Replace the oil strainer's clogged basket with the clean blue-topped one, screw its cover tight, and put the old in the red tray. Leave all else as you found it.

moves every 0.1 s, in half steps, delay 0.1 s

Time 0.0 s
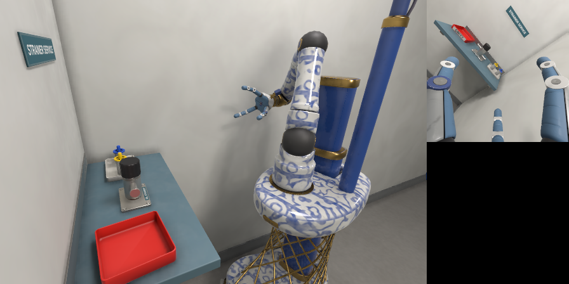C522 R534556486419507442443467575142t500418647i571541647m429541647e584494464

hold
B503500500
B511501500
B522503500
B532504500
B540505501
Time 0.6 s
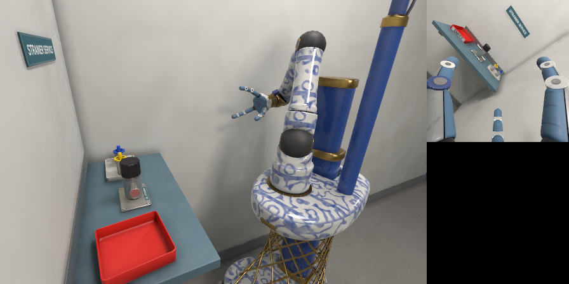C522 R530556481419507442443467575142t500418647i571541647m429541647e581494460

B545505501
B548506501
B547506500
B543505500
B536504500
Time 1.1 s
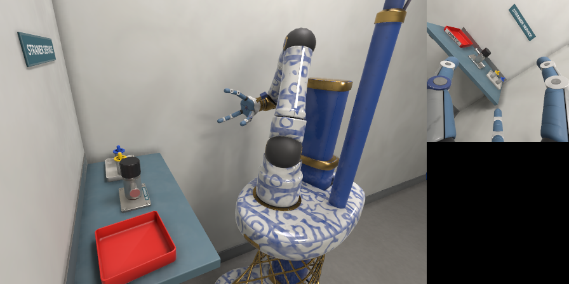C522 R513556463419508442443467575142t500418647i571541647m429541647e564494442

B528503500
B517502500
hold
hold
hold
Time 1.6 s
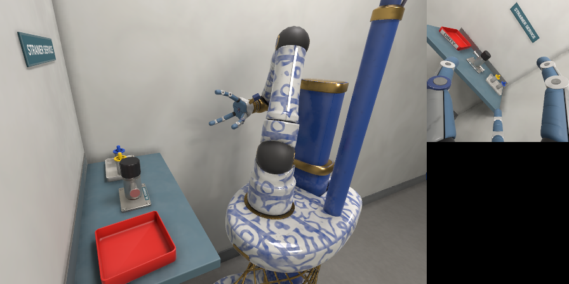C522 R506556455419507442443467575142t500418647i571541647m429541647e556494433

hold
hold
hold
hold
R498500499499500497500
R494502498495498494500
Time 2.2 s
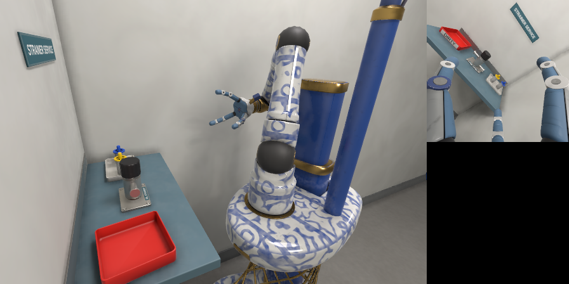C522 R506556455419508442443468575142t500418647i571541647m429541647e556494433

R489506496491494489500
R483508495489492482500
R479510493485490474500
R474514490483488467500e470498503
R468516488481486460500e463498505
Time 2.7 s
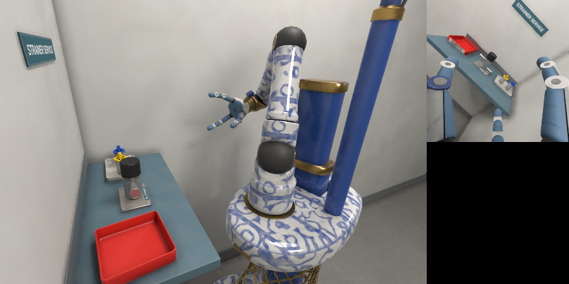C522 R502558454425514435434485573142t500418647i571541647m429541647e554494434

R463518484479486454500e461498503
R461518484478488449500e460500500
R457520482480490443500e458500495
R454520479484490436500e454498492
R451520474487492433500e451496489
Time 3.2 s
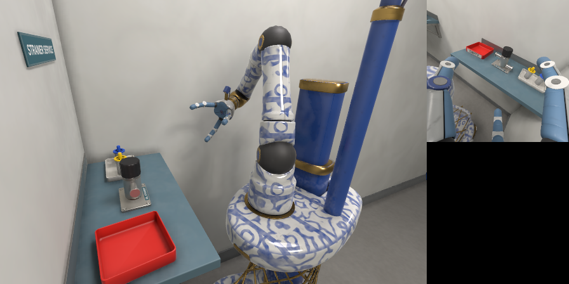C522 R491565449448534422431537562142t500418647i571541647m429541647e540494434

R448518473491496430500e450496484
R446518471496500427500e450498478
R443516467503504425500e450498472
R440514464508508427500e451498468
R439510460514512429500e455498463
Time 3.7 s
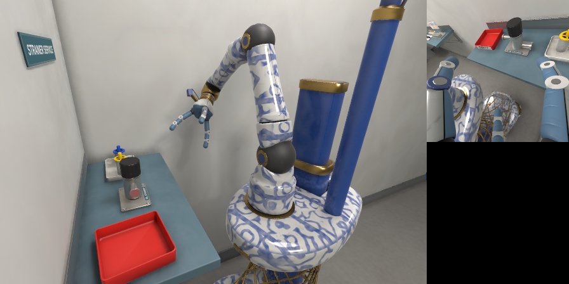C522 R477570440479558422471573562142t500418647i571541647m429541647e527493428

R438508457519516433500e458498460
R437504453526520439500e464496455
R436500450530524444500e469496451
R439496447533528449500e474496450
R442492446537532457500e478496449
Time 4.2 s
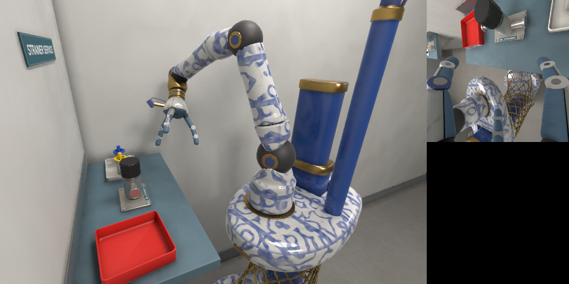C522 R462572430503578438519561577142t500418647i571541647m429541647e518493419

R447490450539532464500e485498449
R450490451541534471500e486500450
R452488451539534477500e490498451
R455484450538534485500e495498455
R457480449536534492500e501498456
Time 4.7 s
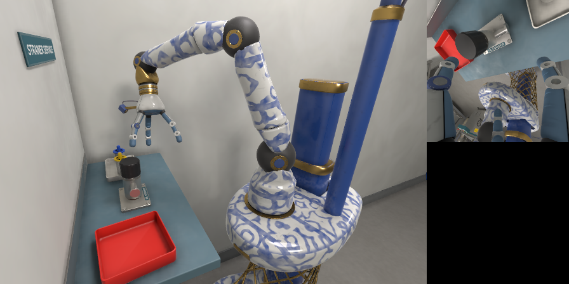C522 R449569417513593467556521580142t500418647i571541647m429541647e513493406

R461478450532532498500e502498459
R465478451527530500500e503498463
R468478454524528503500e506500468
R474478456521524507500e507500471
R478478462517520507500e508498475
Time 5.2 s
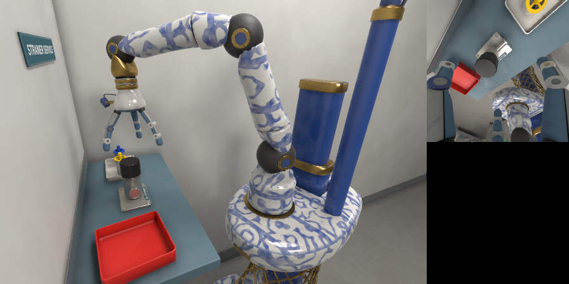C522 R438563404506600492578500562142t500418647i571541647m429541647e514493394

R483482467512518508500e506498481
R485486474508514507500
R490488480507510504500
R493492487505506504500
R498498493
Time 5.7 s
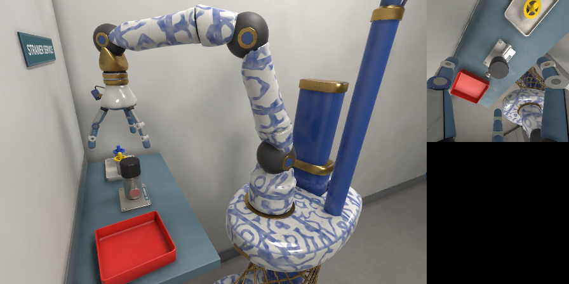C522 R434559397501600500585499553142t500418647i571541647m429541647e515492390

R501500498
R500500500
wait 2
R500502500t500506500i495497500m505497500
R500504500t500512500i490494500m510494500
R502510501t500511500i490494500m510494500
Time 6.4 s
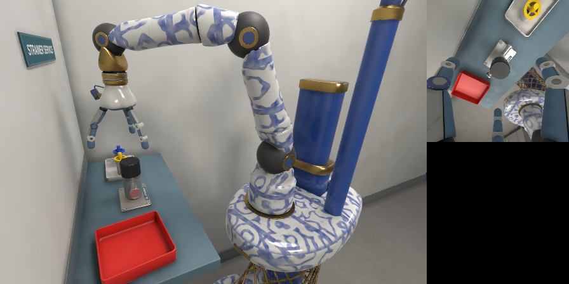C522 R434560397500600500585500553134t500425647i565538647m435538647e516492390

R504518501t500509499i491495499m509495499
R504522501t500506500i491495500m509495500
R502522501t500505500i490495500m510495500
R502522501t500506500i490494500m510494500
R502524501t500507500i490494500m510494500
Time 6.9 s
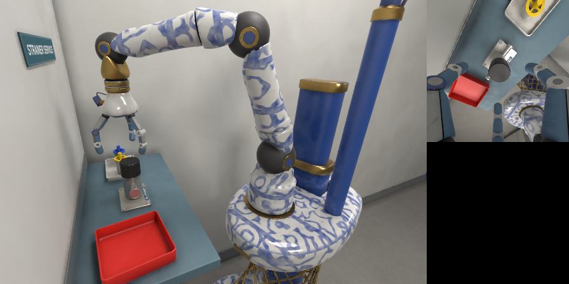C522 R435565397500600500585500553106t500436647i552530647m448530647e516492390

R504524501t500508500i490494500m510494500
R504524501t500508500i490494500m510494500
R504524501t500508500i491495500m509495500
R502522501t500508500i496497500m504497500
R502520501t500508500i497498500m503498500
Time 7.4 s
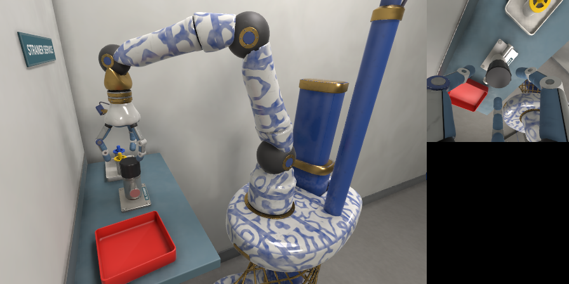C522 R436571397500600500585500553076t500448647i537522647m463522647e516492390

R501520503t500506500i499500500m501500500
R501518503t500509499i486492497m514492497
R500514500t500502500i499500500m501500500
R500512500t500506499i495497499m505497499
R500512500t500501500i506503501m494503501
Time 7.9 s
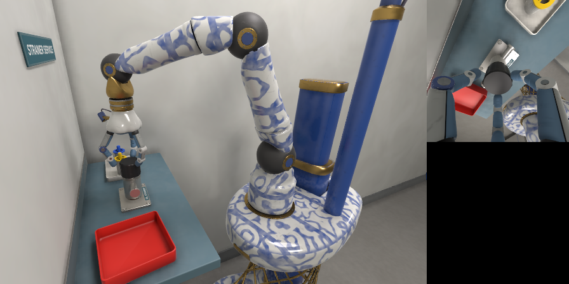C522 R436576398500600500585500553060t500458646i531518646m469518646e515493389

R500514500
R500514500m495503501
R500512500m498501500
R500512500
R500510500
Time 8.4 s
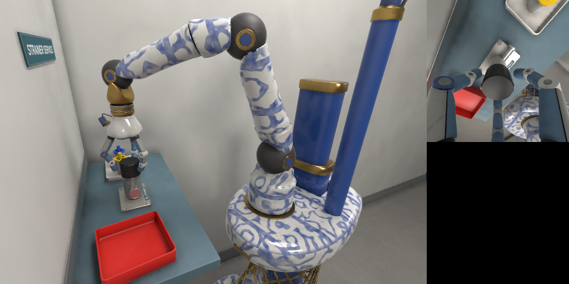C522 R436580398500600500585500553065t500459646i535520647m464521647e514493389

R500506500i499500500m501500500
R500504500t500506500i494497500m505497500
Rt500511500i491495500m510494500
R500502500t500509498i488493497m512493497
R500502500t500500501i499499500m501500500
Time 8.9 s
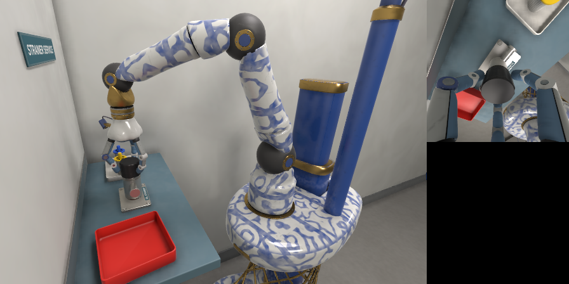C522 R436581398500600500585500553053t500466646i529517647m469518647e513493389

R500502500t500510498i488493496m513492496
Rt500524491i472484486m529483486
Rt500535482i459477472m542476472
Rt500535481i458477471m542475471
Rt500534482
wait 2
R500500500500482500500
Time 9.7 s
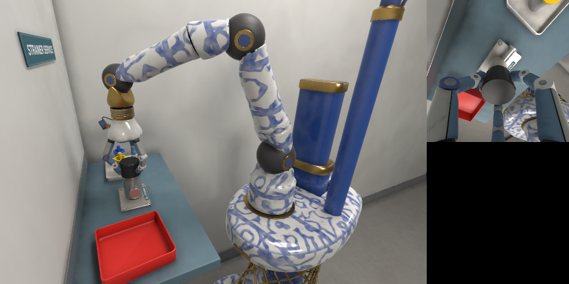C522 R436582398500600500585500553048t500469646i528516646m472518646e513493389

R500500500500452500500
R501500498500422500500
R503500497499396502500i463473473m545479472
R503498497497382501500
R503500497500378500500
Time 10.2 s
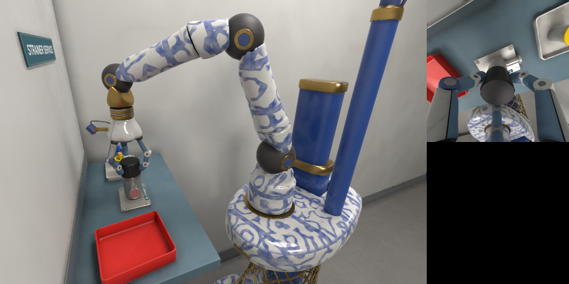C522 R436582398500600500537500593048t500469646i525517646m469515646e513493390

R503500499500378500500
R504498499499380502500
R504500499497380501500
R504500501498380499500
R504500501500380500500
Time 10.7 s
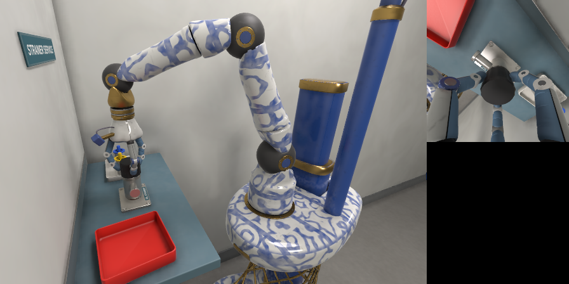C522 R436581397500600500432500574048t500469645i526517646m470517646e514493393

R504500501500380500500
R503498503498380499500
R501498503498380499500
R501500503500380500500
R501500503500380500500
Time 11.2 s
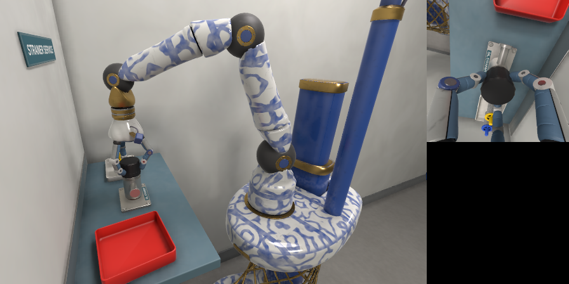C522 R437581397500600500404500472048t500469645i526517646m470517646e514492396

R501498504500380500500
R499498504500380500500
R499498504500382500500t500533483i461474471m543477471
R499500502500382500500
R497498501500380500500
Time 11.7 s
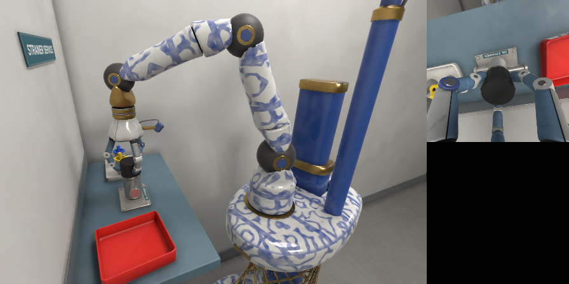C522 R437581398500600500482500402048t500469645i527516646m470517646e514492399

R497498501500380500500t500532484i463475473m542478473
R497500501500392500500t500516494i480486491m523488491
R497500501500410500500t500499500i499500500m500500501
R498500499500438500500i500501500m499500500
R500500500500466500500t500499500i500501500m499500500
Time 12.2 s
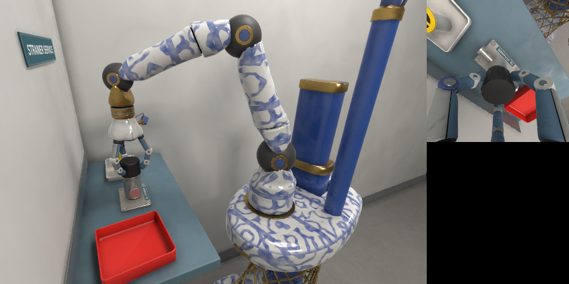C522 R436581398500600500573499432052t500467646i528518647m469518647e513493401

R500500500500484500500t500498500i501500500m499501500
R500500500500492500500t500497500i502500500m498502500
R500500500502524501500t500494501i506501500m497503500
R501500498502572501500t500496501
R501500496500606500500m499501500
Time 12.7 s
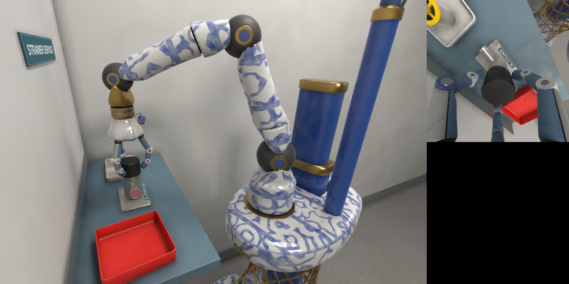C522 R436581398500600500568500427060t500462646i532519647m466520647e514493401

R501500498500618500500t500499500
R500500500500620500500
R500498500500620500500t500499500
R500498500500620500500
R500500500501618498500
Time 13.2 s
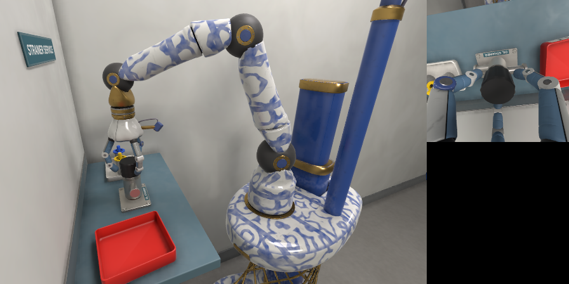C522 R436581398500600500467500406064t500460647i534520647m465520647e514492399

R500500500501618498500
R500500500500620500500
R500500500500620500500
R500500500500620500500
R500500500500620500500
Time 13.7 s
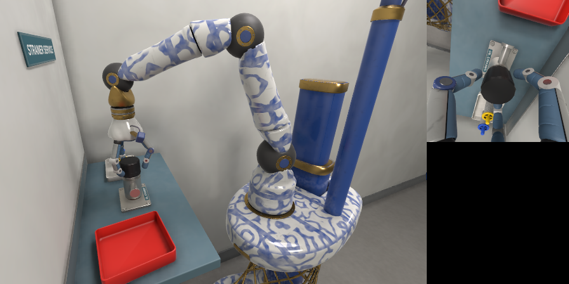C522 R436581397500600500401500488064t500460647i534520647m465520647e514492396

R500500500500620500500
R499500502501620498500
R499500502501620498500
R500498500500618500500
R500498500500618500500
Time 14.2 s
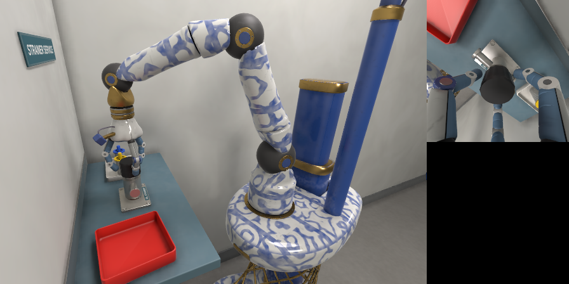C522 R436581398500600500455500589064t500460647i534520647m465520647e514493392

R500500500500620500500
R500500500501620498500
R503500499501618498500
R500500500500614500500t500501500i499500500
R500500500500588500500t500505500i496497500m505497500
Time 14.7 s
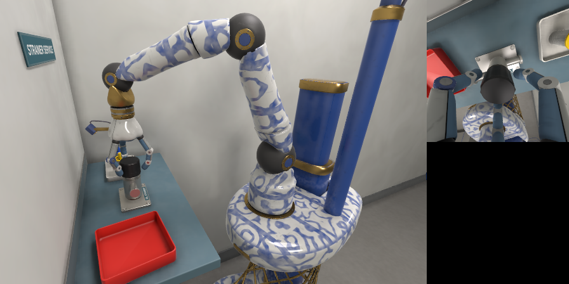C522 R436581398500600500550500587064t500460647i534520647m465520647e513493390

R500500500500548500500m509495500
R500500500502518501500t500505500i496497500m504497500
R500500500500508500500t500505500i495498500m501499500
R500498500500504500500t500501500i498500500
Rt500514495i482490493m520488492
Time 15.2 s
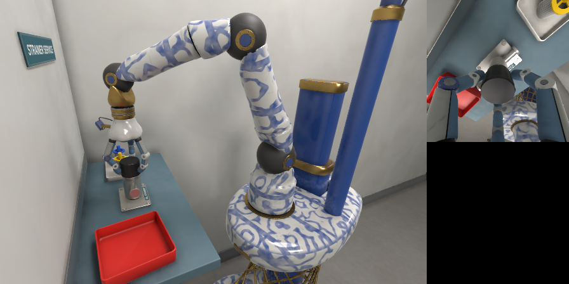C522 R436581398500600500576500565054t500465647i530518647m470518647e514493388

Rt500528488i467481481m535479480
R500500500t500536481i458476470m543475469
Rt500535482i459476472m542476471
R500498500500472500500
R500498500500426500500
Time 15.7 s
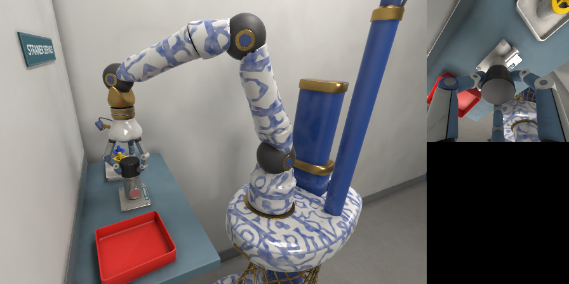C522 R436581397500600500575500567049t500468646i528517646m472517646e514493388

R502498501500394500500
R502498501499384502500
R502498501499382502500
R502498501499380502500
R499498502500380500500
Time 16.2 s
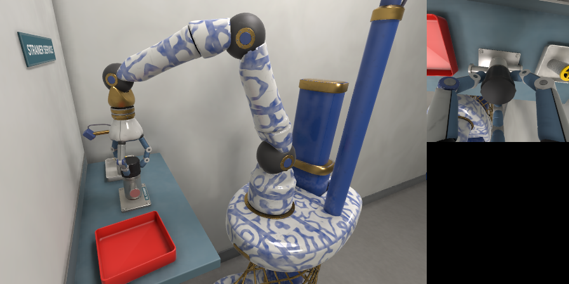C522 R436581397500600500485500599049t500468646i529517646m472517646e514493391

R499498502500380500500
R500498500499380502500
R500498500497380501500
R500498500498380499500
R500498500500380500500
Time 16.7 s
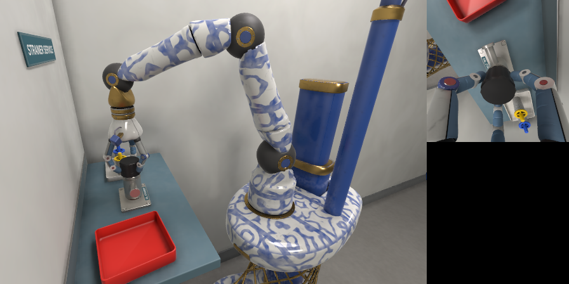C522 R436581398500600500405500530049t500468646i528517646m472517646e514493394

R500498500499380502500
R499498502497380501500
R500498500498380499500
R500498500500380500500
R500498500500380500500
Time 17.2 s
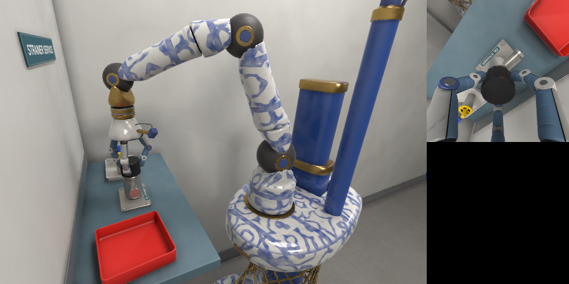C522 R436581398500600500439500420049t500468645i528517646m472517646e514492397

R500498500500380500500
R500498500498380499500
R500498500498382499500t500532484i461476474m540476473
R500498500500382500500t500516494i479487491m522487491
R500498500500384500500t500499500i500500501m501500500
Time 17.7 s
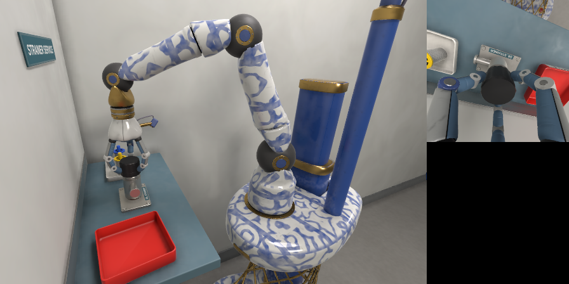C522 R436581398500600500534500406049t500468645i528517646m472517646e514492399

R500498500500412500500i501500500m500501500
R500498500500454500500t500499500i501501500m499501500
R500500500500480500500t500499500i501500500
R500500500500490500500t500497500i502501500m498501500
R502500501500524500500t500495501i504502500m496503500
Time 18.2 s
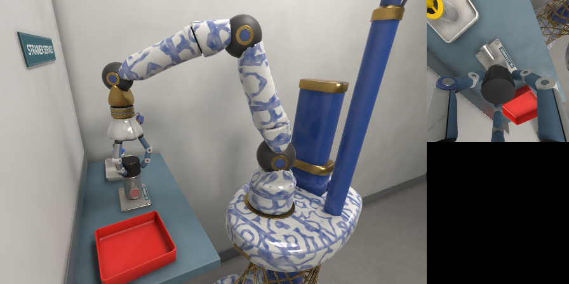C522 R436581398500600500578500438054t500465646i531518647m470518647e514492401

R502500501500574500500m496502500
R500500500500606500500i502501500
R500498500500618500500i501500500
R500498500501620498500
R500500500501620498500
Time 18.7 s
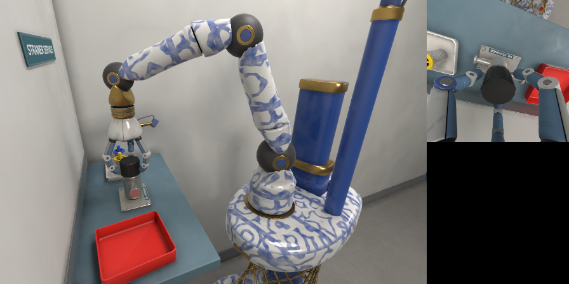C522 R436581398500600500511500401063t500461647i534520647m466520647e514492399

R500500500500618500500
R500500500500618500500
R500500500500620500500
R500500500501620498500
R500498500501620498500
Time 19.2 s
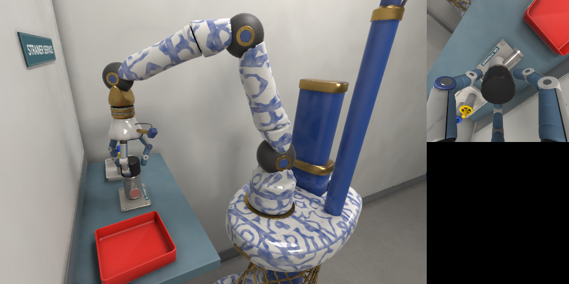C522 R436581398500600500416500446063t500461647i534520647m466520647e514492397

R500498500500620500500e501500498
R500500500500620500500
R500500500500620500500
R501500498500618500500
R500500500500618500500
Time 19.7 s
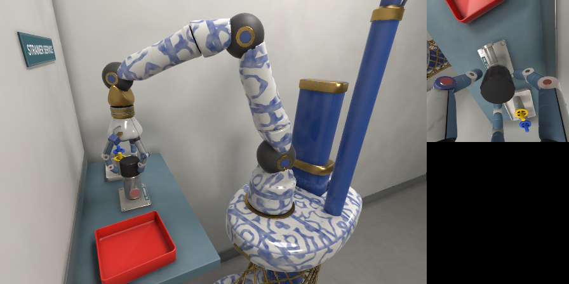C522 R436581398500600500415500552063t500461647i534520647m466520647e514493395

R499500502500620500500
R500500500501620498500
R500500500501620498500
R500498500500620500500
R500498500500618500500
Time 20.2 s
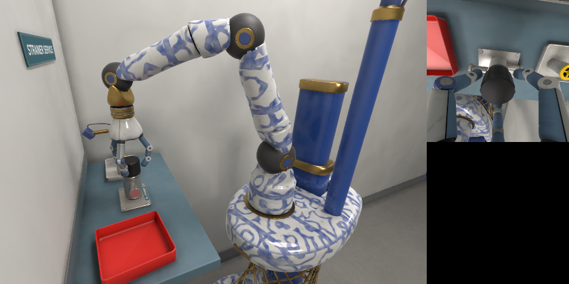C522 R436581398500600500509500600063t500461647i534520647m466520647e514493392

R502500501500614500500t500501500
R500500500501588498500t500505500i496497500m504498500
R500500500501546498500
R500500500500518500500t500505500i496497500m504497500
R500500500500510500500t500501500i496498500m504497500
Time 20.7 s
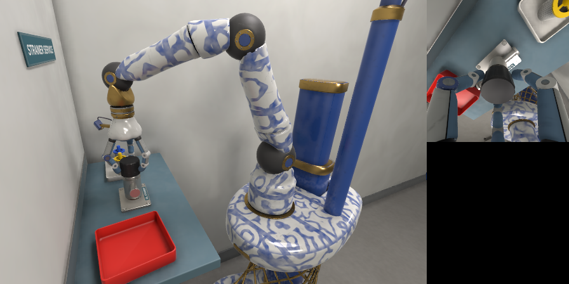C522 R436581398500600500574500567056t500465647i531518647m469518647e513493389

Ri499500500m501499500
R500500500t500516495i482490493m517490493
Rt500529488i466481482m533481482
Rt500537481i458476471m542476471
Rm541476472
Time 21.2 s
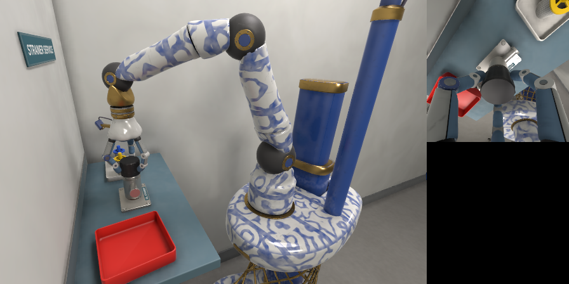C522 R436581398500600500576500565050t500467646i529516646m471517646e513493389

Rt500535482i459477472
R502498501500490500500
R502498501499448502500
R501500498499408502500
R501500498500386500500
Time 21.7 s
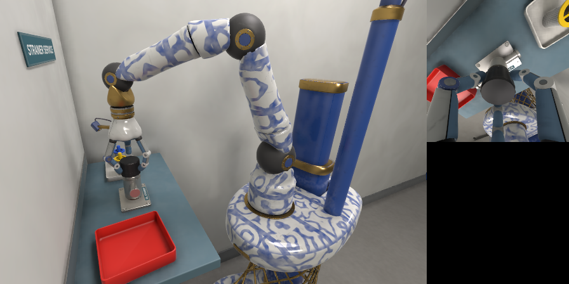C522 R436581397500600500558500582049t500468646i529516646m471517646e514493390

R503498499500382500500
R502498501499380502500
R502498501497380501500
R502498501498380499500
R502498501500380500500
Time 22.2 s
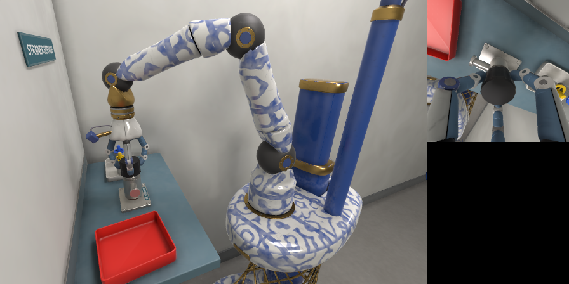C522 R436581397500600500453500588049t500468646i529516646m471517645e514493393

R501498503499380502500t500534483i458478472
R501498503497380501500
R501498503498380499500
R501498503500380500500
R501498503500382500500
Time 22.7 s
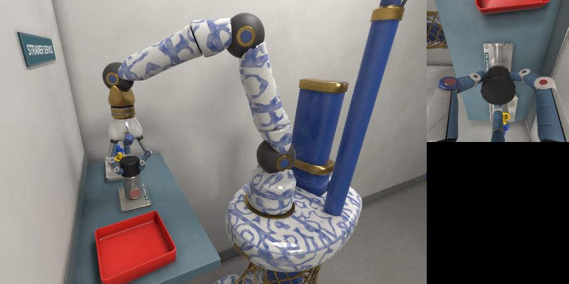C522 R436581397500600500401500486049t500468646i529516646m471517645e514492396

R499498502498382499500
R499498502498380499500
R499498502500380500500
R499498502500380500500
R499498502500380500500
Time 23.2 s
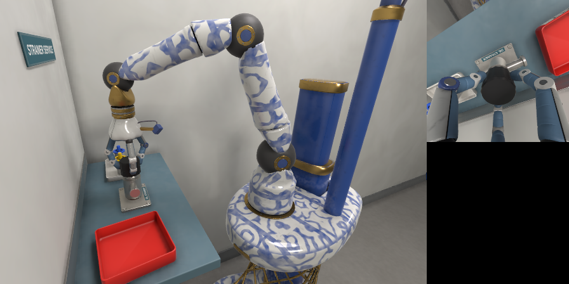C522 R436581398500600500458500409049t500468646i529516646m471517645e514492398

R499498502500380500500
R499498502500380500500t500524490i468483483m531481484
R498498499500384500500t500507498i490495497m510494497
R500498500500396500500t500499500i501500500m500500501
R500500500500432500500t500499500i501500500m499501500
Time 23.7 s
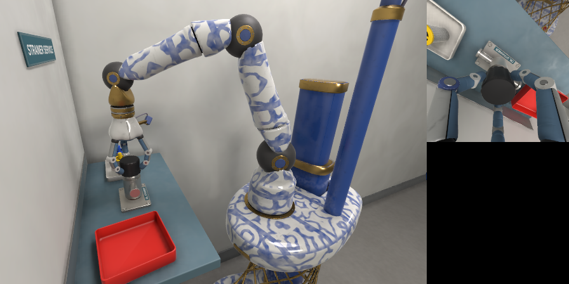C522 R436581398500600500568500426052t500467646i530517646m469518646e514492401

R500500500500468500500t500499500i501500500
R500500500500488500500t500499500i501500500m499501500
R500500500500504500500t500497500i503501500m498502500
R501500498500548500500t500496500
R503500499500592500500t500498500
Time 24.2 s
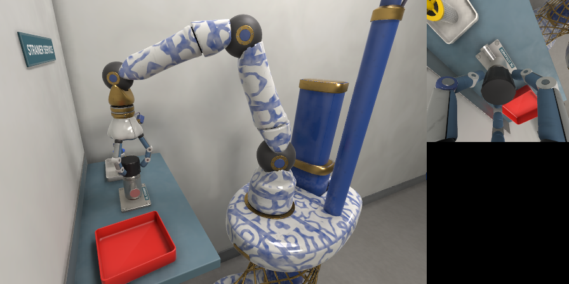C522 R436581398500600500574500433058t500464646i532518646m467519646e514492401

R503500499501612498500t500498500i501501500m499500500
R500498500501618498500i501501500
R498498499500620500500t500498500
R500500500500620500500
R500500500500620500500
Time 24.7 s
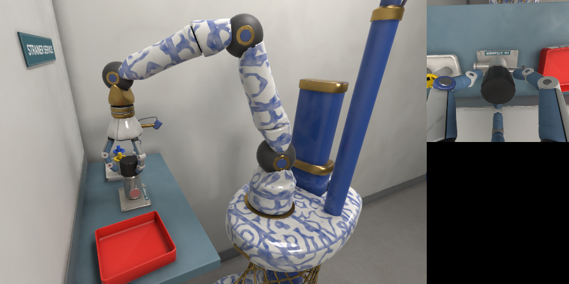C522 R436580398500600500478500402062t500461646i534519646m466520646e514492399

R500500500501620498500
R500500500501620498500
R500500500500618500500
R500500500500618500500
R500498500500620500500
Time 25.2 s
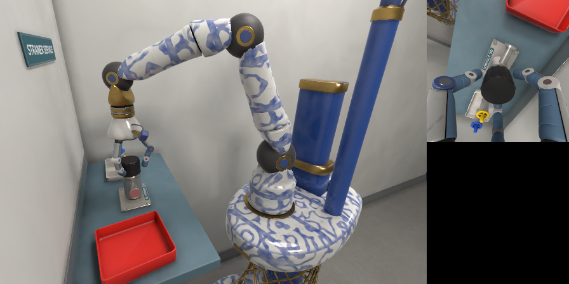C522 R436581398500600500401500487063t500460646i534519646m466520646e514492396

R500498500501620498500
R500500500501620498500
R500500500500620500500
R500500500500620500500
R502500501500618500500
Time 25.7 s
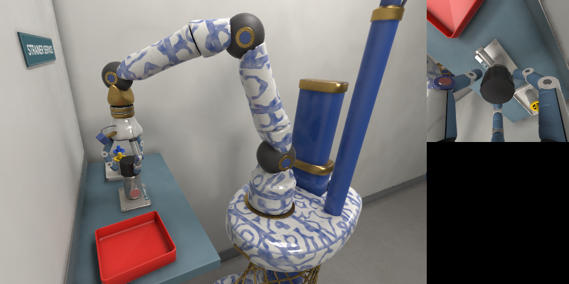C522 R436580398500600500436500577063t500460646i534519646m466520646e514493393

R500500500500618500500
R500498500500620500500
R500498500501620498500
R500500500501618498500e500502494
R500500500501604498500t500502500i497499500m502499500
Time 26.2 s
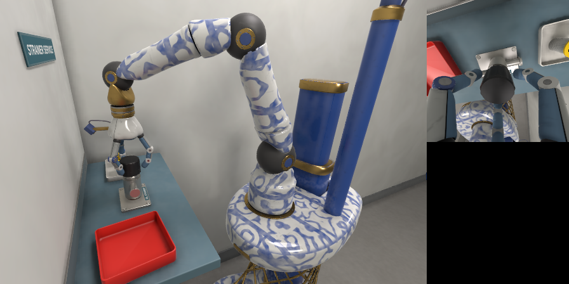C522 R436580398500600500541500591063t500460646i534519646m466520646e514493390

R500500500500566500500t500508500i496498500m504498500
R500500500500530500500t500509500
R500500500500512500500t500504500i496498500m504498500
R500500500500508500500t500498500i496498500m504498500
Ri501500500m500499500
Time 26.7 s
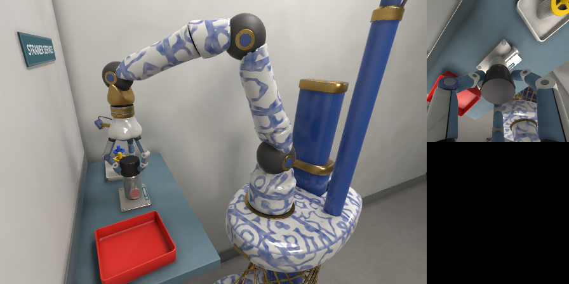C522 R436580398500600500576500565053t500465646i530517647m470518646e514493389

Rt500515496i483490494m517490494
Rt500529488i467481482m532481482
Rt500536482i458476471m541476471
R500498500500492500500
R502498501500462500500i460476472m540476472
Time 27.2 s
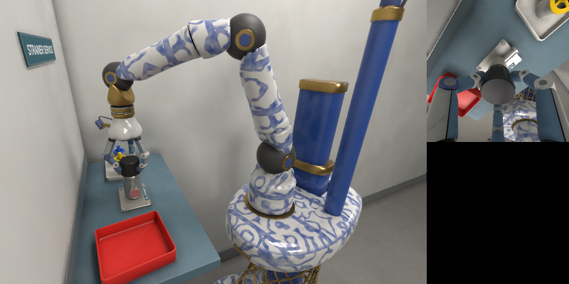C522 R436581398500600500576500565048t500468646i528516646m472517646e514493389

R502498501500428500500
R502498501500402500500
R502498501499386502500
R501498503499380502500
R501498503499380502500
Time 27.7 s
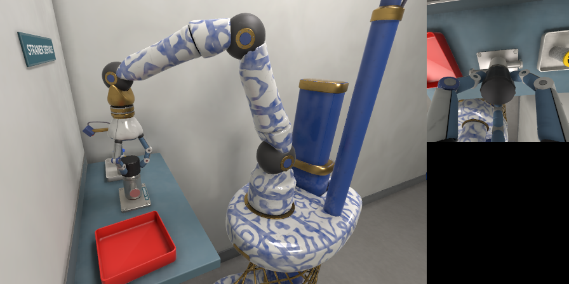C522 R436581397500600500507500600048t500468645i528516646m472516645e514493391

R501498503500380500500
R501498503500380500500
R499498502499380502500
R499498502499380502500
R499498502500380500500
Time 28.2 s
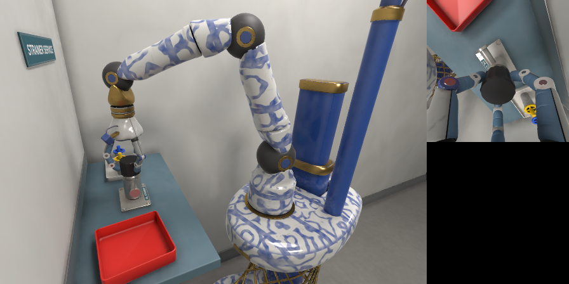C522 R436580398500600500413500550048t500468645i528516646m473517645e514493394

R499498502500382500500
R499498502499382502500
R499498502499380502500
R497498501500380500500
R497498501500380500500
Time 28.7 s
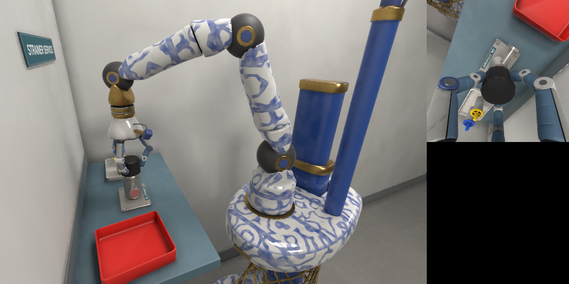C522 R436580398500600500417500445048t500468645i528516646m473517645e514492397

R497498501498380499500
R499496502498380499500
R500496500499380502500i459477472m539476473
R500494500499380502500
R500492500500380500500
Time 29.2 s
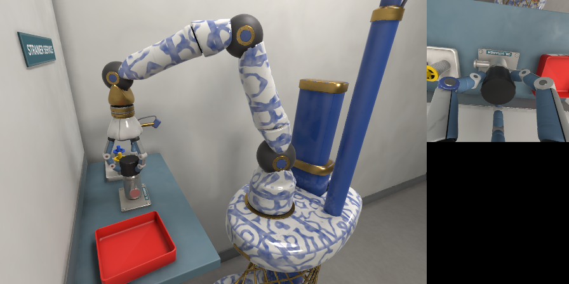C522 R436580398500600500524500403048t500469645i528517646m472517645e514492400

R500490500500384500500
R501494498500396500500
R500496500500416500500
R500498500500454500500
hold
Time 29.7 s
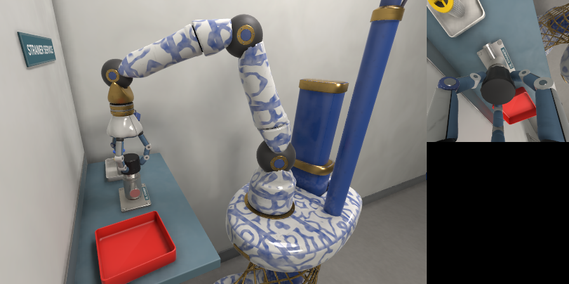C522 R436579398500600500586500450048t500469645i528516646m472517645e514492401

R500498500498498499500
R500498500
hold
R500498500
R502488501
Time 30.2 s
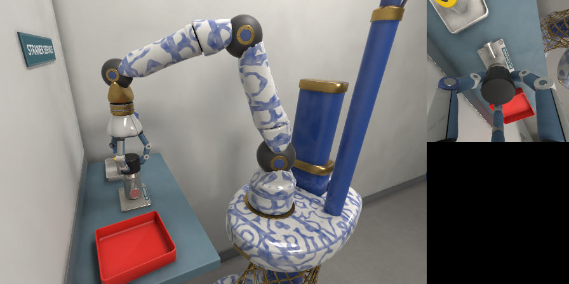C522 R436579398500600500588500452048t500469645i528516646m472517645e514492401

R505476506500498500500
R519466519500490500500
R533468534500482500500
R551488552500476500500
R557510558500472500500
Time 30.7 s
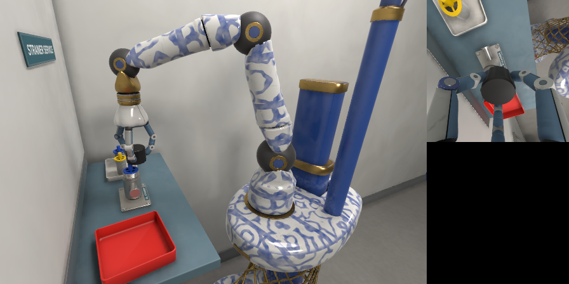C522 R441572403500600500592500460048t500469645i528516646m472517645e519491402

R546526546500480500500
R530534530502488501500
R522538524503492499500
R523544522501494498500e501500517
R517570518500496500500e488502526
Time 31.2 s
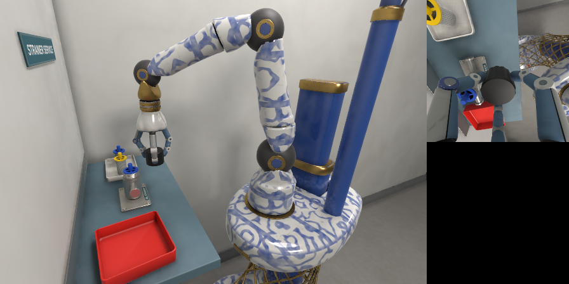C522 R451581413500600500597500474048t500469645i528516646m472517645e527489403

R512592514
R505590504i459478472m540477473
R502572501
R500544500500500500500
R500520500t500524490i469483483m530482484
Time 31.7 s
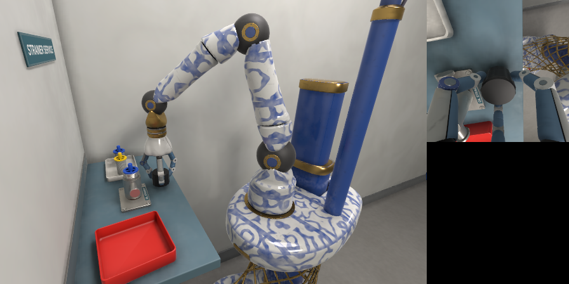C522 R454602415500600500597500476048t500469645i528517646m473517645e520491409

R500508500t500507498i490494497m510494497
Rt500499500i500500501m500500501
R500502500t500499500i501500500m499500500
Rt500499500i501501500m499501500
Rt500499499i501501499m499501499
Rt500494500i505503500m495503500
Rt500492501i507504500m493503500
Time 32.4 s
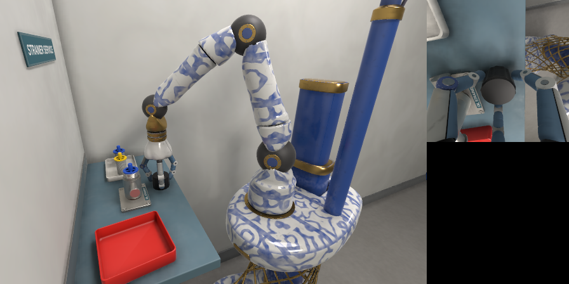C522 R453604415500600500597500476054t500466645i531518646m470519646e518491409

Rt500494501i505503500m495502500
R500498500i502501500m497501500
R500490500
R500478500
R500460500501506503500
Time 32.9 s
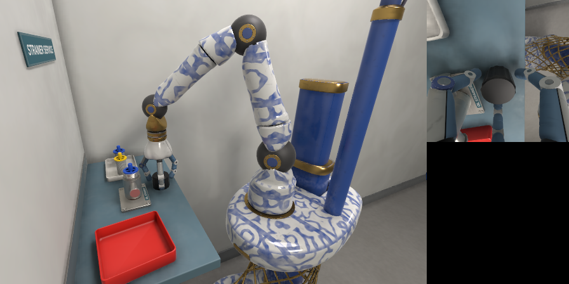C522 R453603415500600500597500476068t500458646i536521646m464521646e519491409

R499446497500516506500t500503500i498498500m502498500
R497438495498532512500t500508500i493495500m507495500
R494436492497548518500t500511500i490494500m510494500
R493438487493564523500t500511500i490494500m510494500
R494442486487576527500t500511500i490495500m510495500
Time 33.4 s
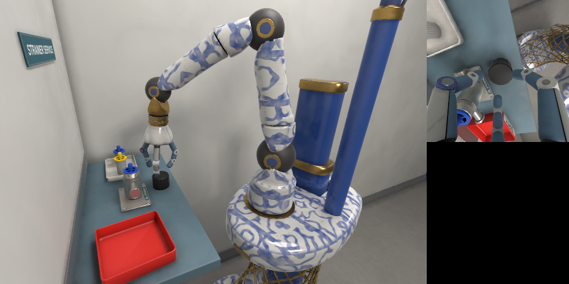C522 R453589414491600500589508454054t500466646i531517646m469517646e530488404

R492444485483580528500t500511500i490494500m509495500
R489448482479578527500t500501500i498499500m501500500
R484462476475578526500t500505499i493496498m506496498
R478472470471578525500t500502500i498499500m502499500
R473482464468576521500t500504501i497498501m503498501
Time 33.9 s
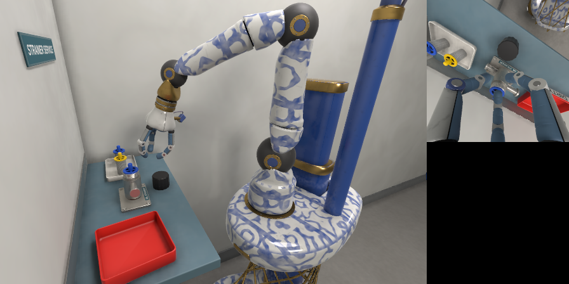C522 R449574409464593499526509404028t500478646i519511646m480511645e547487396

R471488459464574520500m502499501e512502481
R472492462465568518500t500504499i495497498m505497499e509502480
R477492468467558517500t500500499i499500500m502499500
R483494476475542513500t500499500
R490496484483526507500
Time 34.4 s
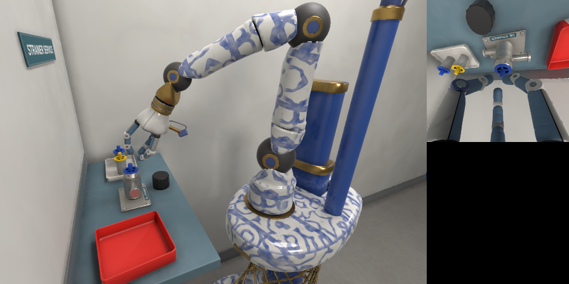C522 R441571399448585499466479408020t500481646i516509646m484509646e550487392

R495498494491512503500
R498500499
hold
hold
R496504499
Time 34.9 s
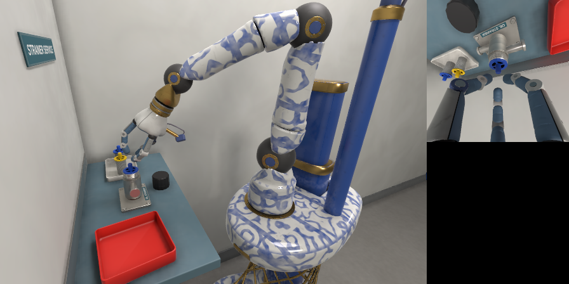C522 R440571398446584499460473413022t500480647i516510647m484510646e550487392

R492510500
R485520500
R484528499
R485530500
R492526500
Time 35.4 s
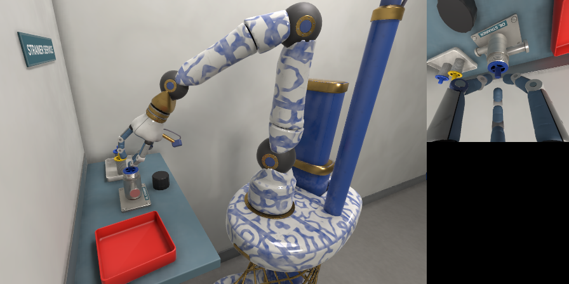C522 R437575397446584499460473413022t500480647i516510647m484510646e545487394

R496518499
R500512500t500503500i497498500m502499500
R500508500t500505500i495497500m504498500
Rt500505500m504498500
R500502500t500505500i495497500m504497500
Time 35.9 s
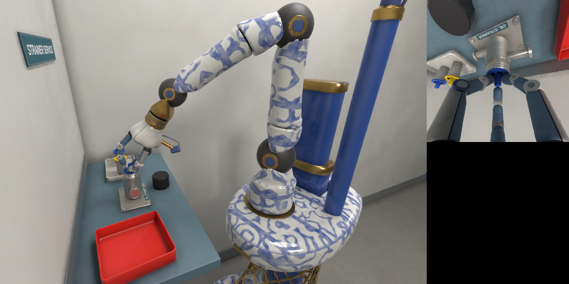C522 R436579397446584499460472413016t500484647i513508647m486508647e542487396

R500502500t500501500i499499500m504497500
Rm504497500
Ri500499499m505498500
Rt500507497i491494495m506497496
Rt500512495i486491492m511494492
Rt500513494i485491491m512493491
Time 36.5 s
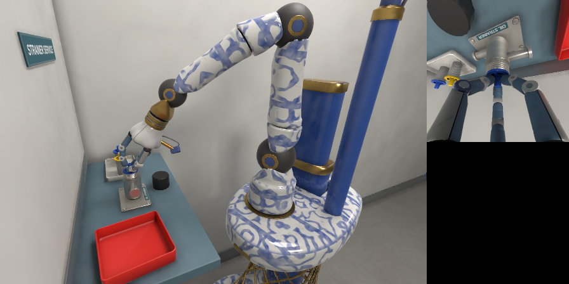C522 R436580397446584499460473413010t500485647i512507647m490506647e541487396

R500494500t500511495
R500486500i486490492
R500472500
R500456500
R501442496500498500500t500512494i486489491m512493492
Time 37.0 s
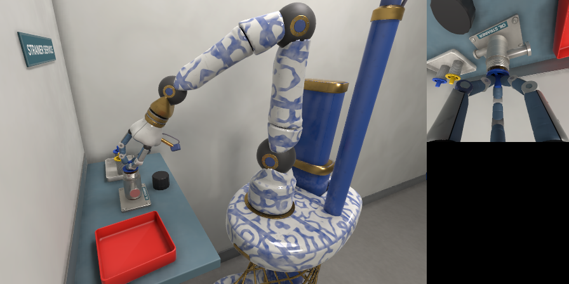C522 R436576397446584499460473413008t500487646i510507647m491505646e544487394

R502438488499496502500t500513493i484488490m514492491
R508444467500490506500t500515492i482487488m516491489
R517456445500484508500i481486487m517490489
R528478419500476508500m515490490e544506480
R531496403500472506500e538506487
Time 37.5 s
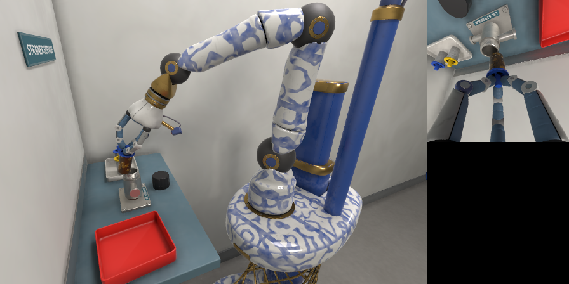C522 R439562388443582494469471409007t500487646i510508647m492505645e555488390

R532512393499470502500e524504497
R534524393499468497500e507502504
R532536399500470492500
R529544407504472489500
R523550421504476487500
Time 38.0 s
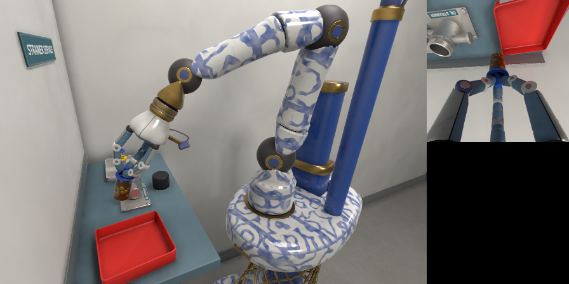C522 R448566363446582481492472404007t500487646i510508647m492504645e557488390

R518550436505480485500i482485487m515492491
R511540457504486487500
R506526475502492492500
R504512487501496496500
R501504496
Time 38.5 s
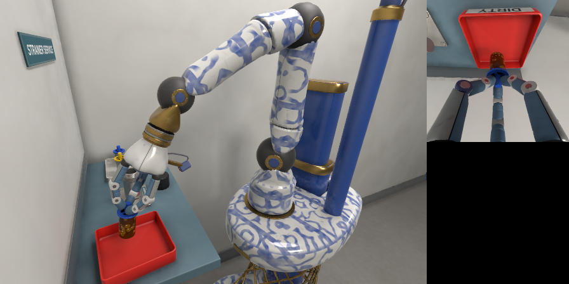C522 R452578348459588477504476403007t500487646i510507647m492505645e545487393

Ri482484486
hold
R500502500
R500512500
R500522500501500498500
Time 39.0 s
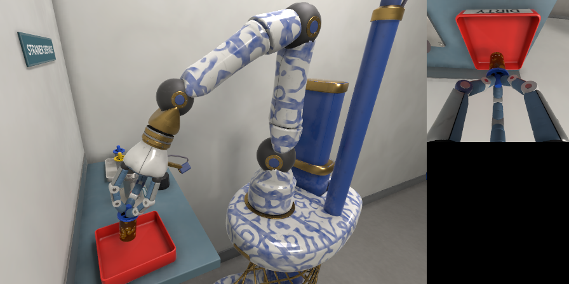C522 R452579347459588477505477403007t500487646i510507647m492505645e544487393

R499536502503500497500
R499542502504500495500
R498534499
R501520498t501511494i486488490m510494493
R501508498t500504498i495495497m504498498
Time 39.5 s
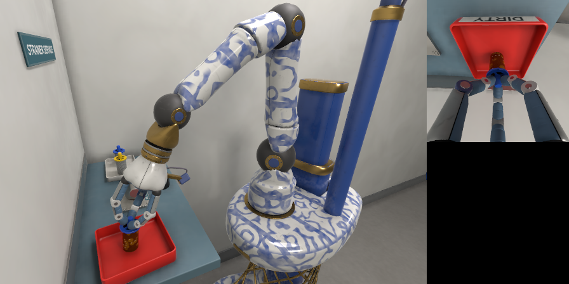C522 R452587347462590478504478402007t500487646i511507647m492505645e536487396

R500504500t500499500i501500500m499500500
R499504502t500499500i501501500m499501500
Rt500498500i502501500m499501500
Rt500498500i503500500m499501500
R500500500t500496500i504501500m497502500
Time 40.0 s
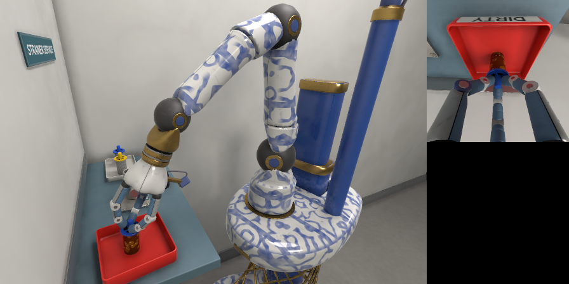C522 R452589347462590478504478402011t500485646i511509647m490506646e535487396

R500498500t500495500i504501500
Ri504501501m498501500
Rt500496501i504502501
hold
hold
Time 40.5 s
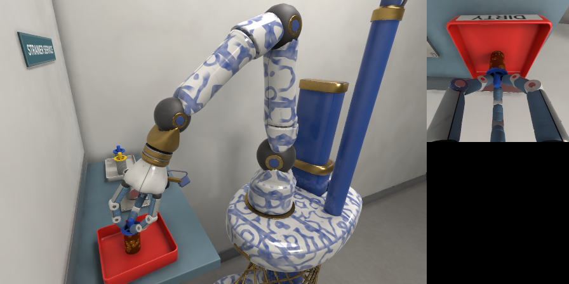C522 R452588347462590478504478403017t500481646i514509646m487507646e535487396

hold
Ri503501501
hold
hold
hold
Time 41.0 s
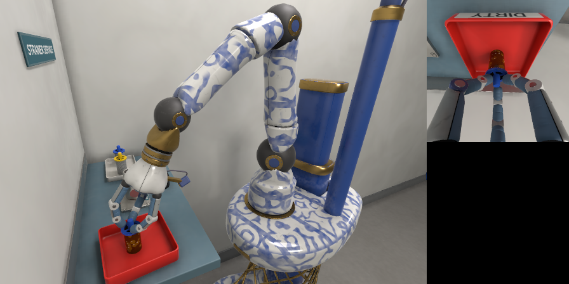C522 R452588347462590478504478402018t500481646i515510646m487507646e535487396

Rt500499501i503502501
hold
hold
R500494500
R499486502i502501502
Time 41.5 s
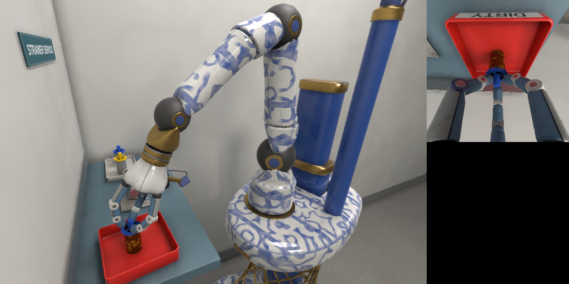C522 R452588347462590478504478402019t500481646i516510646m487507646e535487396

R494472511499504504500t500501500i501500501m499501500
R488460526496508507500t500499500i501500500m495503501
R479454552494516513500t500497500i502501499m493504501
R468456576492522518500i502501499
R457462596493528521500
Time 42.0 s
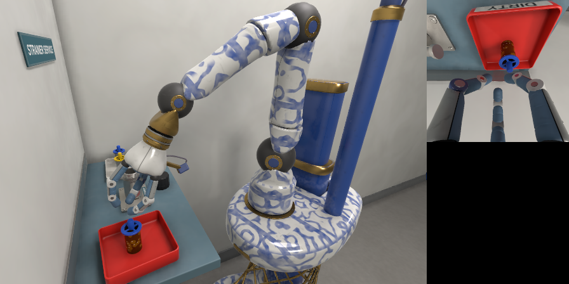C522 R447578358452585479496474404028t500478647i519512647m482511647e547487392

R451470610495532517500e519502491
R448478618496534511500
R446486619500534508500
R445490621500534506500
R445492621499534502500
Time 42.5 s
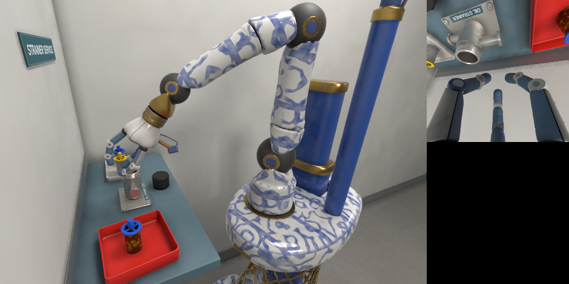C522 R434572386440579491473469409029t500477647i520512647m480511647e547487393

R445494621500532494500
R443498621499530483500
R442504618494528471500
R442508618491524462500
R442512618491522455500e377550598
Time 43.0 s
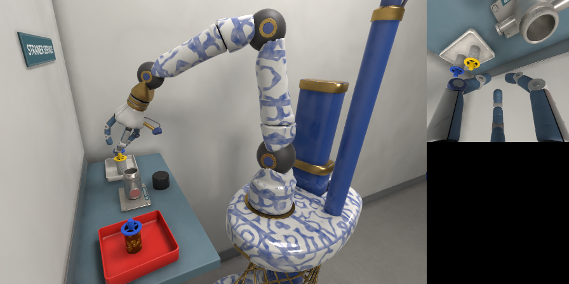C522 R420572418453588504445474421029t500477647i520512647m480512647e529488406

R443516614490520451500
R446516607490520453500
R450514593492518458500
R464512568498512468500
R479508541498508479500
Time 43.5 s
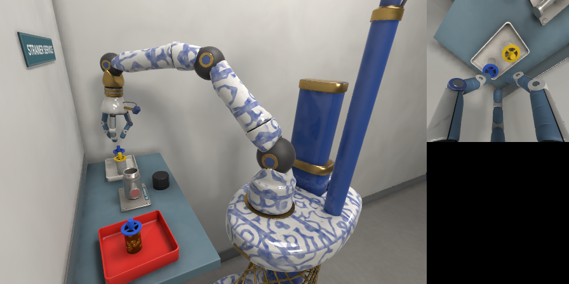C522 R407576446494600500425495434030t500477647i520512647m480512647e494509428

R490502518
hold
hold
hold
hold
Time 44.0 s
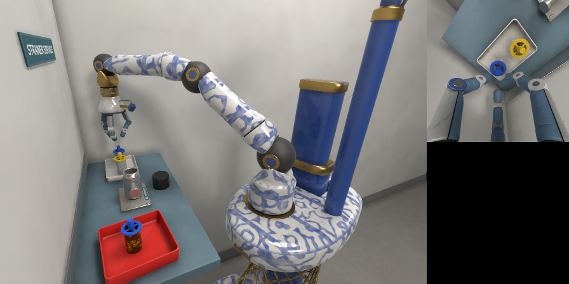C522 R405577450500600500424500436030t500477647i520512647m480512647e484520430

hold
R501506498t500502499i498498499m502499499
R503516499t500507497i491495496m509495496
R504526499t500502499i498498499m502499499
R504534499t500506498i492495497m507496497
R503538499t500510496i487493494m512493494
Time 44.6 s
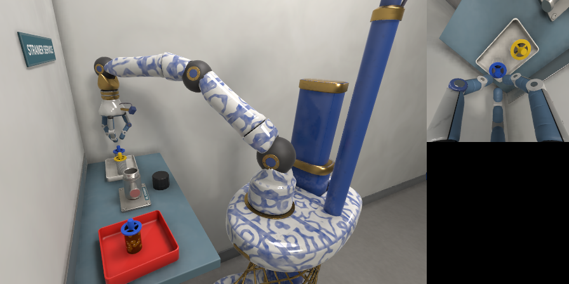C522 R406581450500600500424500435019t500482645i515509645m485509644e485519430

R502534501t500513494i484491491m516491491
R502524501t500494503i507504504m493504504
R500514500t500493505i507505506m492505506
R500514500t500496505i506504507m494504507
R498518499t500502502i505503506
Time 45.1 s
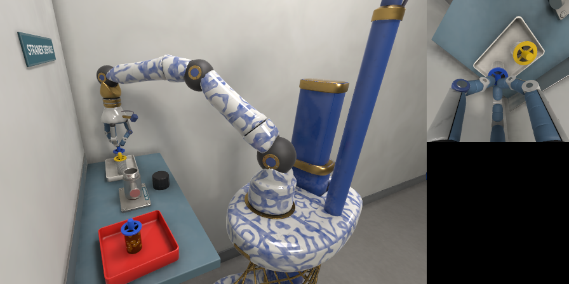C522 R406586450499600500424499435005t500484645i507504641m492504641e486519431

Rt500505500i504503505m496503505
R500522500t500506500i503502505m497502505
Rt500506499m498502504
Ri502502504
Rt500500499i501502504m499502504
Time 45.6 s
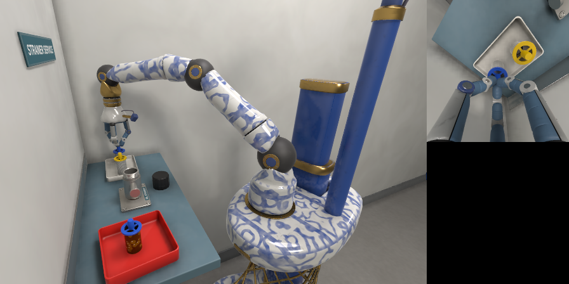C522 R406586449499600500424499435000t500490647i506502643m493503643e486518431

hold
Ri501501503m500502503
R499520502i500501503m501501503
R499510502i499501503
R500488500m501501502
R503460499i498501502m503500502
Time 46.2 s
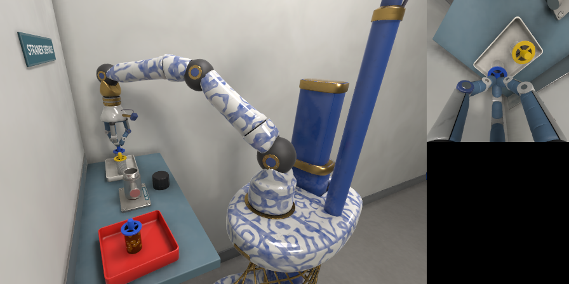C522 R406585449499600500424499435001t500488647i505502646m493502646e486518431

R505424491501498503500t500505498i495498497m506499497
R510406482503496503500t500511495i487493491m514494491
R518410468502494501500t500516492i480489485m520490485
R528422450500490500500t500516491i479489484m520489485
R541442429499486497500t500509496i486493491m513494492
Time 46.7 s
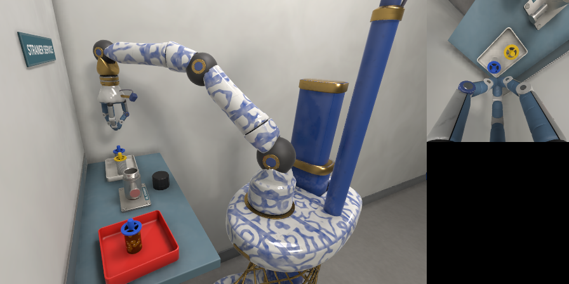C522 R409565444498600501426499433000t500492645i505502646m494502646e489514427

R550462413499482496500t500501499i496498497m504498497
R553482405499480496500i497498498m503499498e558448470
R556492402499480497500t500501499
R556498402498480499500
R554502402498482499500
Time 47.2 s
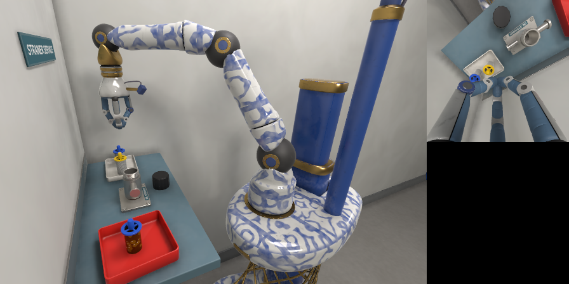C522 R423558421499600501438500421000t500491646i506503647m493503646e503500418

R548504413499484497500t500500501i499499500m501500500
R542506425499484497500t500502501m502499500
R533508441498488499500t500503500
R526508458498492499500t500505499i498499499
R515506473500494500500t500503498i495497497m505498497
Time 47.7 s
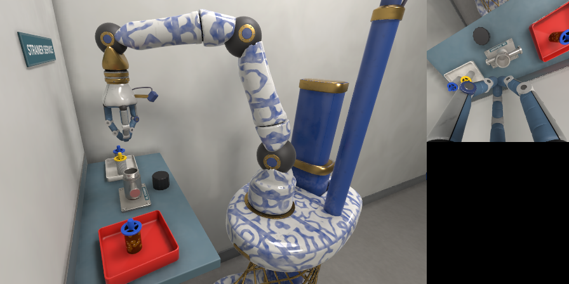C522 R435559399499600500450500413000t500492647i507503648m493503647e516492408

R507506483501496498500t500504498i494496497m505497497
R504502493m505497497
Rm505497497
R500500500i494496496
hold
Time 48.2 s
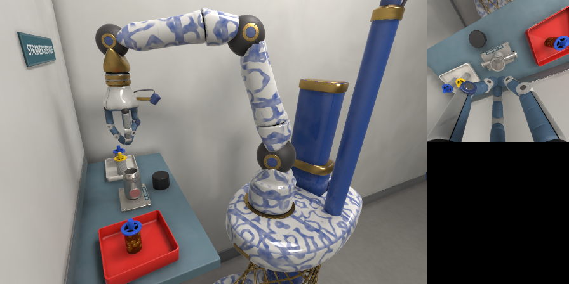C522 R436560397500600500452500412000t500492647i506503648m493503647e517492408

hold
hold
R494502513500502500500t500502499i496498498m503498498
R485508529500506500500t500495499i504502499m496502499
R469514553500510500500t500487500i513507500m488507500
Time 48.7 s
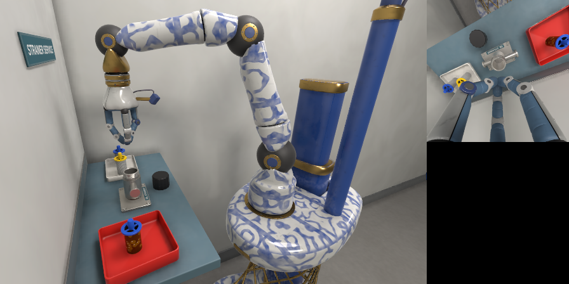C522 R435561400500600500450500413001t500491647i507503647m492503647e515492409

R458520575499514502500t500486500i515508500m487508500
R448526591499518502500
R444528598500520500500i506504500
R442528599500520500500i502502500e443544549
R444530600499520502500i500501500
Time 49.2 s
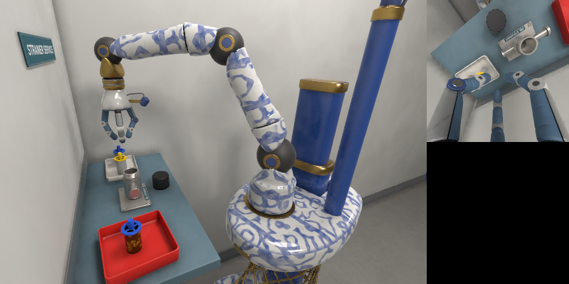C522 R421567423501600500437500423031t500477647i521512647m480511647e502501419

R447530596501520503500
R449530589502518501500
R455530578502516501500
R463528566501512503500
R475520547501508503500
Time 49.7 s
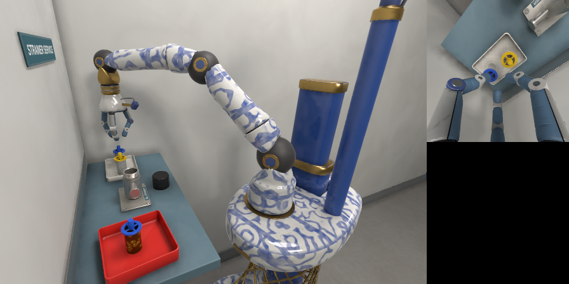C522 R409575444501600500426500433031t500477647i521512647m479511647e490513427

R485512529502506501500
R492506512
hold
hold
hold
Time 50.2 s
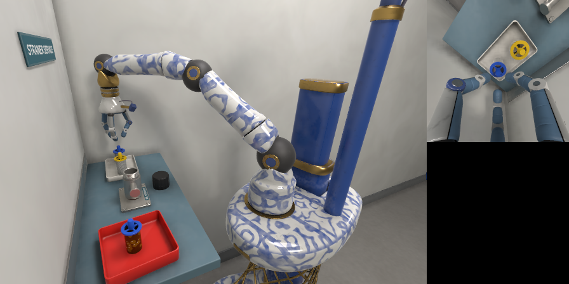C522 R406577450500600500424500435031t500477647i521512647m479511647e485519429

R500508500
R500516500
R500528500
R500538500
R500540500
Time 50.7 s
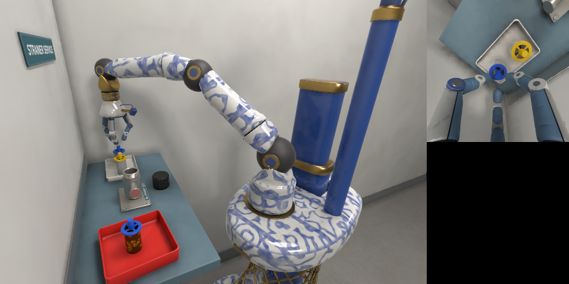C522 R406582450500600500424500435031t500477647i521512647m479511647e485519430

R500534500
R500522500
R500512500
R500506500
hold
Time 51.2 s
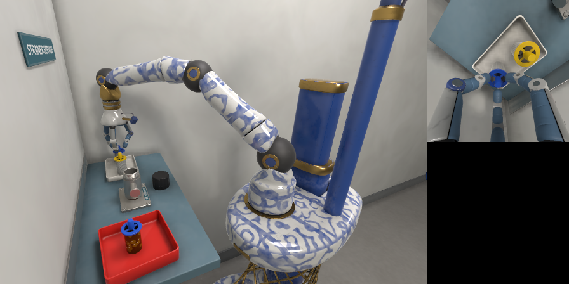C522 R406589450500600500424500435031t500477647i521512647m479511647e485519430

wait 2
Rt500505500i495497500m505498500
hold
Rt500505500i495497500
Rt500505500i495497500m505497500
Rt500505500i495497500
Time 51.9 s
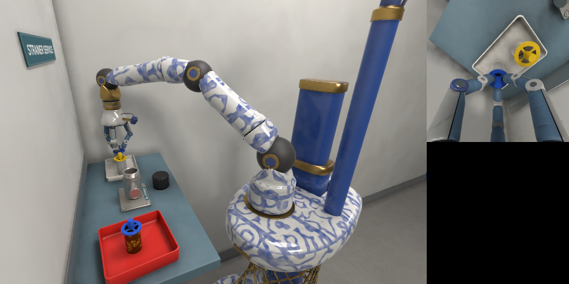C522 R406589450500600500424500435020t500482647i516509647m484509647e485519430

Rt500505500i495497500m505497500
Rt500505500i495497500m505497500
Rt500505500i495497500m505497500
Rt500503498i495497497m504498497
Rt500508495i487493492m512493492
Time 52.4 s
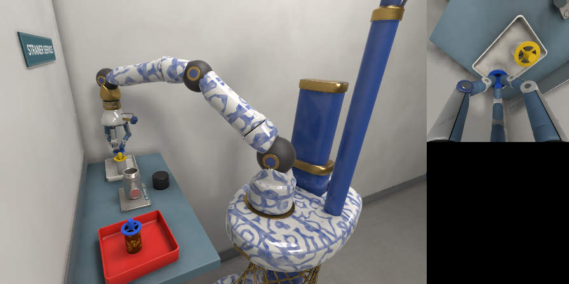C522 R406589450500600500424500435010t500488647i511506648m488507648e485519430

Rt500514491i481489486m519489487
Rt500516491i480488485m520489486
Rt500515492i480489486m520489487
hold
Ri481489487
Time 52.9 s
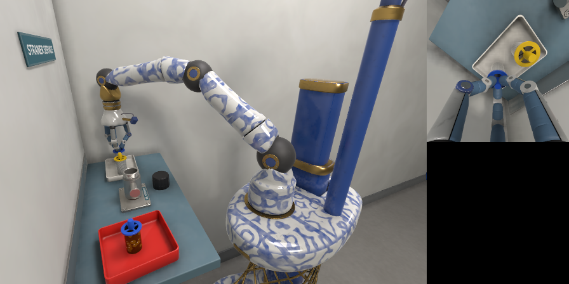C522 R406589450500600500424500435007t500489646i510505646m489506646e485519431

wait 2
R500494500
R500484500
R503464499
R504446495499500502500
R506428487499498502500
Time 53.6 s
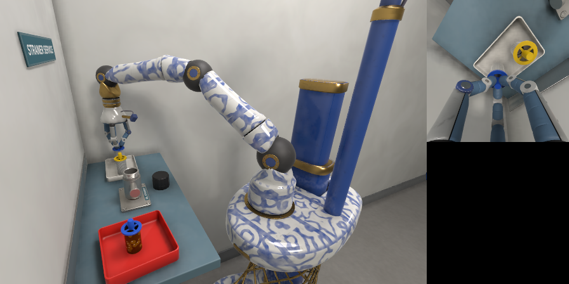C522 R406585450500600500424500435007t500489646i510505646m489506646e486519430

R513416479500496500500
R522418463500492500500
R532430445500488500500
R542450425501486498500
R550468413499484497500e555446471
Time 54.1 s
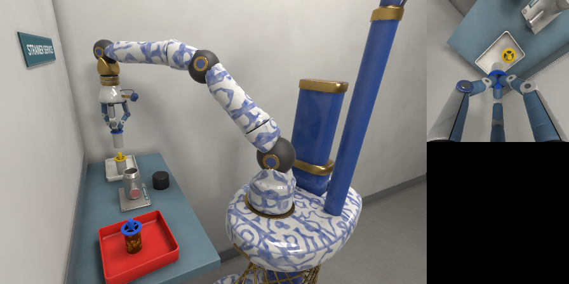C522 R411565442499600500428499431007t500489646i510505646m489506646e491510425

R555484406499482497500
R557494407501480498500
R555500404501480498500
R552502407498482499500
R547504418498484499500
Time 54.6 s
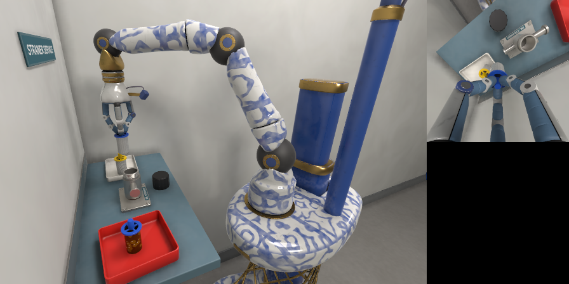C522 R425561417500600501440500420007t500489646i510505646m489506646e507497415

R541504429498486499500
R532506445499488497500
R523508461499492497500
R514508475498494499500
R509504484500496500500
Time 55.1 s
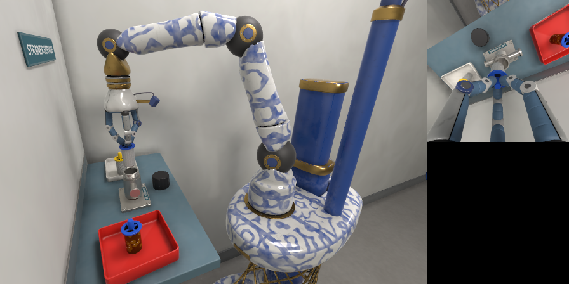C522 R435562400500600500450500413007t500489646i510505646m489506646e516492408

R504500493
hold
hold
R500504500
R500508500
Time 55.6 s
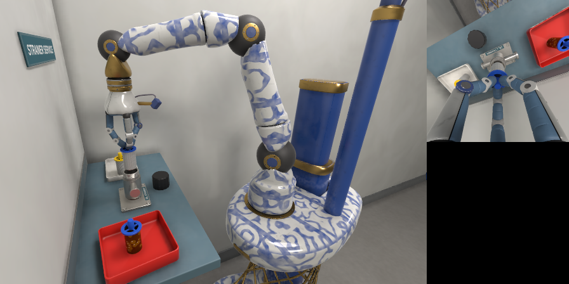C522 R436563398500600500452500412007t500489646i510505646m489506646e517491407

R500512500
R499514502
R499514502
R500510500
R500506500
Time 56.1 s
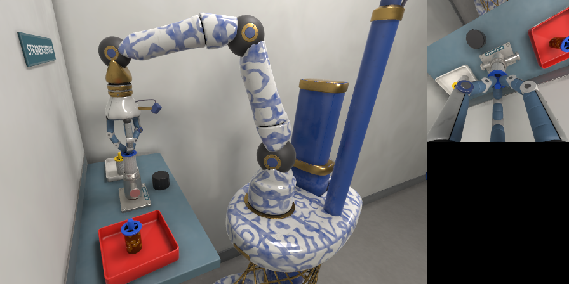C522 R436567398500600500452500412007t500489646i510505646m489506646e517492408

hold
hold
hold
R500506500
R500516500
R500530500
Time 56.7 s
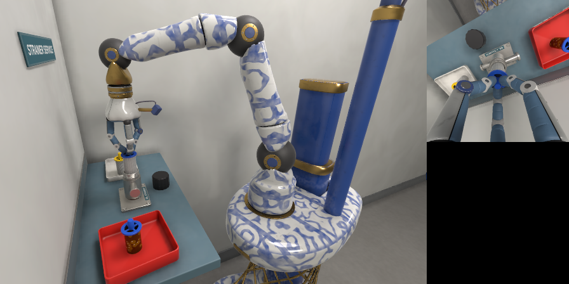C522 R436568398500600500452500412007t500489646i510505646m489506646e517492408

R500542500
R500544500
R500540500
R500528500
R500516500t500511494i485491491m515491491
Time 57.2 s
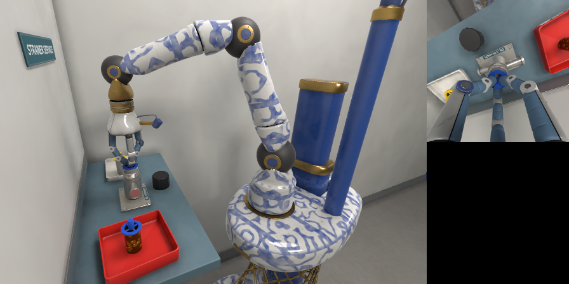C522 R436578398500600500452500412007t500489646i510505646m489506646e514493409

R500508500t500504498i495497497m505497497
Rt500499500i501500500m499500500
R502502501t500499500i501501500m499501500
R502502501t500498500i501501500m499501500
R500502500t500498500i501501500m498501500
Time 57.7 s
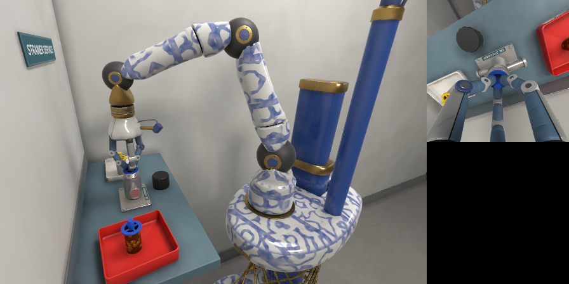C522 R436580398500600500452500412011t500487646i511506647m488507647e514493409

Rt500494500i506503500m496503500
Rm495503500
Rm497502500
Rt500498500m498501500
R500492500t500496500i503502500m497502500
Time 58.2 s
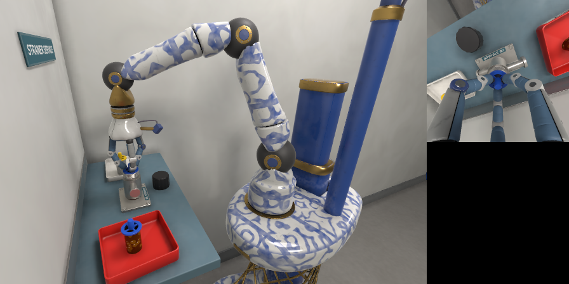C522 R436581398500600500452500412022t500481646i517509647m483510647e514493409

R502484501500498500500
R503476503500490500500
R506472506500478500500t500498501i503502500m498501500
R514476515500454500500t500493501i507504500m493504500e520494509
R524486524500430500500t500487500i511507500m489506500
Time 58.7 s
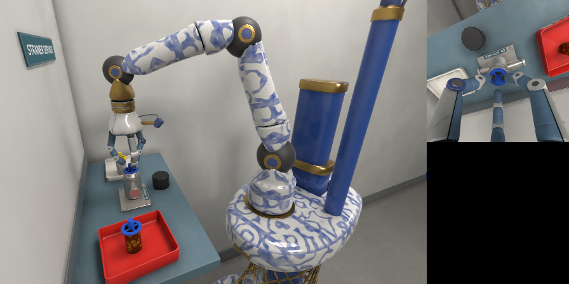C522 R437576398500600500459500409030t500477646i520511647m480512647e516492408

R530496532498410499500t500484500i514508500m485508500
R533502534498398499500t500487500i512507500m488507500
R535506536500394500500
R535508536502394501500
R532520533500400500500
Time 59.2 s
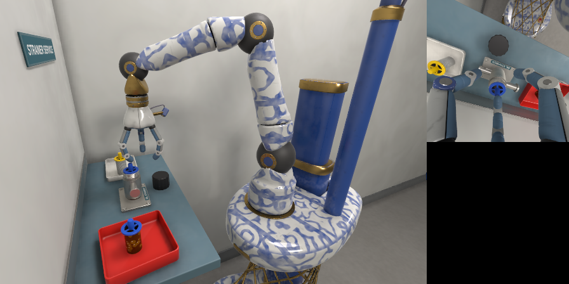C522 R445575407500600499539500408067t500458647i536521647m464521647e524490409

R528534530500410500500
R525546527500422500500
R521550521502434501500
R514542515502454501500
R510526509500472500500
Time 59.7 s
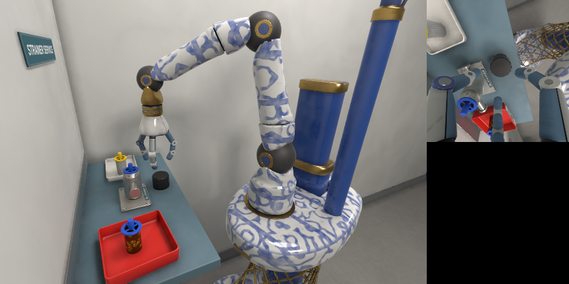C522 R452585414500600500593500463069t500458647i537521647m463521647e527489410

R505512504500486500500
hold
hold
hold
R499508502e496502511
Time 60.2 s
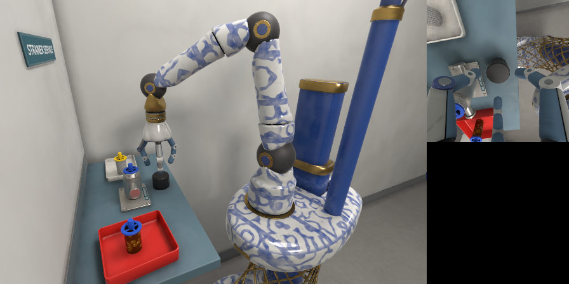C522 R453588415500600500597500476069t500458647i537521647m463521647e527489410

R499518502
R499532502
R500544500
R500548500
R500544500
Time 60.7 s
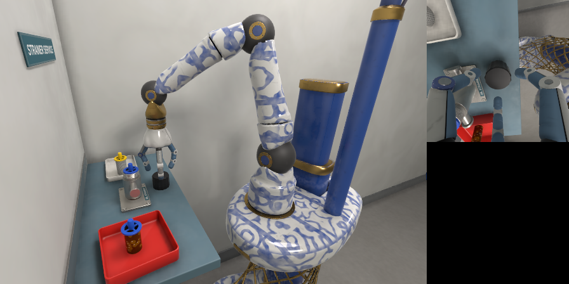C522 R453596416500600500597500476069t500458647i537521647m463521647e522491415

R502534501
R500520500t500504500i497498500m502499500
R500510500t500509500i492496500m507496500
Rt500512500i489494500m510494500
R500502500t500505499i494497499m506497499
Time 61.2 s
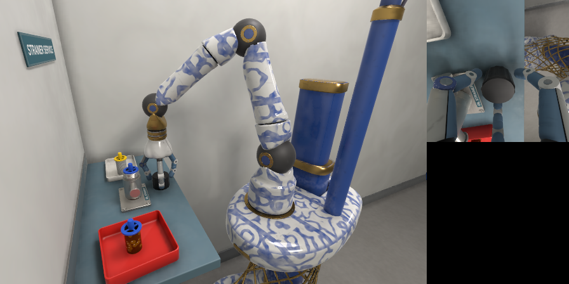C522 R453603416500600500597500476063t500461647i534520647m465520647e520492417

R500502500t500516495i481489493m519489493
Rt500528487i467481481m534480481
Rt500535482i459476472m542476472
hold
hold
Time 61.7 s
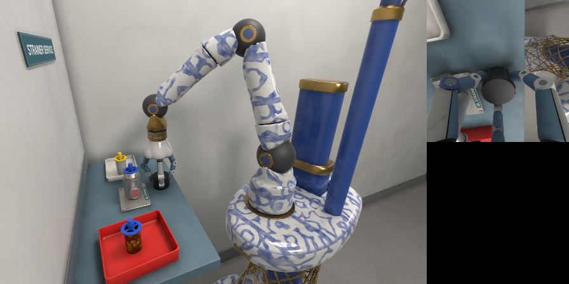C522 R453603416500600500597500476048t500469646i528516646m471517646e520492417

R500488500m540475473
R500474500i459477472
R500448500
R499420497
R492400491501500498500
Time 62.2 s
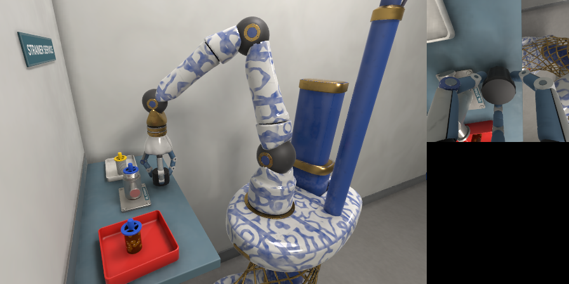C522 R453595416499600500597501476048t500470645i528517646m471517646e525490413

R483396482
R467410466
R454430452
R444458445
R443484442500502500500
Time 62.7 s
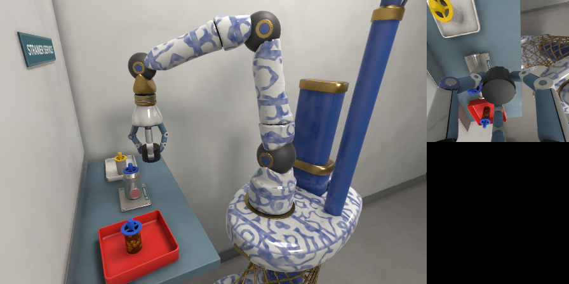C522 R447573409500600500597500476048t500470645i528517646m471517646e526489410

R452506453
R467522466e459518518
R483530482
R494530494
R499526497
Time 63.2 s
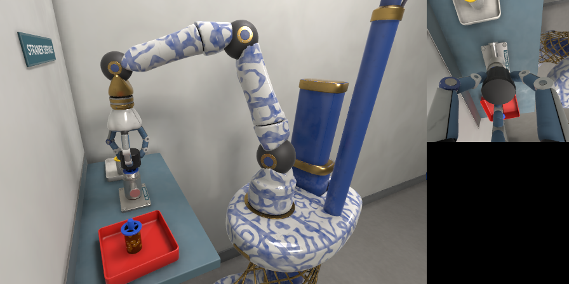C522 R436575398501600500597500475048t500470645i528517646m471517646e514494414

R500520500
R500512500
R500508500
hold
hold
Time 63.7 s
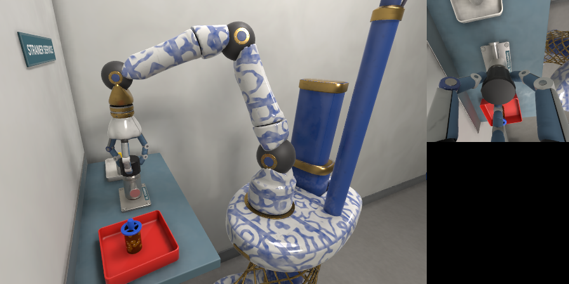C522 R436580398500600500597500475048t500469645i527517646m471517646e513494415

R502502501500546500500
R502502501500592500500
R502502501500614500500
R502502501500620500500
R501502498500622500500
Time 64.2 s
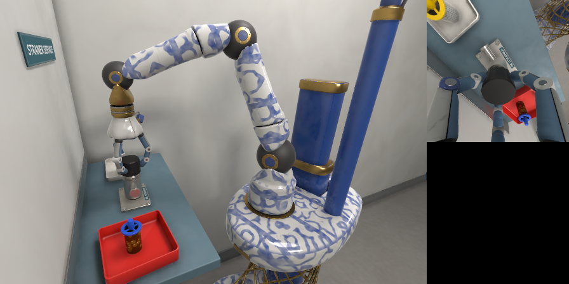C522 R436580398500600500562500421048t500470645i528516646m471517646e513493411

R501502498501622498500
R501502498501620498500
R501502498500620500500
R499502497500622500500
R499502497501622498500
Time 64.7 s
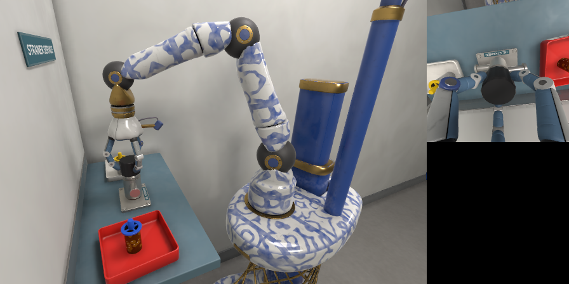C522 R436580398500600500467500406048t500469645i528516646m472517646e514493408

R498502499501620498500e497500495
R498502499500620500500
R498502499500622500500
R496502499500622500500t500533483i459478472m539474472
R496502501500622500500
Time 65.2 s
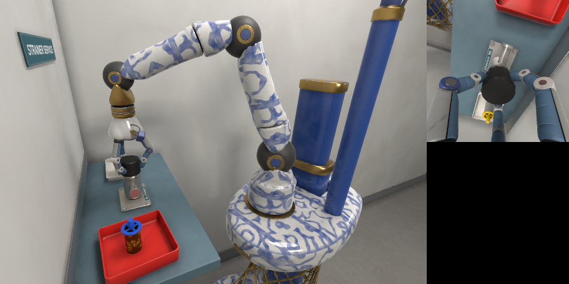C522 R437580397500600500401500488048t500469646i528516646m472517646e514492405

R497502501500620500500
R497502501500620500500
R497502501500622500500
R497502501500622500500
R497502503500620500500
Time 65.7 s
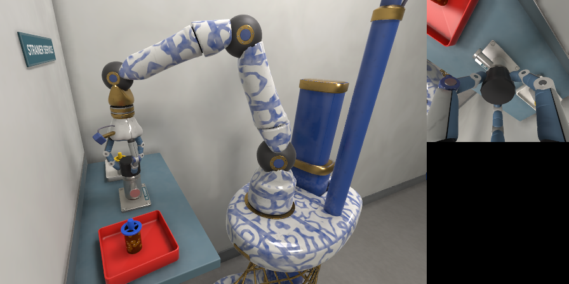C522 R436580397500600500445500584048t500469646i527516646m471516646e514492402

R499502504498620499500
R499502502500620500500t500526489i468482482m532480482
R499502502500618500500t500509497i488493496m512493496e499500497
R499502502500608500500t500499500i500500501m500500501
R499502502500570500500t500499500i501501500m499500500
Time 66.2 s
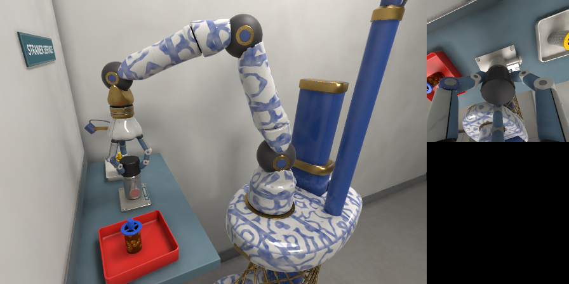C522 R436580398500600500559500581050t500468646i528516646m470517646e514492399

R500502500500532500500t500499500i501501500m499501500
R500502500500514500500t500499500i501501500
R500502500500500500500t500496500i504503500m497502500
R500500500500456500500t500494500i505503500m496502500
R502500501500408500500m497502500
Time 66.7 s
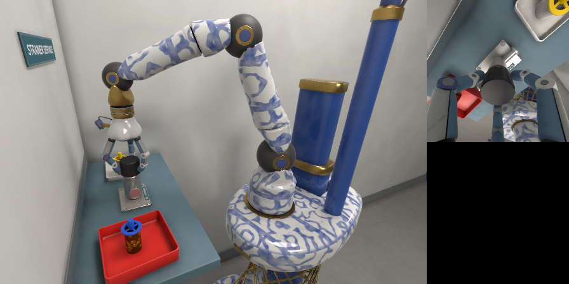C522 R436581398500600500576500565055t500465646i530518646m468518646e514492399

R502498501500384500500m499501500
R501498498500380500500
R500500500500380500500
R500500500500380500500
R500500500498380499500
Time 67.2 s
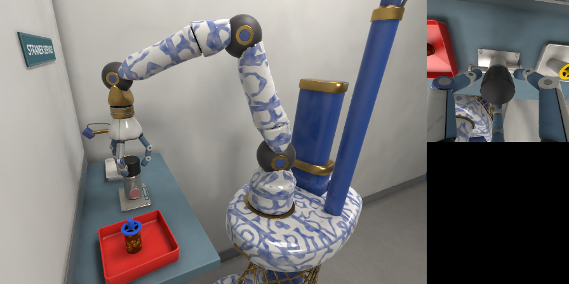C522 R436581398500600500487500599064t500460646i534520646m465520646e514492401

R500498500498382499500t500500501e499502516
R500498500499382502500
R499500502499380502500
R500500500500380500500
R500500500500380500500
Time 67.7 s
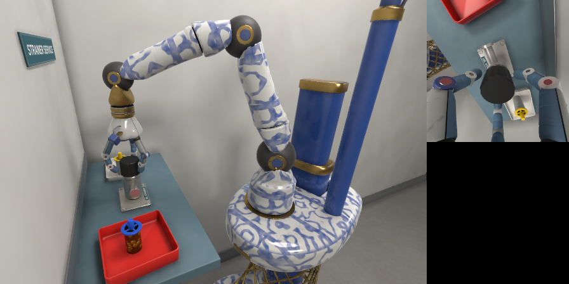C522 R436581398500600500405500532064t500460647i534520646m465520646e514493404

R500498500500380500500
R500498500500380500500
R500500500500382500500e497502518
R500500500500382500500
R500500500500380500500
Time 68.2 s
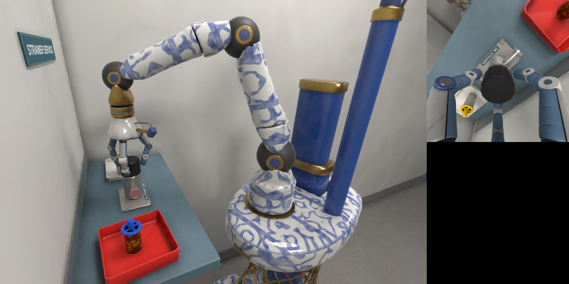C522 R436580398500600500429500429064t500460647i534520646m465520646e514493407

R500500500500380500500
R500498500500380500500
R500498500500380500500
R500500500500382500500
R500500500500388500500t500503500i498499501m502499501
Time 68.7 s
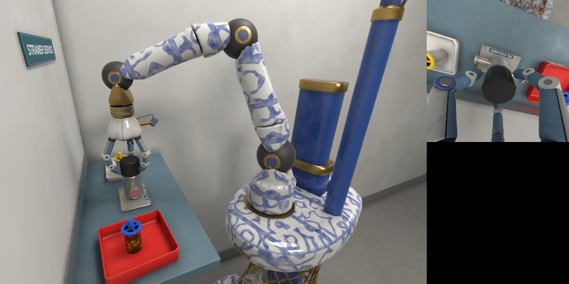C522 R436580398500600500532500405064t500460647i534520646m465520646e513493410

R500500500500424500500t500506500i493496501m507496501e499502516
R500500500500466500500i492495500m508495500
R500500500500488500500t500506500i495497500m505497500
R500498500500494500500t500502499i498498499m502499499
R499500502500496500500t500515495i481488492m519490492
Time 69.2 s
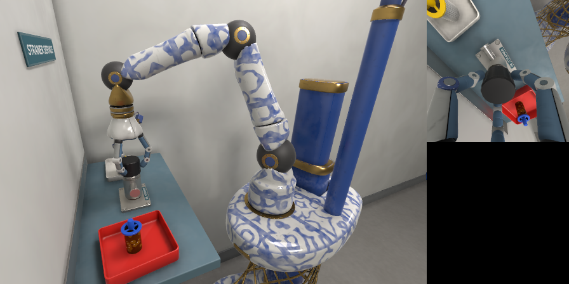C522 R436580397500600500579500439054t500465647i530518647m470517647e513494413

Rt500528488i466479481m535481481
R500498500t500535482i457474470m543476470
hold
hold
Ri458475470
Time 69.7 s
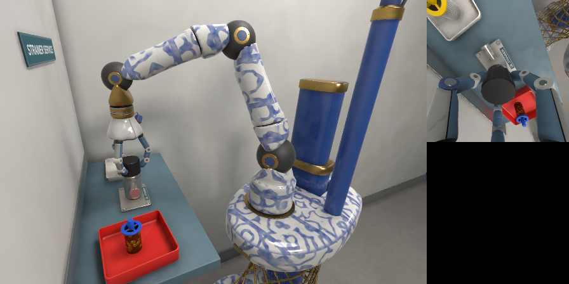C522 R436581398500600500580500440049t500469646i528517646m472516646e513494413

hold
R502494501
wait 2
R500494500500550500500
R499496502500598500500
R499496502500618500500
R500496500502620501500i457477470m541475471
R500496500502620501500
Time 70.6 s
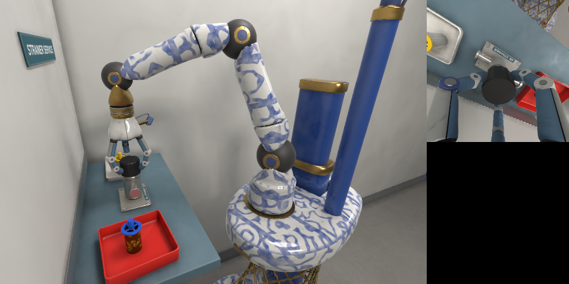C522 R436581398501600500535499406049t500469645i529517646m472517646e513493411

R500496500500618500500
R500496500500620500500
R500496500502620501500
R500496500502620501500
R500496500500620500500
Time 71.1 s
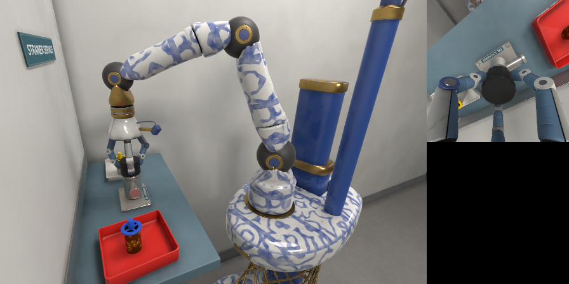C522 R436581398500600500431500427049t500469646i529517646m472517646e514493406

R497496501500620500500e499500496
R497496501501620498500
R497496501501620498500
R498496499500620500500i456478470
R500496500502620501500
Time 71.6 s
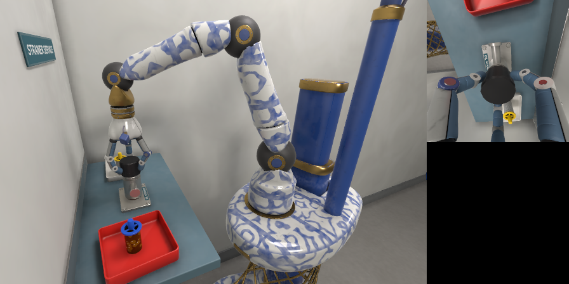C522 R436581398500600500404500530049t500468646i529516646m472516646e514492404

R499496502501620498500
R497496501501620498500
R497496501500620500500
R499496502500620500500
R499496502500620500500t500526489i465483481m534481481
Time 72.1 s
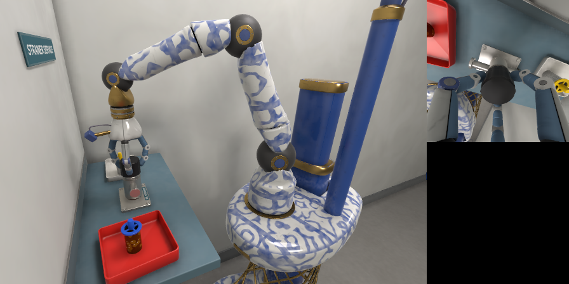C522 R436581397500600500484500599049t500468646i528517646m472516646e514492401

R499496502501620498500t500509497i487493496m513493496
R499496502500612500500t500499500i500500501m500500501e499502497
R500496500500574500500t500499500i501500500m499500500
R500496500500534500500t500499500i501501500m499500500
R500500500500514500500t500499500i501501499m499500499
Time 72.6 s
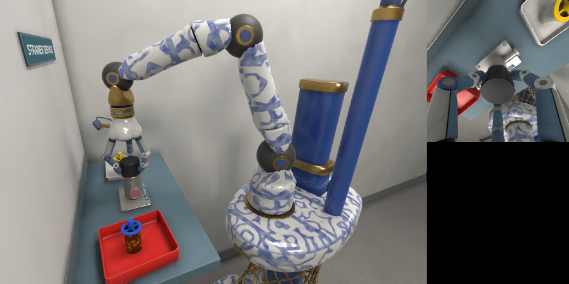C522 R436580398500600500573500568053t500466646i530517647m469517647e514492399

R500500500500500500500t500495500i504503499m496502499
R500500500500454500500i504502500m496502499
R500500500500406500500m497502500
R501500503500384500500
R502500501500382500500
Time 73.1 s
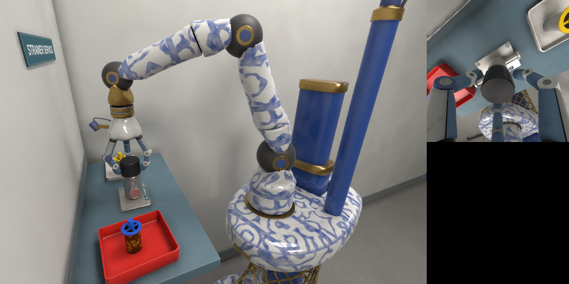C522 R436580398500600500551500586062t500461646i534520646m466520646e514492399

R500500500500380500500
R500498500500380500500
R500498500498380499500t500499501
R500500500498380499500e499500516
R500500500500382500500
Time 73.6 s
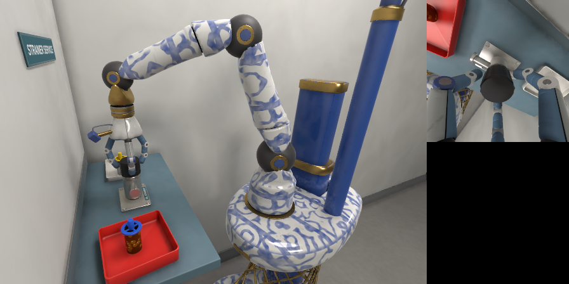C522 R436580398500600500445500584063t500460646i534520647m465520646e514492401

R499500502500382500500
R501500498500380500500
R500500500500380500500
R500498500500380500500
R500498500500380500500
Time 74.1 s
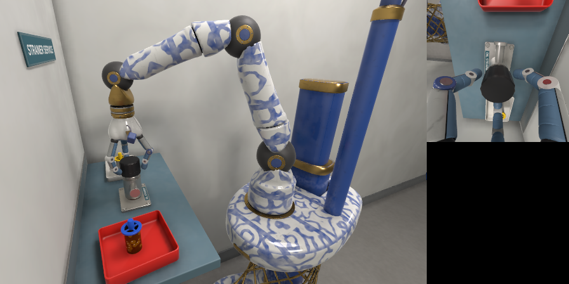C522 R436580398500600500401500488064t500460647i534520647m465520646e514492404

R500500500500380500500e498502518
R500500500500380500500
R499500502498382499500
R500500500500382500500
R500500500500380500500
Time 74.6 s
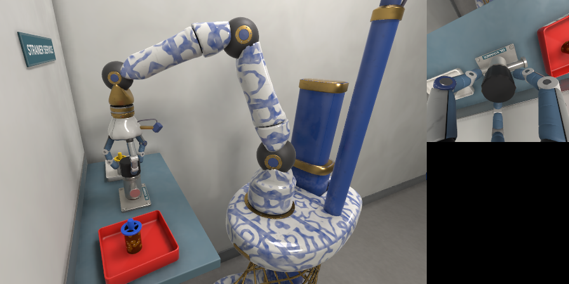C522 R436580398500600500466500406064t500460647i534520647m465520646e513493408

R500500500500380500500
R500500500500380500500
R500498500500388500500t500504500i498499500m502499500
R502498501500426500500t500506500i496498500m507496500
R500500500500466500500t500506500m509495500
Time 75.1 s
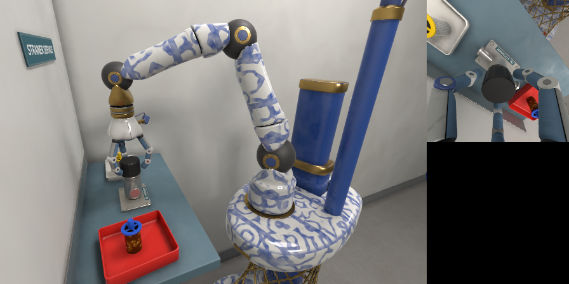C522 R436580398500600500568500427063t500461647i534519647m465520646e513494411

R500500500500486500500t500506500i496498500m504498500
R500500500500494500500t500501500i496497500m499501500
R502500501500498500500t500514495i483490494m517491493
R500500500t500527488i468481483m534481482
Rt500537481i459476471m545475470e500502508
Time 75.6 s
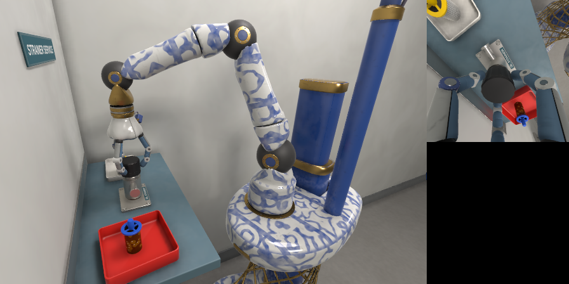C522 R436580398500600500580500440052t500466647i529517647m469517646e513494412

Rt500535482m543476471
hold
R500498500500508500500
R502496501500548500500
R502496501500594500500
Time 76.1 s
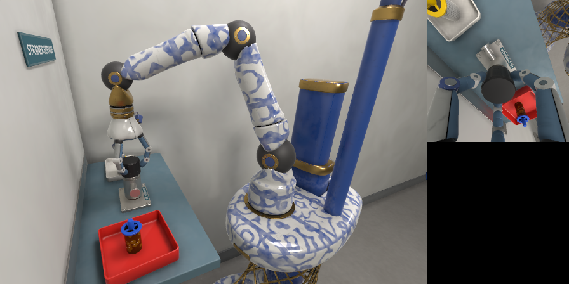C522 R436580398500600500576500435049t500468646i528517646m471517646e513494412

R502496501500616500500
R502496501500620500500
R500496500502620501500
R500496500502618501500
R501496498500620500500
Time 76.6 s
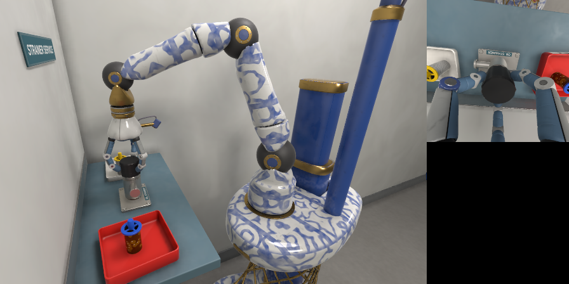C522 R436581398500600500491500400049t500469646i529517646m471517646e514493409

R501496498500620500500
R499496497500620500500
R498496499500620500500
R498496499500620500500
R498496499500620500500e499500496
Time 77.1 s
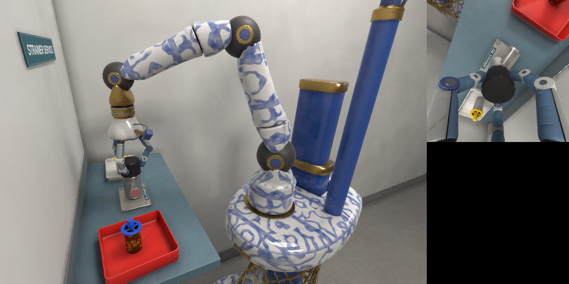C522 R436581398500600500403500475049t500468646i529516646m471517646e514492404

R498496499501620498500
R498496499501620498500
R498496499500620500500i459478472m541475471
R497496501500618500500
R497496501500618500500
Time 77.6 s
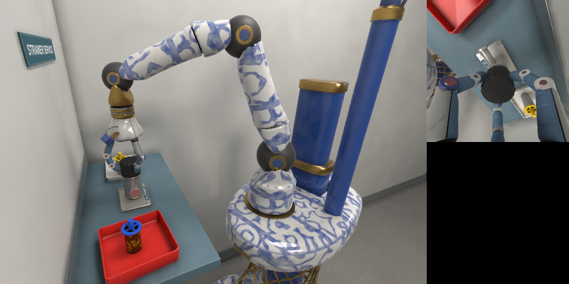C522 R436581397500600500427500568049t500468646i528517646m471516646e514492402

R497496501500620500500
R497496501500620500500
R497496501500620500500t500527488i468481482m534481481
R499496502500620500500t500509497i488493496m513493496
R499496502500612500500t500499500i501500500m501500500
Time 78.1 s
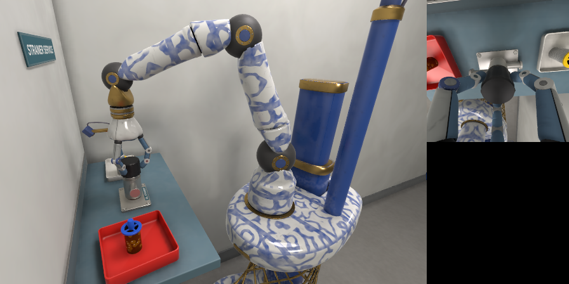C522 R436581397500600500528500596049t500468646i527518646m470516646e514492400

R499496502500576500500t500499500i501500500m499500500
R499496502500536500500t500499500i501500500
R500498500500514500500t500498500i501501500m499500500
R500500500500498500500t500496500i504502500m498501500
R502500501500458500500t500495500i504502500m498502500e499500510
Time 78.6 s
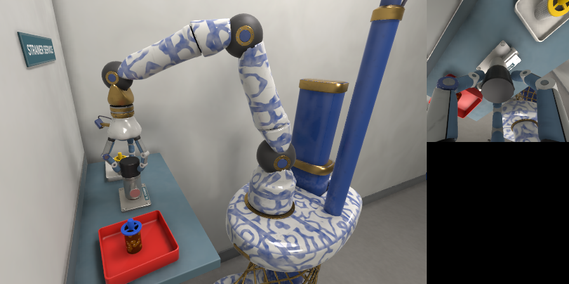C522 R436580398500600500577500564055t500465646i529518646m467518647e514492398

R502500501500414500500i504501500
R502500501500390500500
R501500498500382500500m500501500
R500500500500380500500
R500500500500380500500
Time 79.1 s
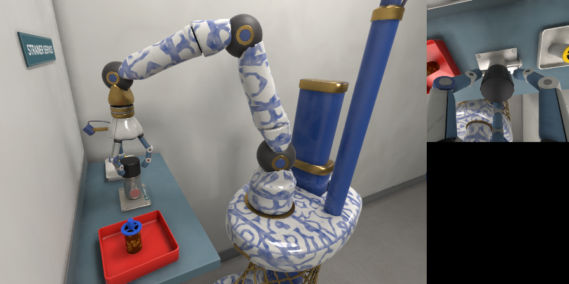C522 R436580398500600500513500599063t500460646i534520646m465520647e514492400

R500500500500380500500
R500500500500380500500
R500500500498380499500e499502516
R500500500498380499500
R499500502500382500500
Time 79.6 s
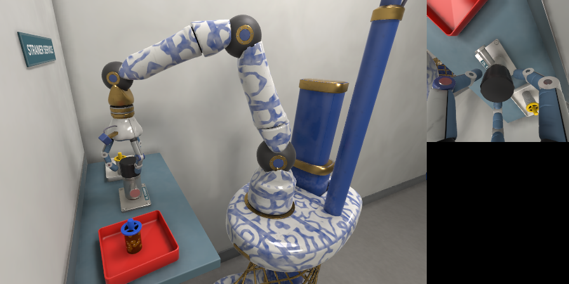C522 R436581398500600500411500545064t500460646i534520646m465520647e514493404

R500500500500382500500
R502500501500380500500
R500498500500380500500
R500498500500380500500
R500500500500380500500e498502518
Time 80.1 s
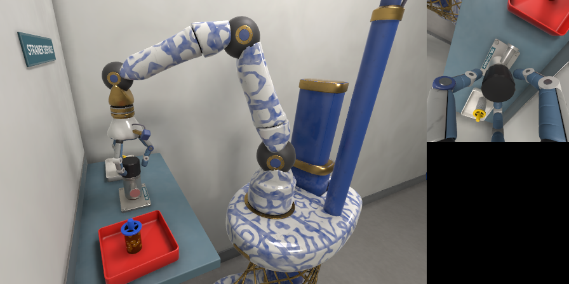C522 R436580398500600500414500449064t500460646i534520646m465520647e514493405

R500500500500380500500
R500500500500382500500
R501500498498382499500
R502500501498380499500
R499500502500380500500
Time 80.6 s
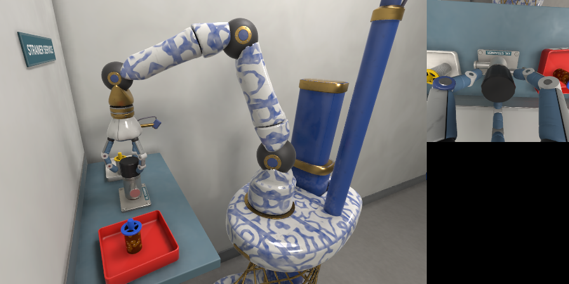C522 R436581397500600500507500400064t500460646i534520646m465520647e513493409

R500500500500382500500
R500500500500384500500e500504521
R500500500499394502500t500502500i498499500m502498500
R500500500499430502500t500508500i493496500m507496500
R500500500500468500500t500503500i496498500m505497499
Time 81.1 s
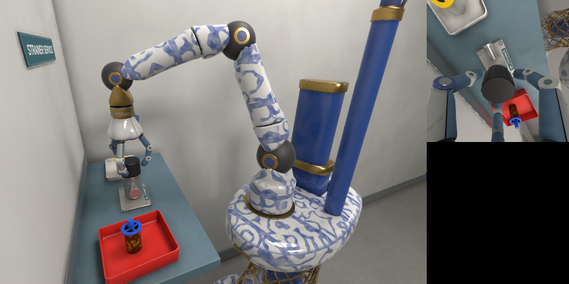C522 R436581398500600500591500458063t500460646i534520646m466520647e513494414

R500500500500486500500t500515496i482489494m519489493
R500500500500492500500t500526489i468481483m533481482
Rt500534483i459476472m542477472
Ri460477473
Rt500532484m541478473
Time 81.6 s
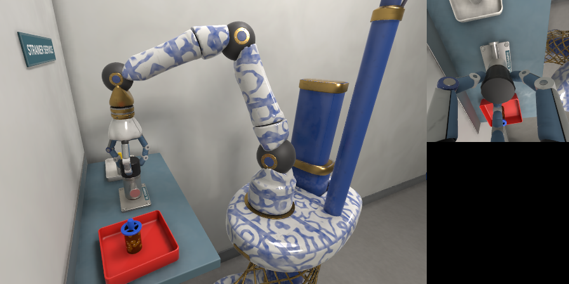C522 R436581398500600500597500475049t500468645i528516645m471516645e513494415

hold
R500496500500508500500
R500496500500542500500
R500496500500580500500
R500496500500606500500
R500496500500616500500
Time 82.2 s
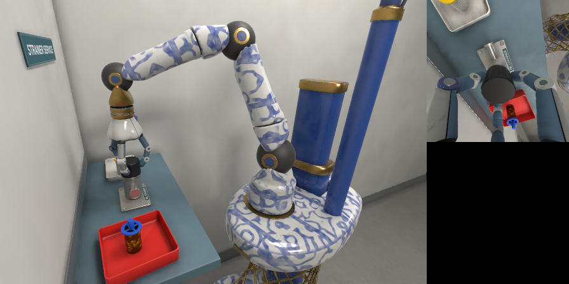C522 R436581398500600500585500447048t500468645i528517645m471516645e513494413

R500496500500620500500
R500496500502620501500
R500496500502620501500
R500496500500620500500
R500496500500620500500
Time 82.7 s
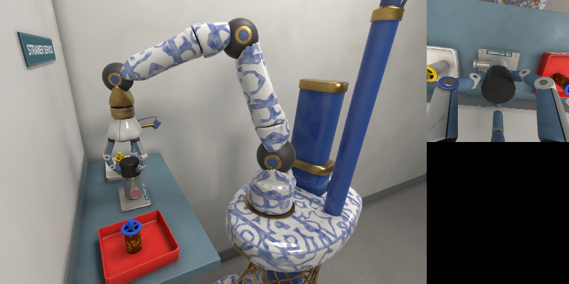C522 R436581398500600500491500400048t500468645i528516645m472516645e513493408

R500496500500618500500
R498496499500618500500e499498496
R498496499501620498500
R498496499501620498500
R498496499500620500500
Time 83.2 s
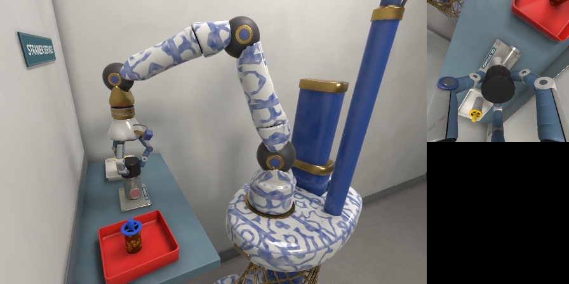C522 R436581398500600500403500474048t500468645i528516645m472516645e513493405

R498496499500620500500
R498496499501620498500
R498496499501620498500
R498496499500620500500
R498496499500620500500
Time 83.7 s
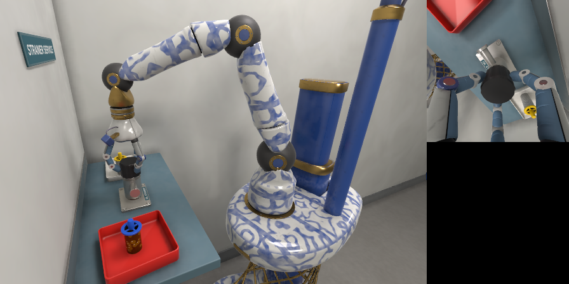C522 R436581397500600500426500567048t500468645i528516645m471516645e513492402

R498496499501618498500
R496496501501612498500i458480473m539476474
R494496500500606500500i455484473m535473475
R496496501500594500500e500500500
R496496501500582500500t500531485i456482472m536473474
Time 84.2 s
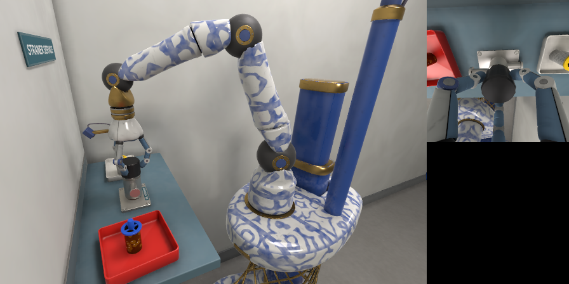C522 R436581397500600500521500598049t500468645i530514645m474519645e514492399

R495496503500572500500i455484473m534471474
R497496501500564500500i454489473m533466473
R499496502500554500500i453494473m530461472
R501496503500544500500i451498474m528456472
R501496503500528500500i451501474m527454471
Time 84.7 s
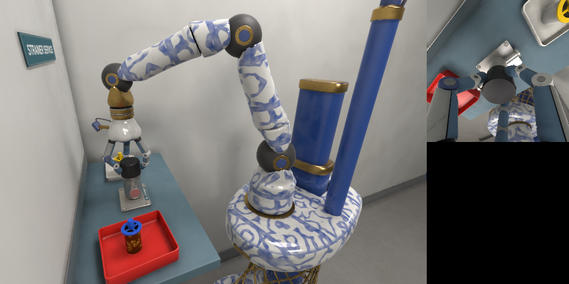C522 R436581397500600500572500569049t500470644i532503644m480528645e513492399

Rt501529486i450504474m527453470
Rt501529486i449506474m525451469
Rt501529486i448508474m524450469
Rt501523490i454502477m526457473
Rt500508498i483497495m513485494
Rt500499500i501500500m500501500
Rt500499500i501501500m499501500
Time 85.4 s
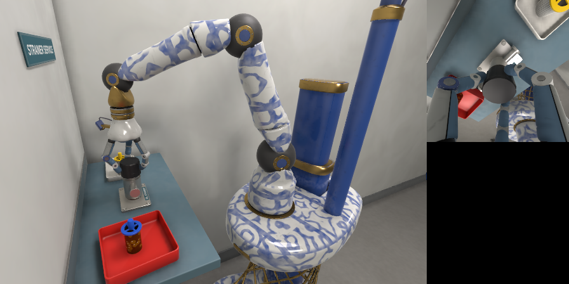C522 R436581397500600499578501562051t500468645i534501644m482529644e514492399

Rt500499499i501503500m498500500
Rt500499499i501503500m498500500
Rt500495500i504506501m493500500
Rt500492501i503512502m487496501
R500500500t500493502i502512502m489495502
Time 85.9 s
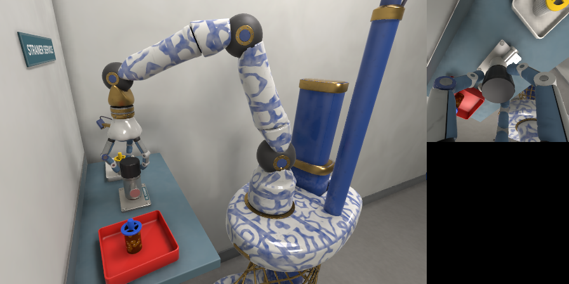C522 R436581398500600500580500560059t500463645i537506645m476530645e514492399

Rt500497501i500511501m492494501
R500498500t500498501i500508501m494496501
R500490500t500494500i504507500m492499500
R500478500i504505500
R504460501501498503500t500496500
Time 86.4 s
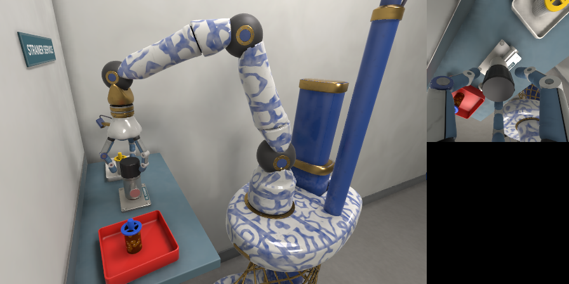C522 R436579398500600500580500560076t500453646i540522647m461524647e514492399

R508444500501494509500i502502500m497500500
R517434499502486521500t500494500i506504500m494503500
R527434500502478534500t500492500i507505500m492504500
R537434501506470548500i506504500
R544438501510464555500
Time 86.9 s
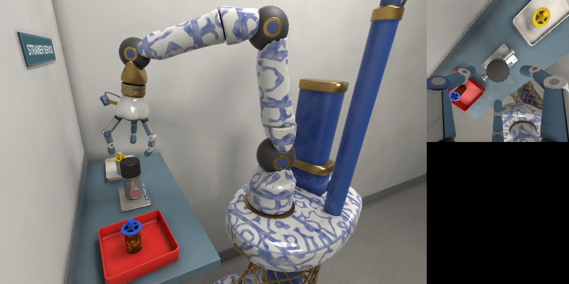C522 R440562398475597500567518572093t500445646i547527647m453527647e537487400

R544444501512466554500
R537450501514470550500
R525464500511480537500
R516478501507488523500
R506490500503494509500
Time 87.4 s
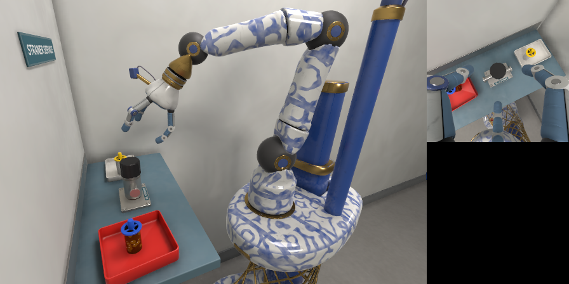C522 R448550398439579499538531587095t500444646i548528647m452528646e567490403

R502496501501498503500
hold
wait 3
R498502499
hold
R500502500
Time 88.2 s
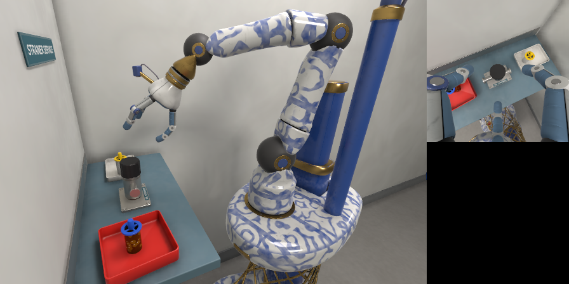C522 R448550398438579499537531588095t500444646i548528647m452528646e568490403

hold
hold
hold
hold
hold
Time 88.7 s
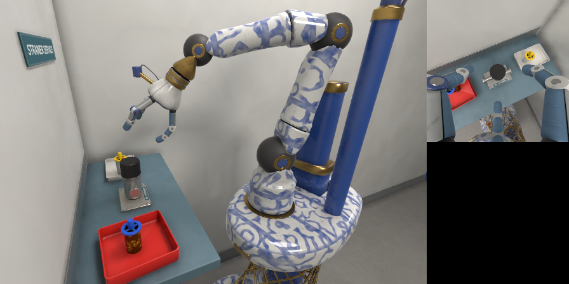C522 R448550398438579499537531588095t500444646i548528647m452528646e568490403

hold
hold
hold
hold
hold
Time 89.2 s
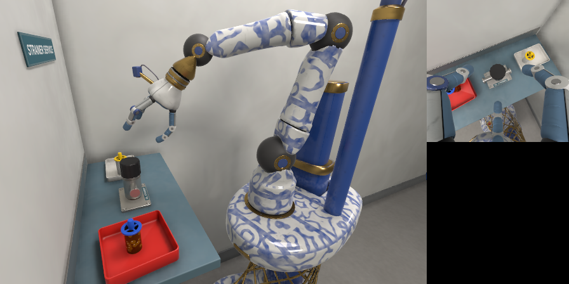C522 R448550398438579499537531588095t500444646i548528647m452528646e568490403

done
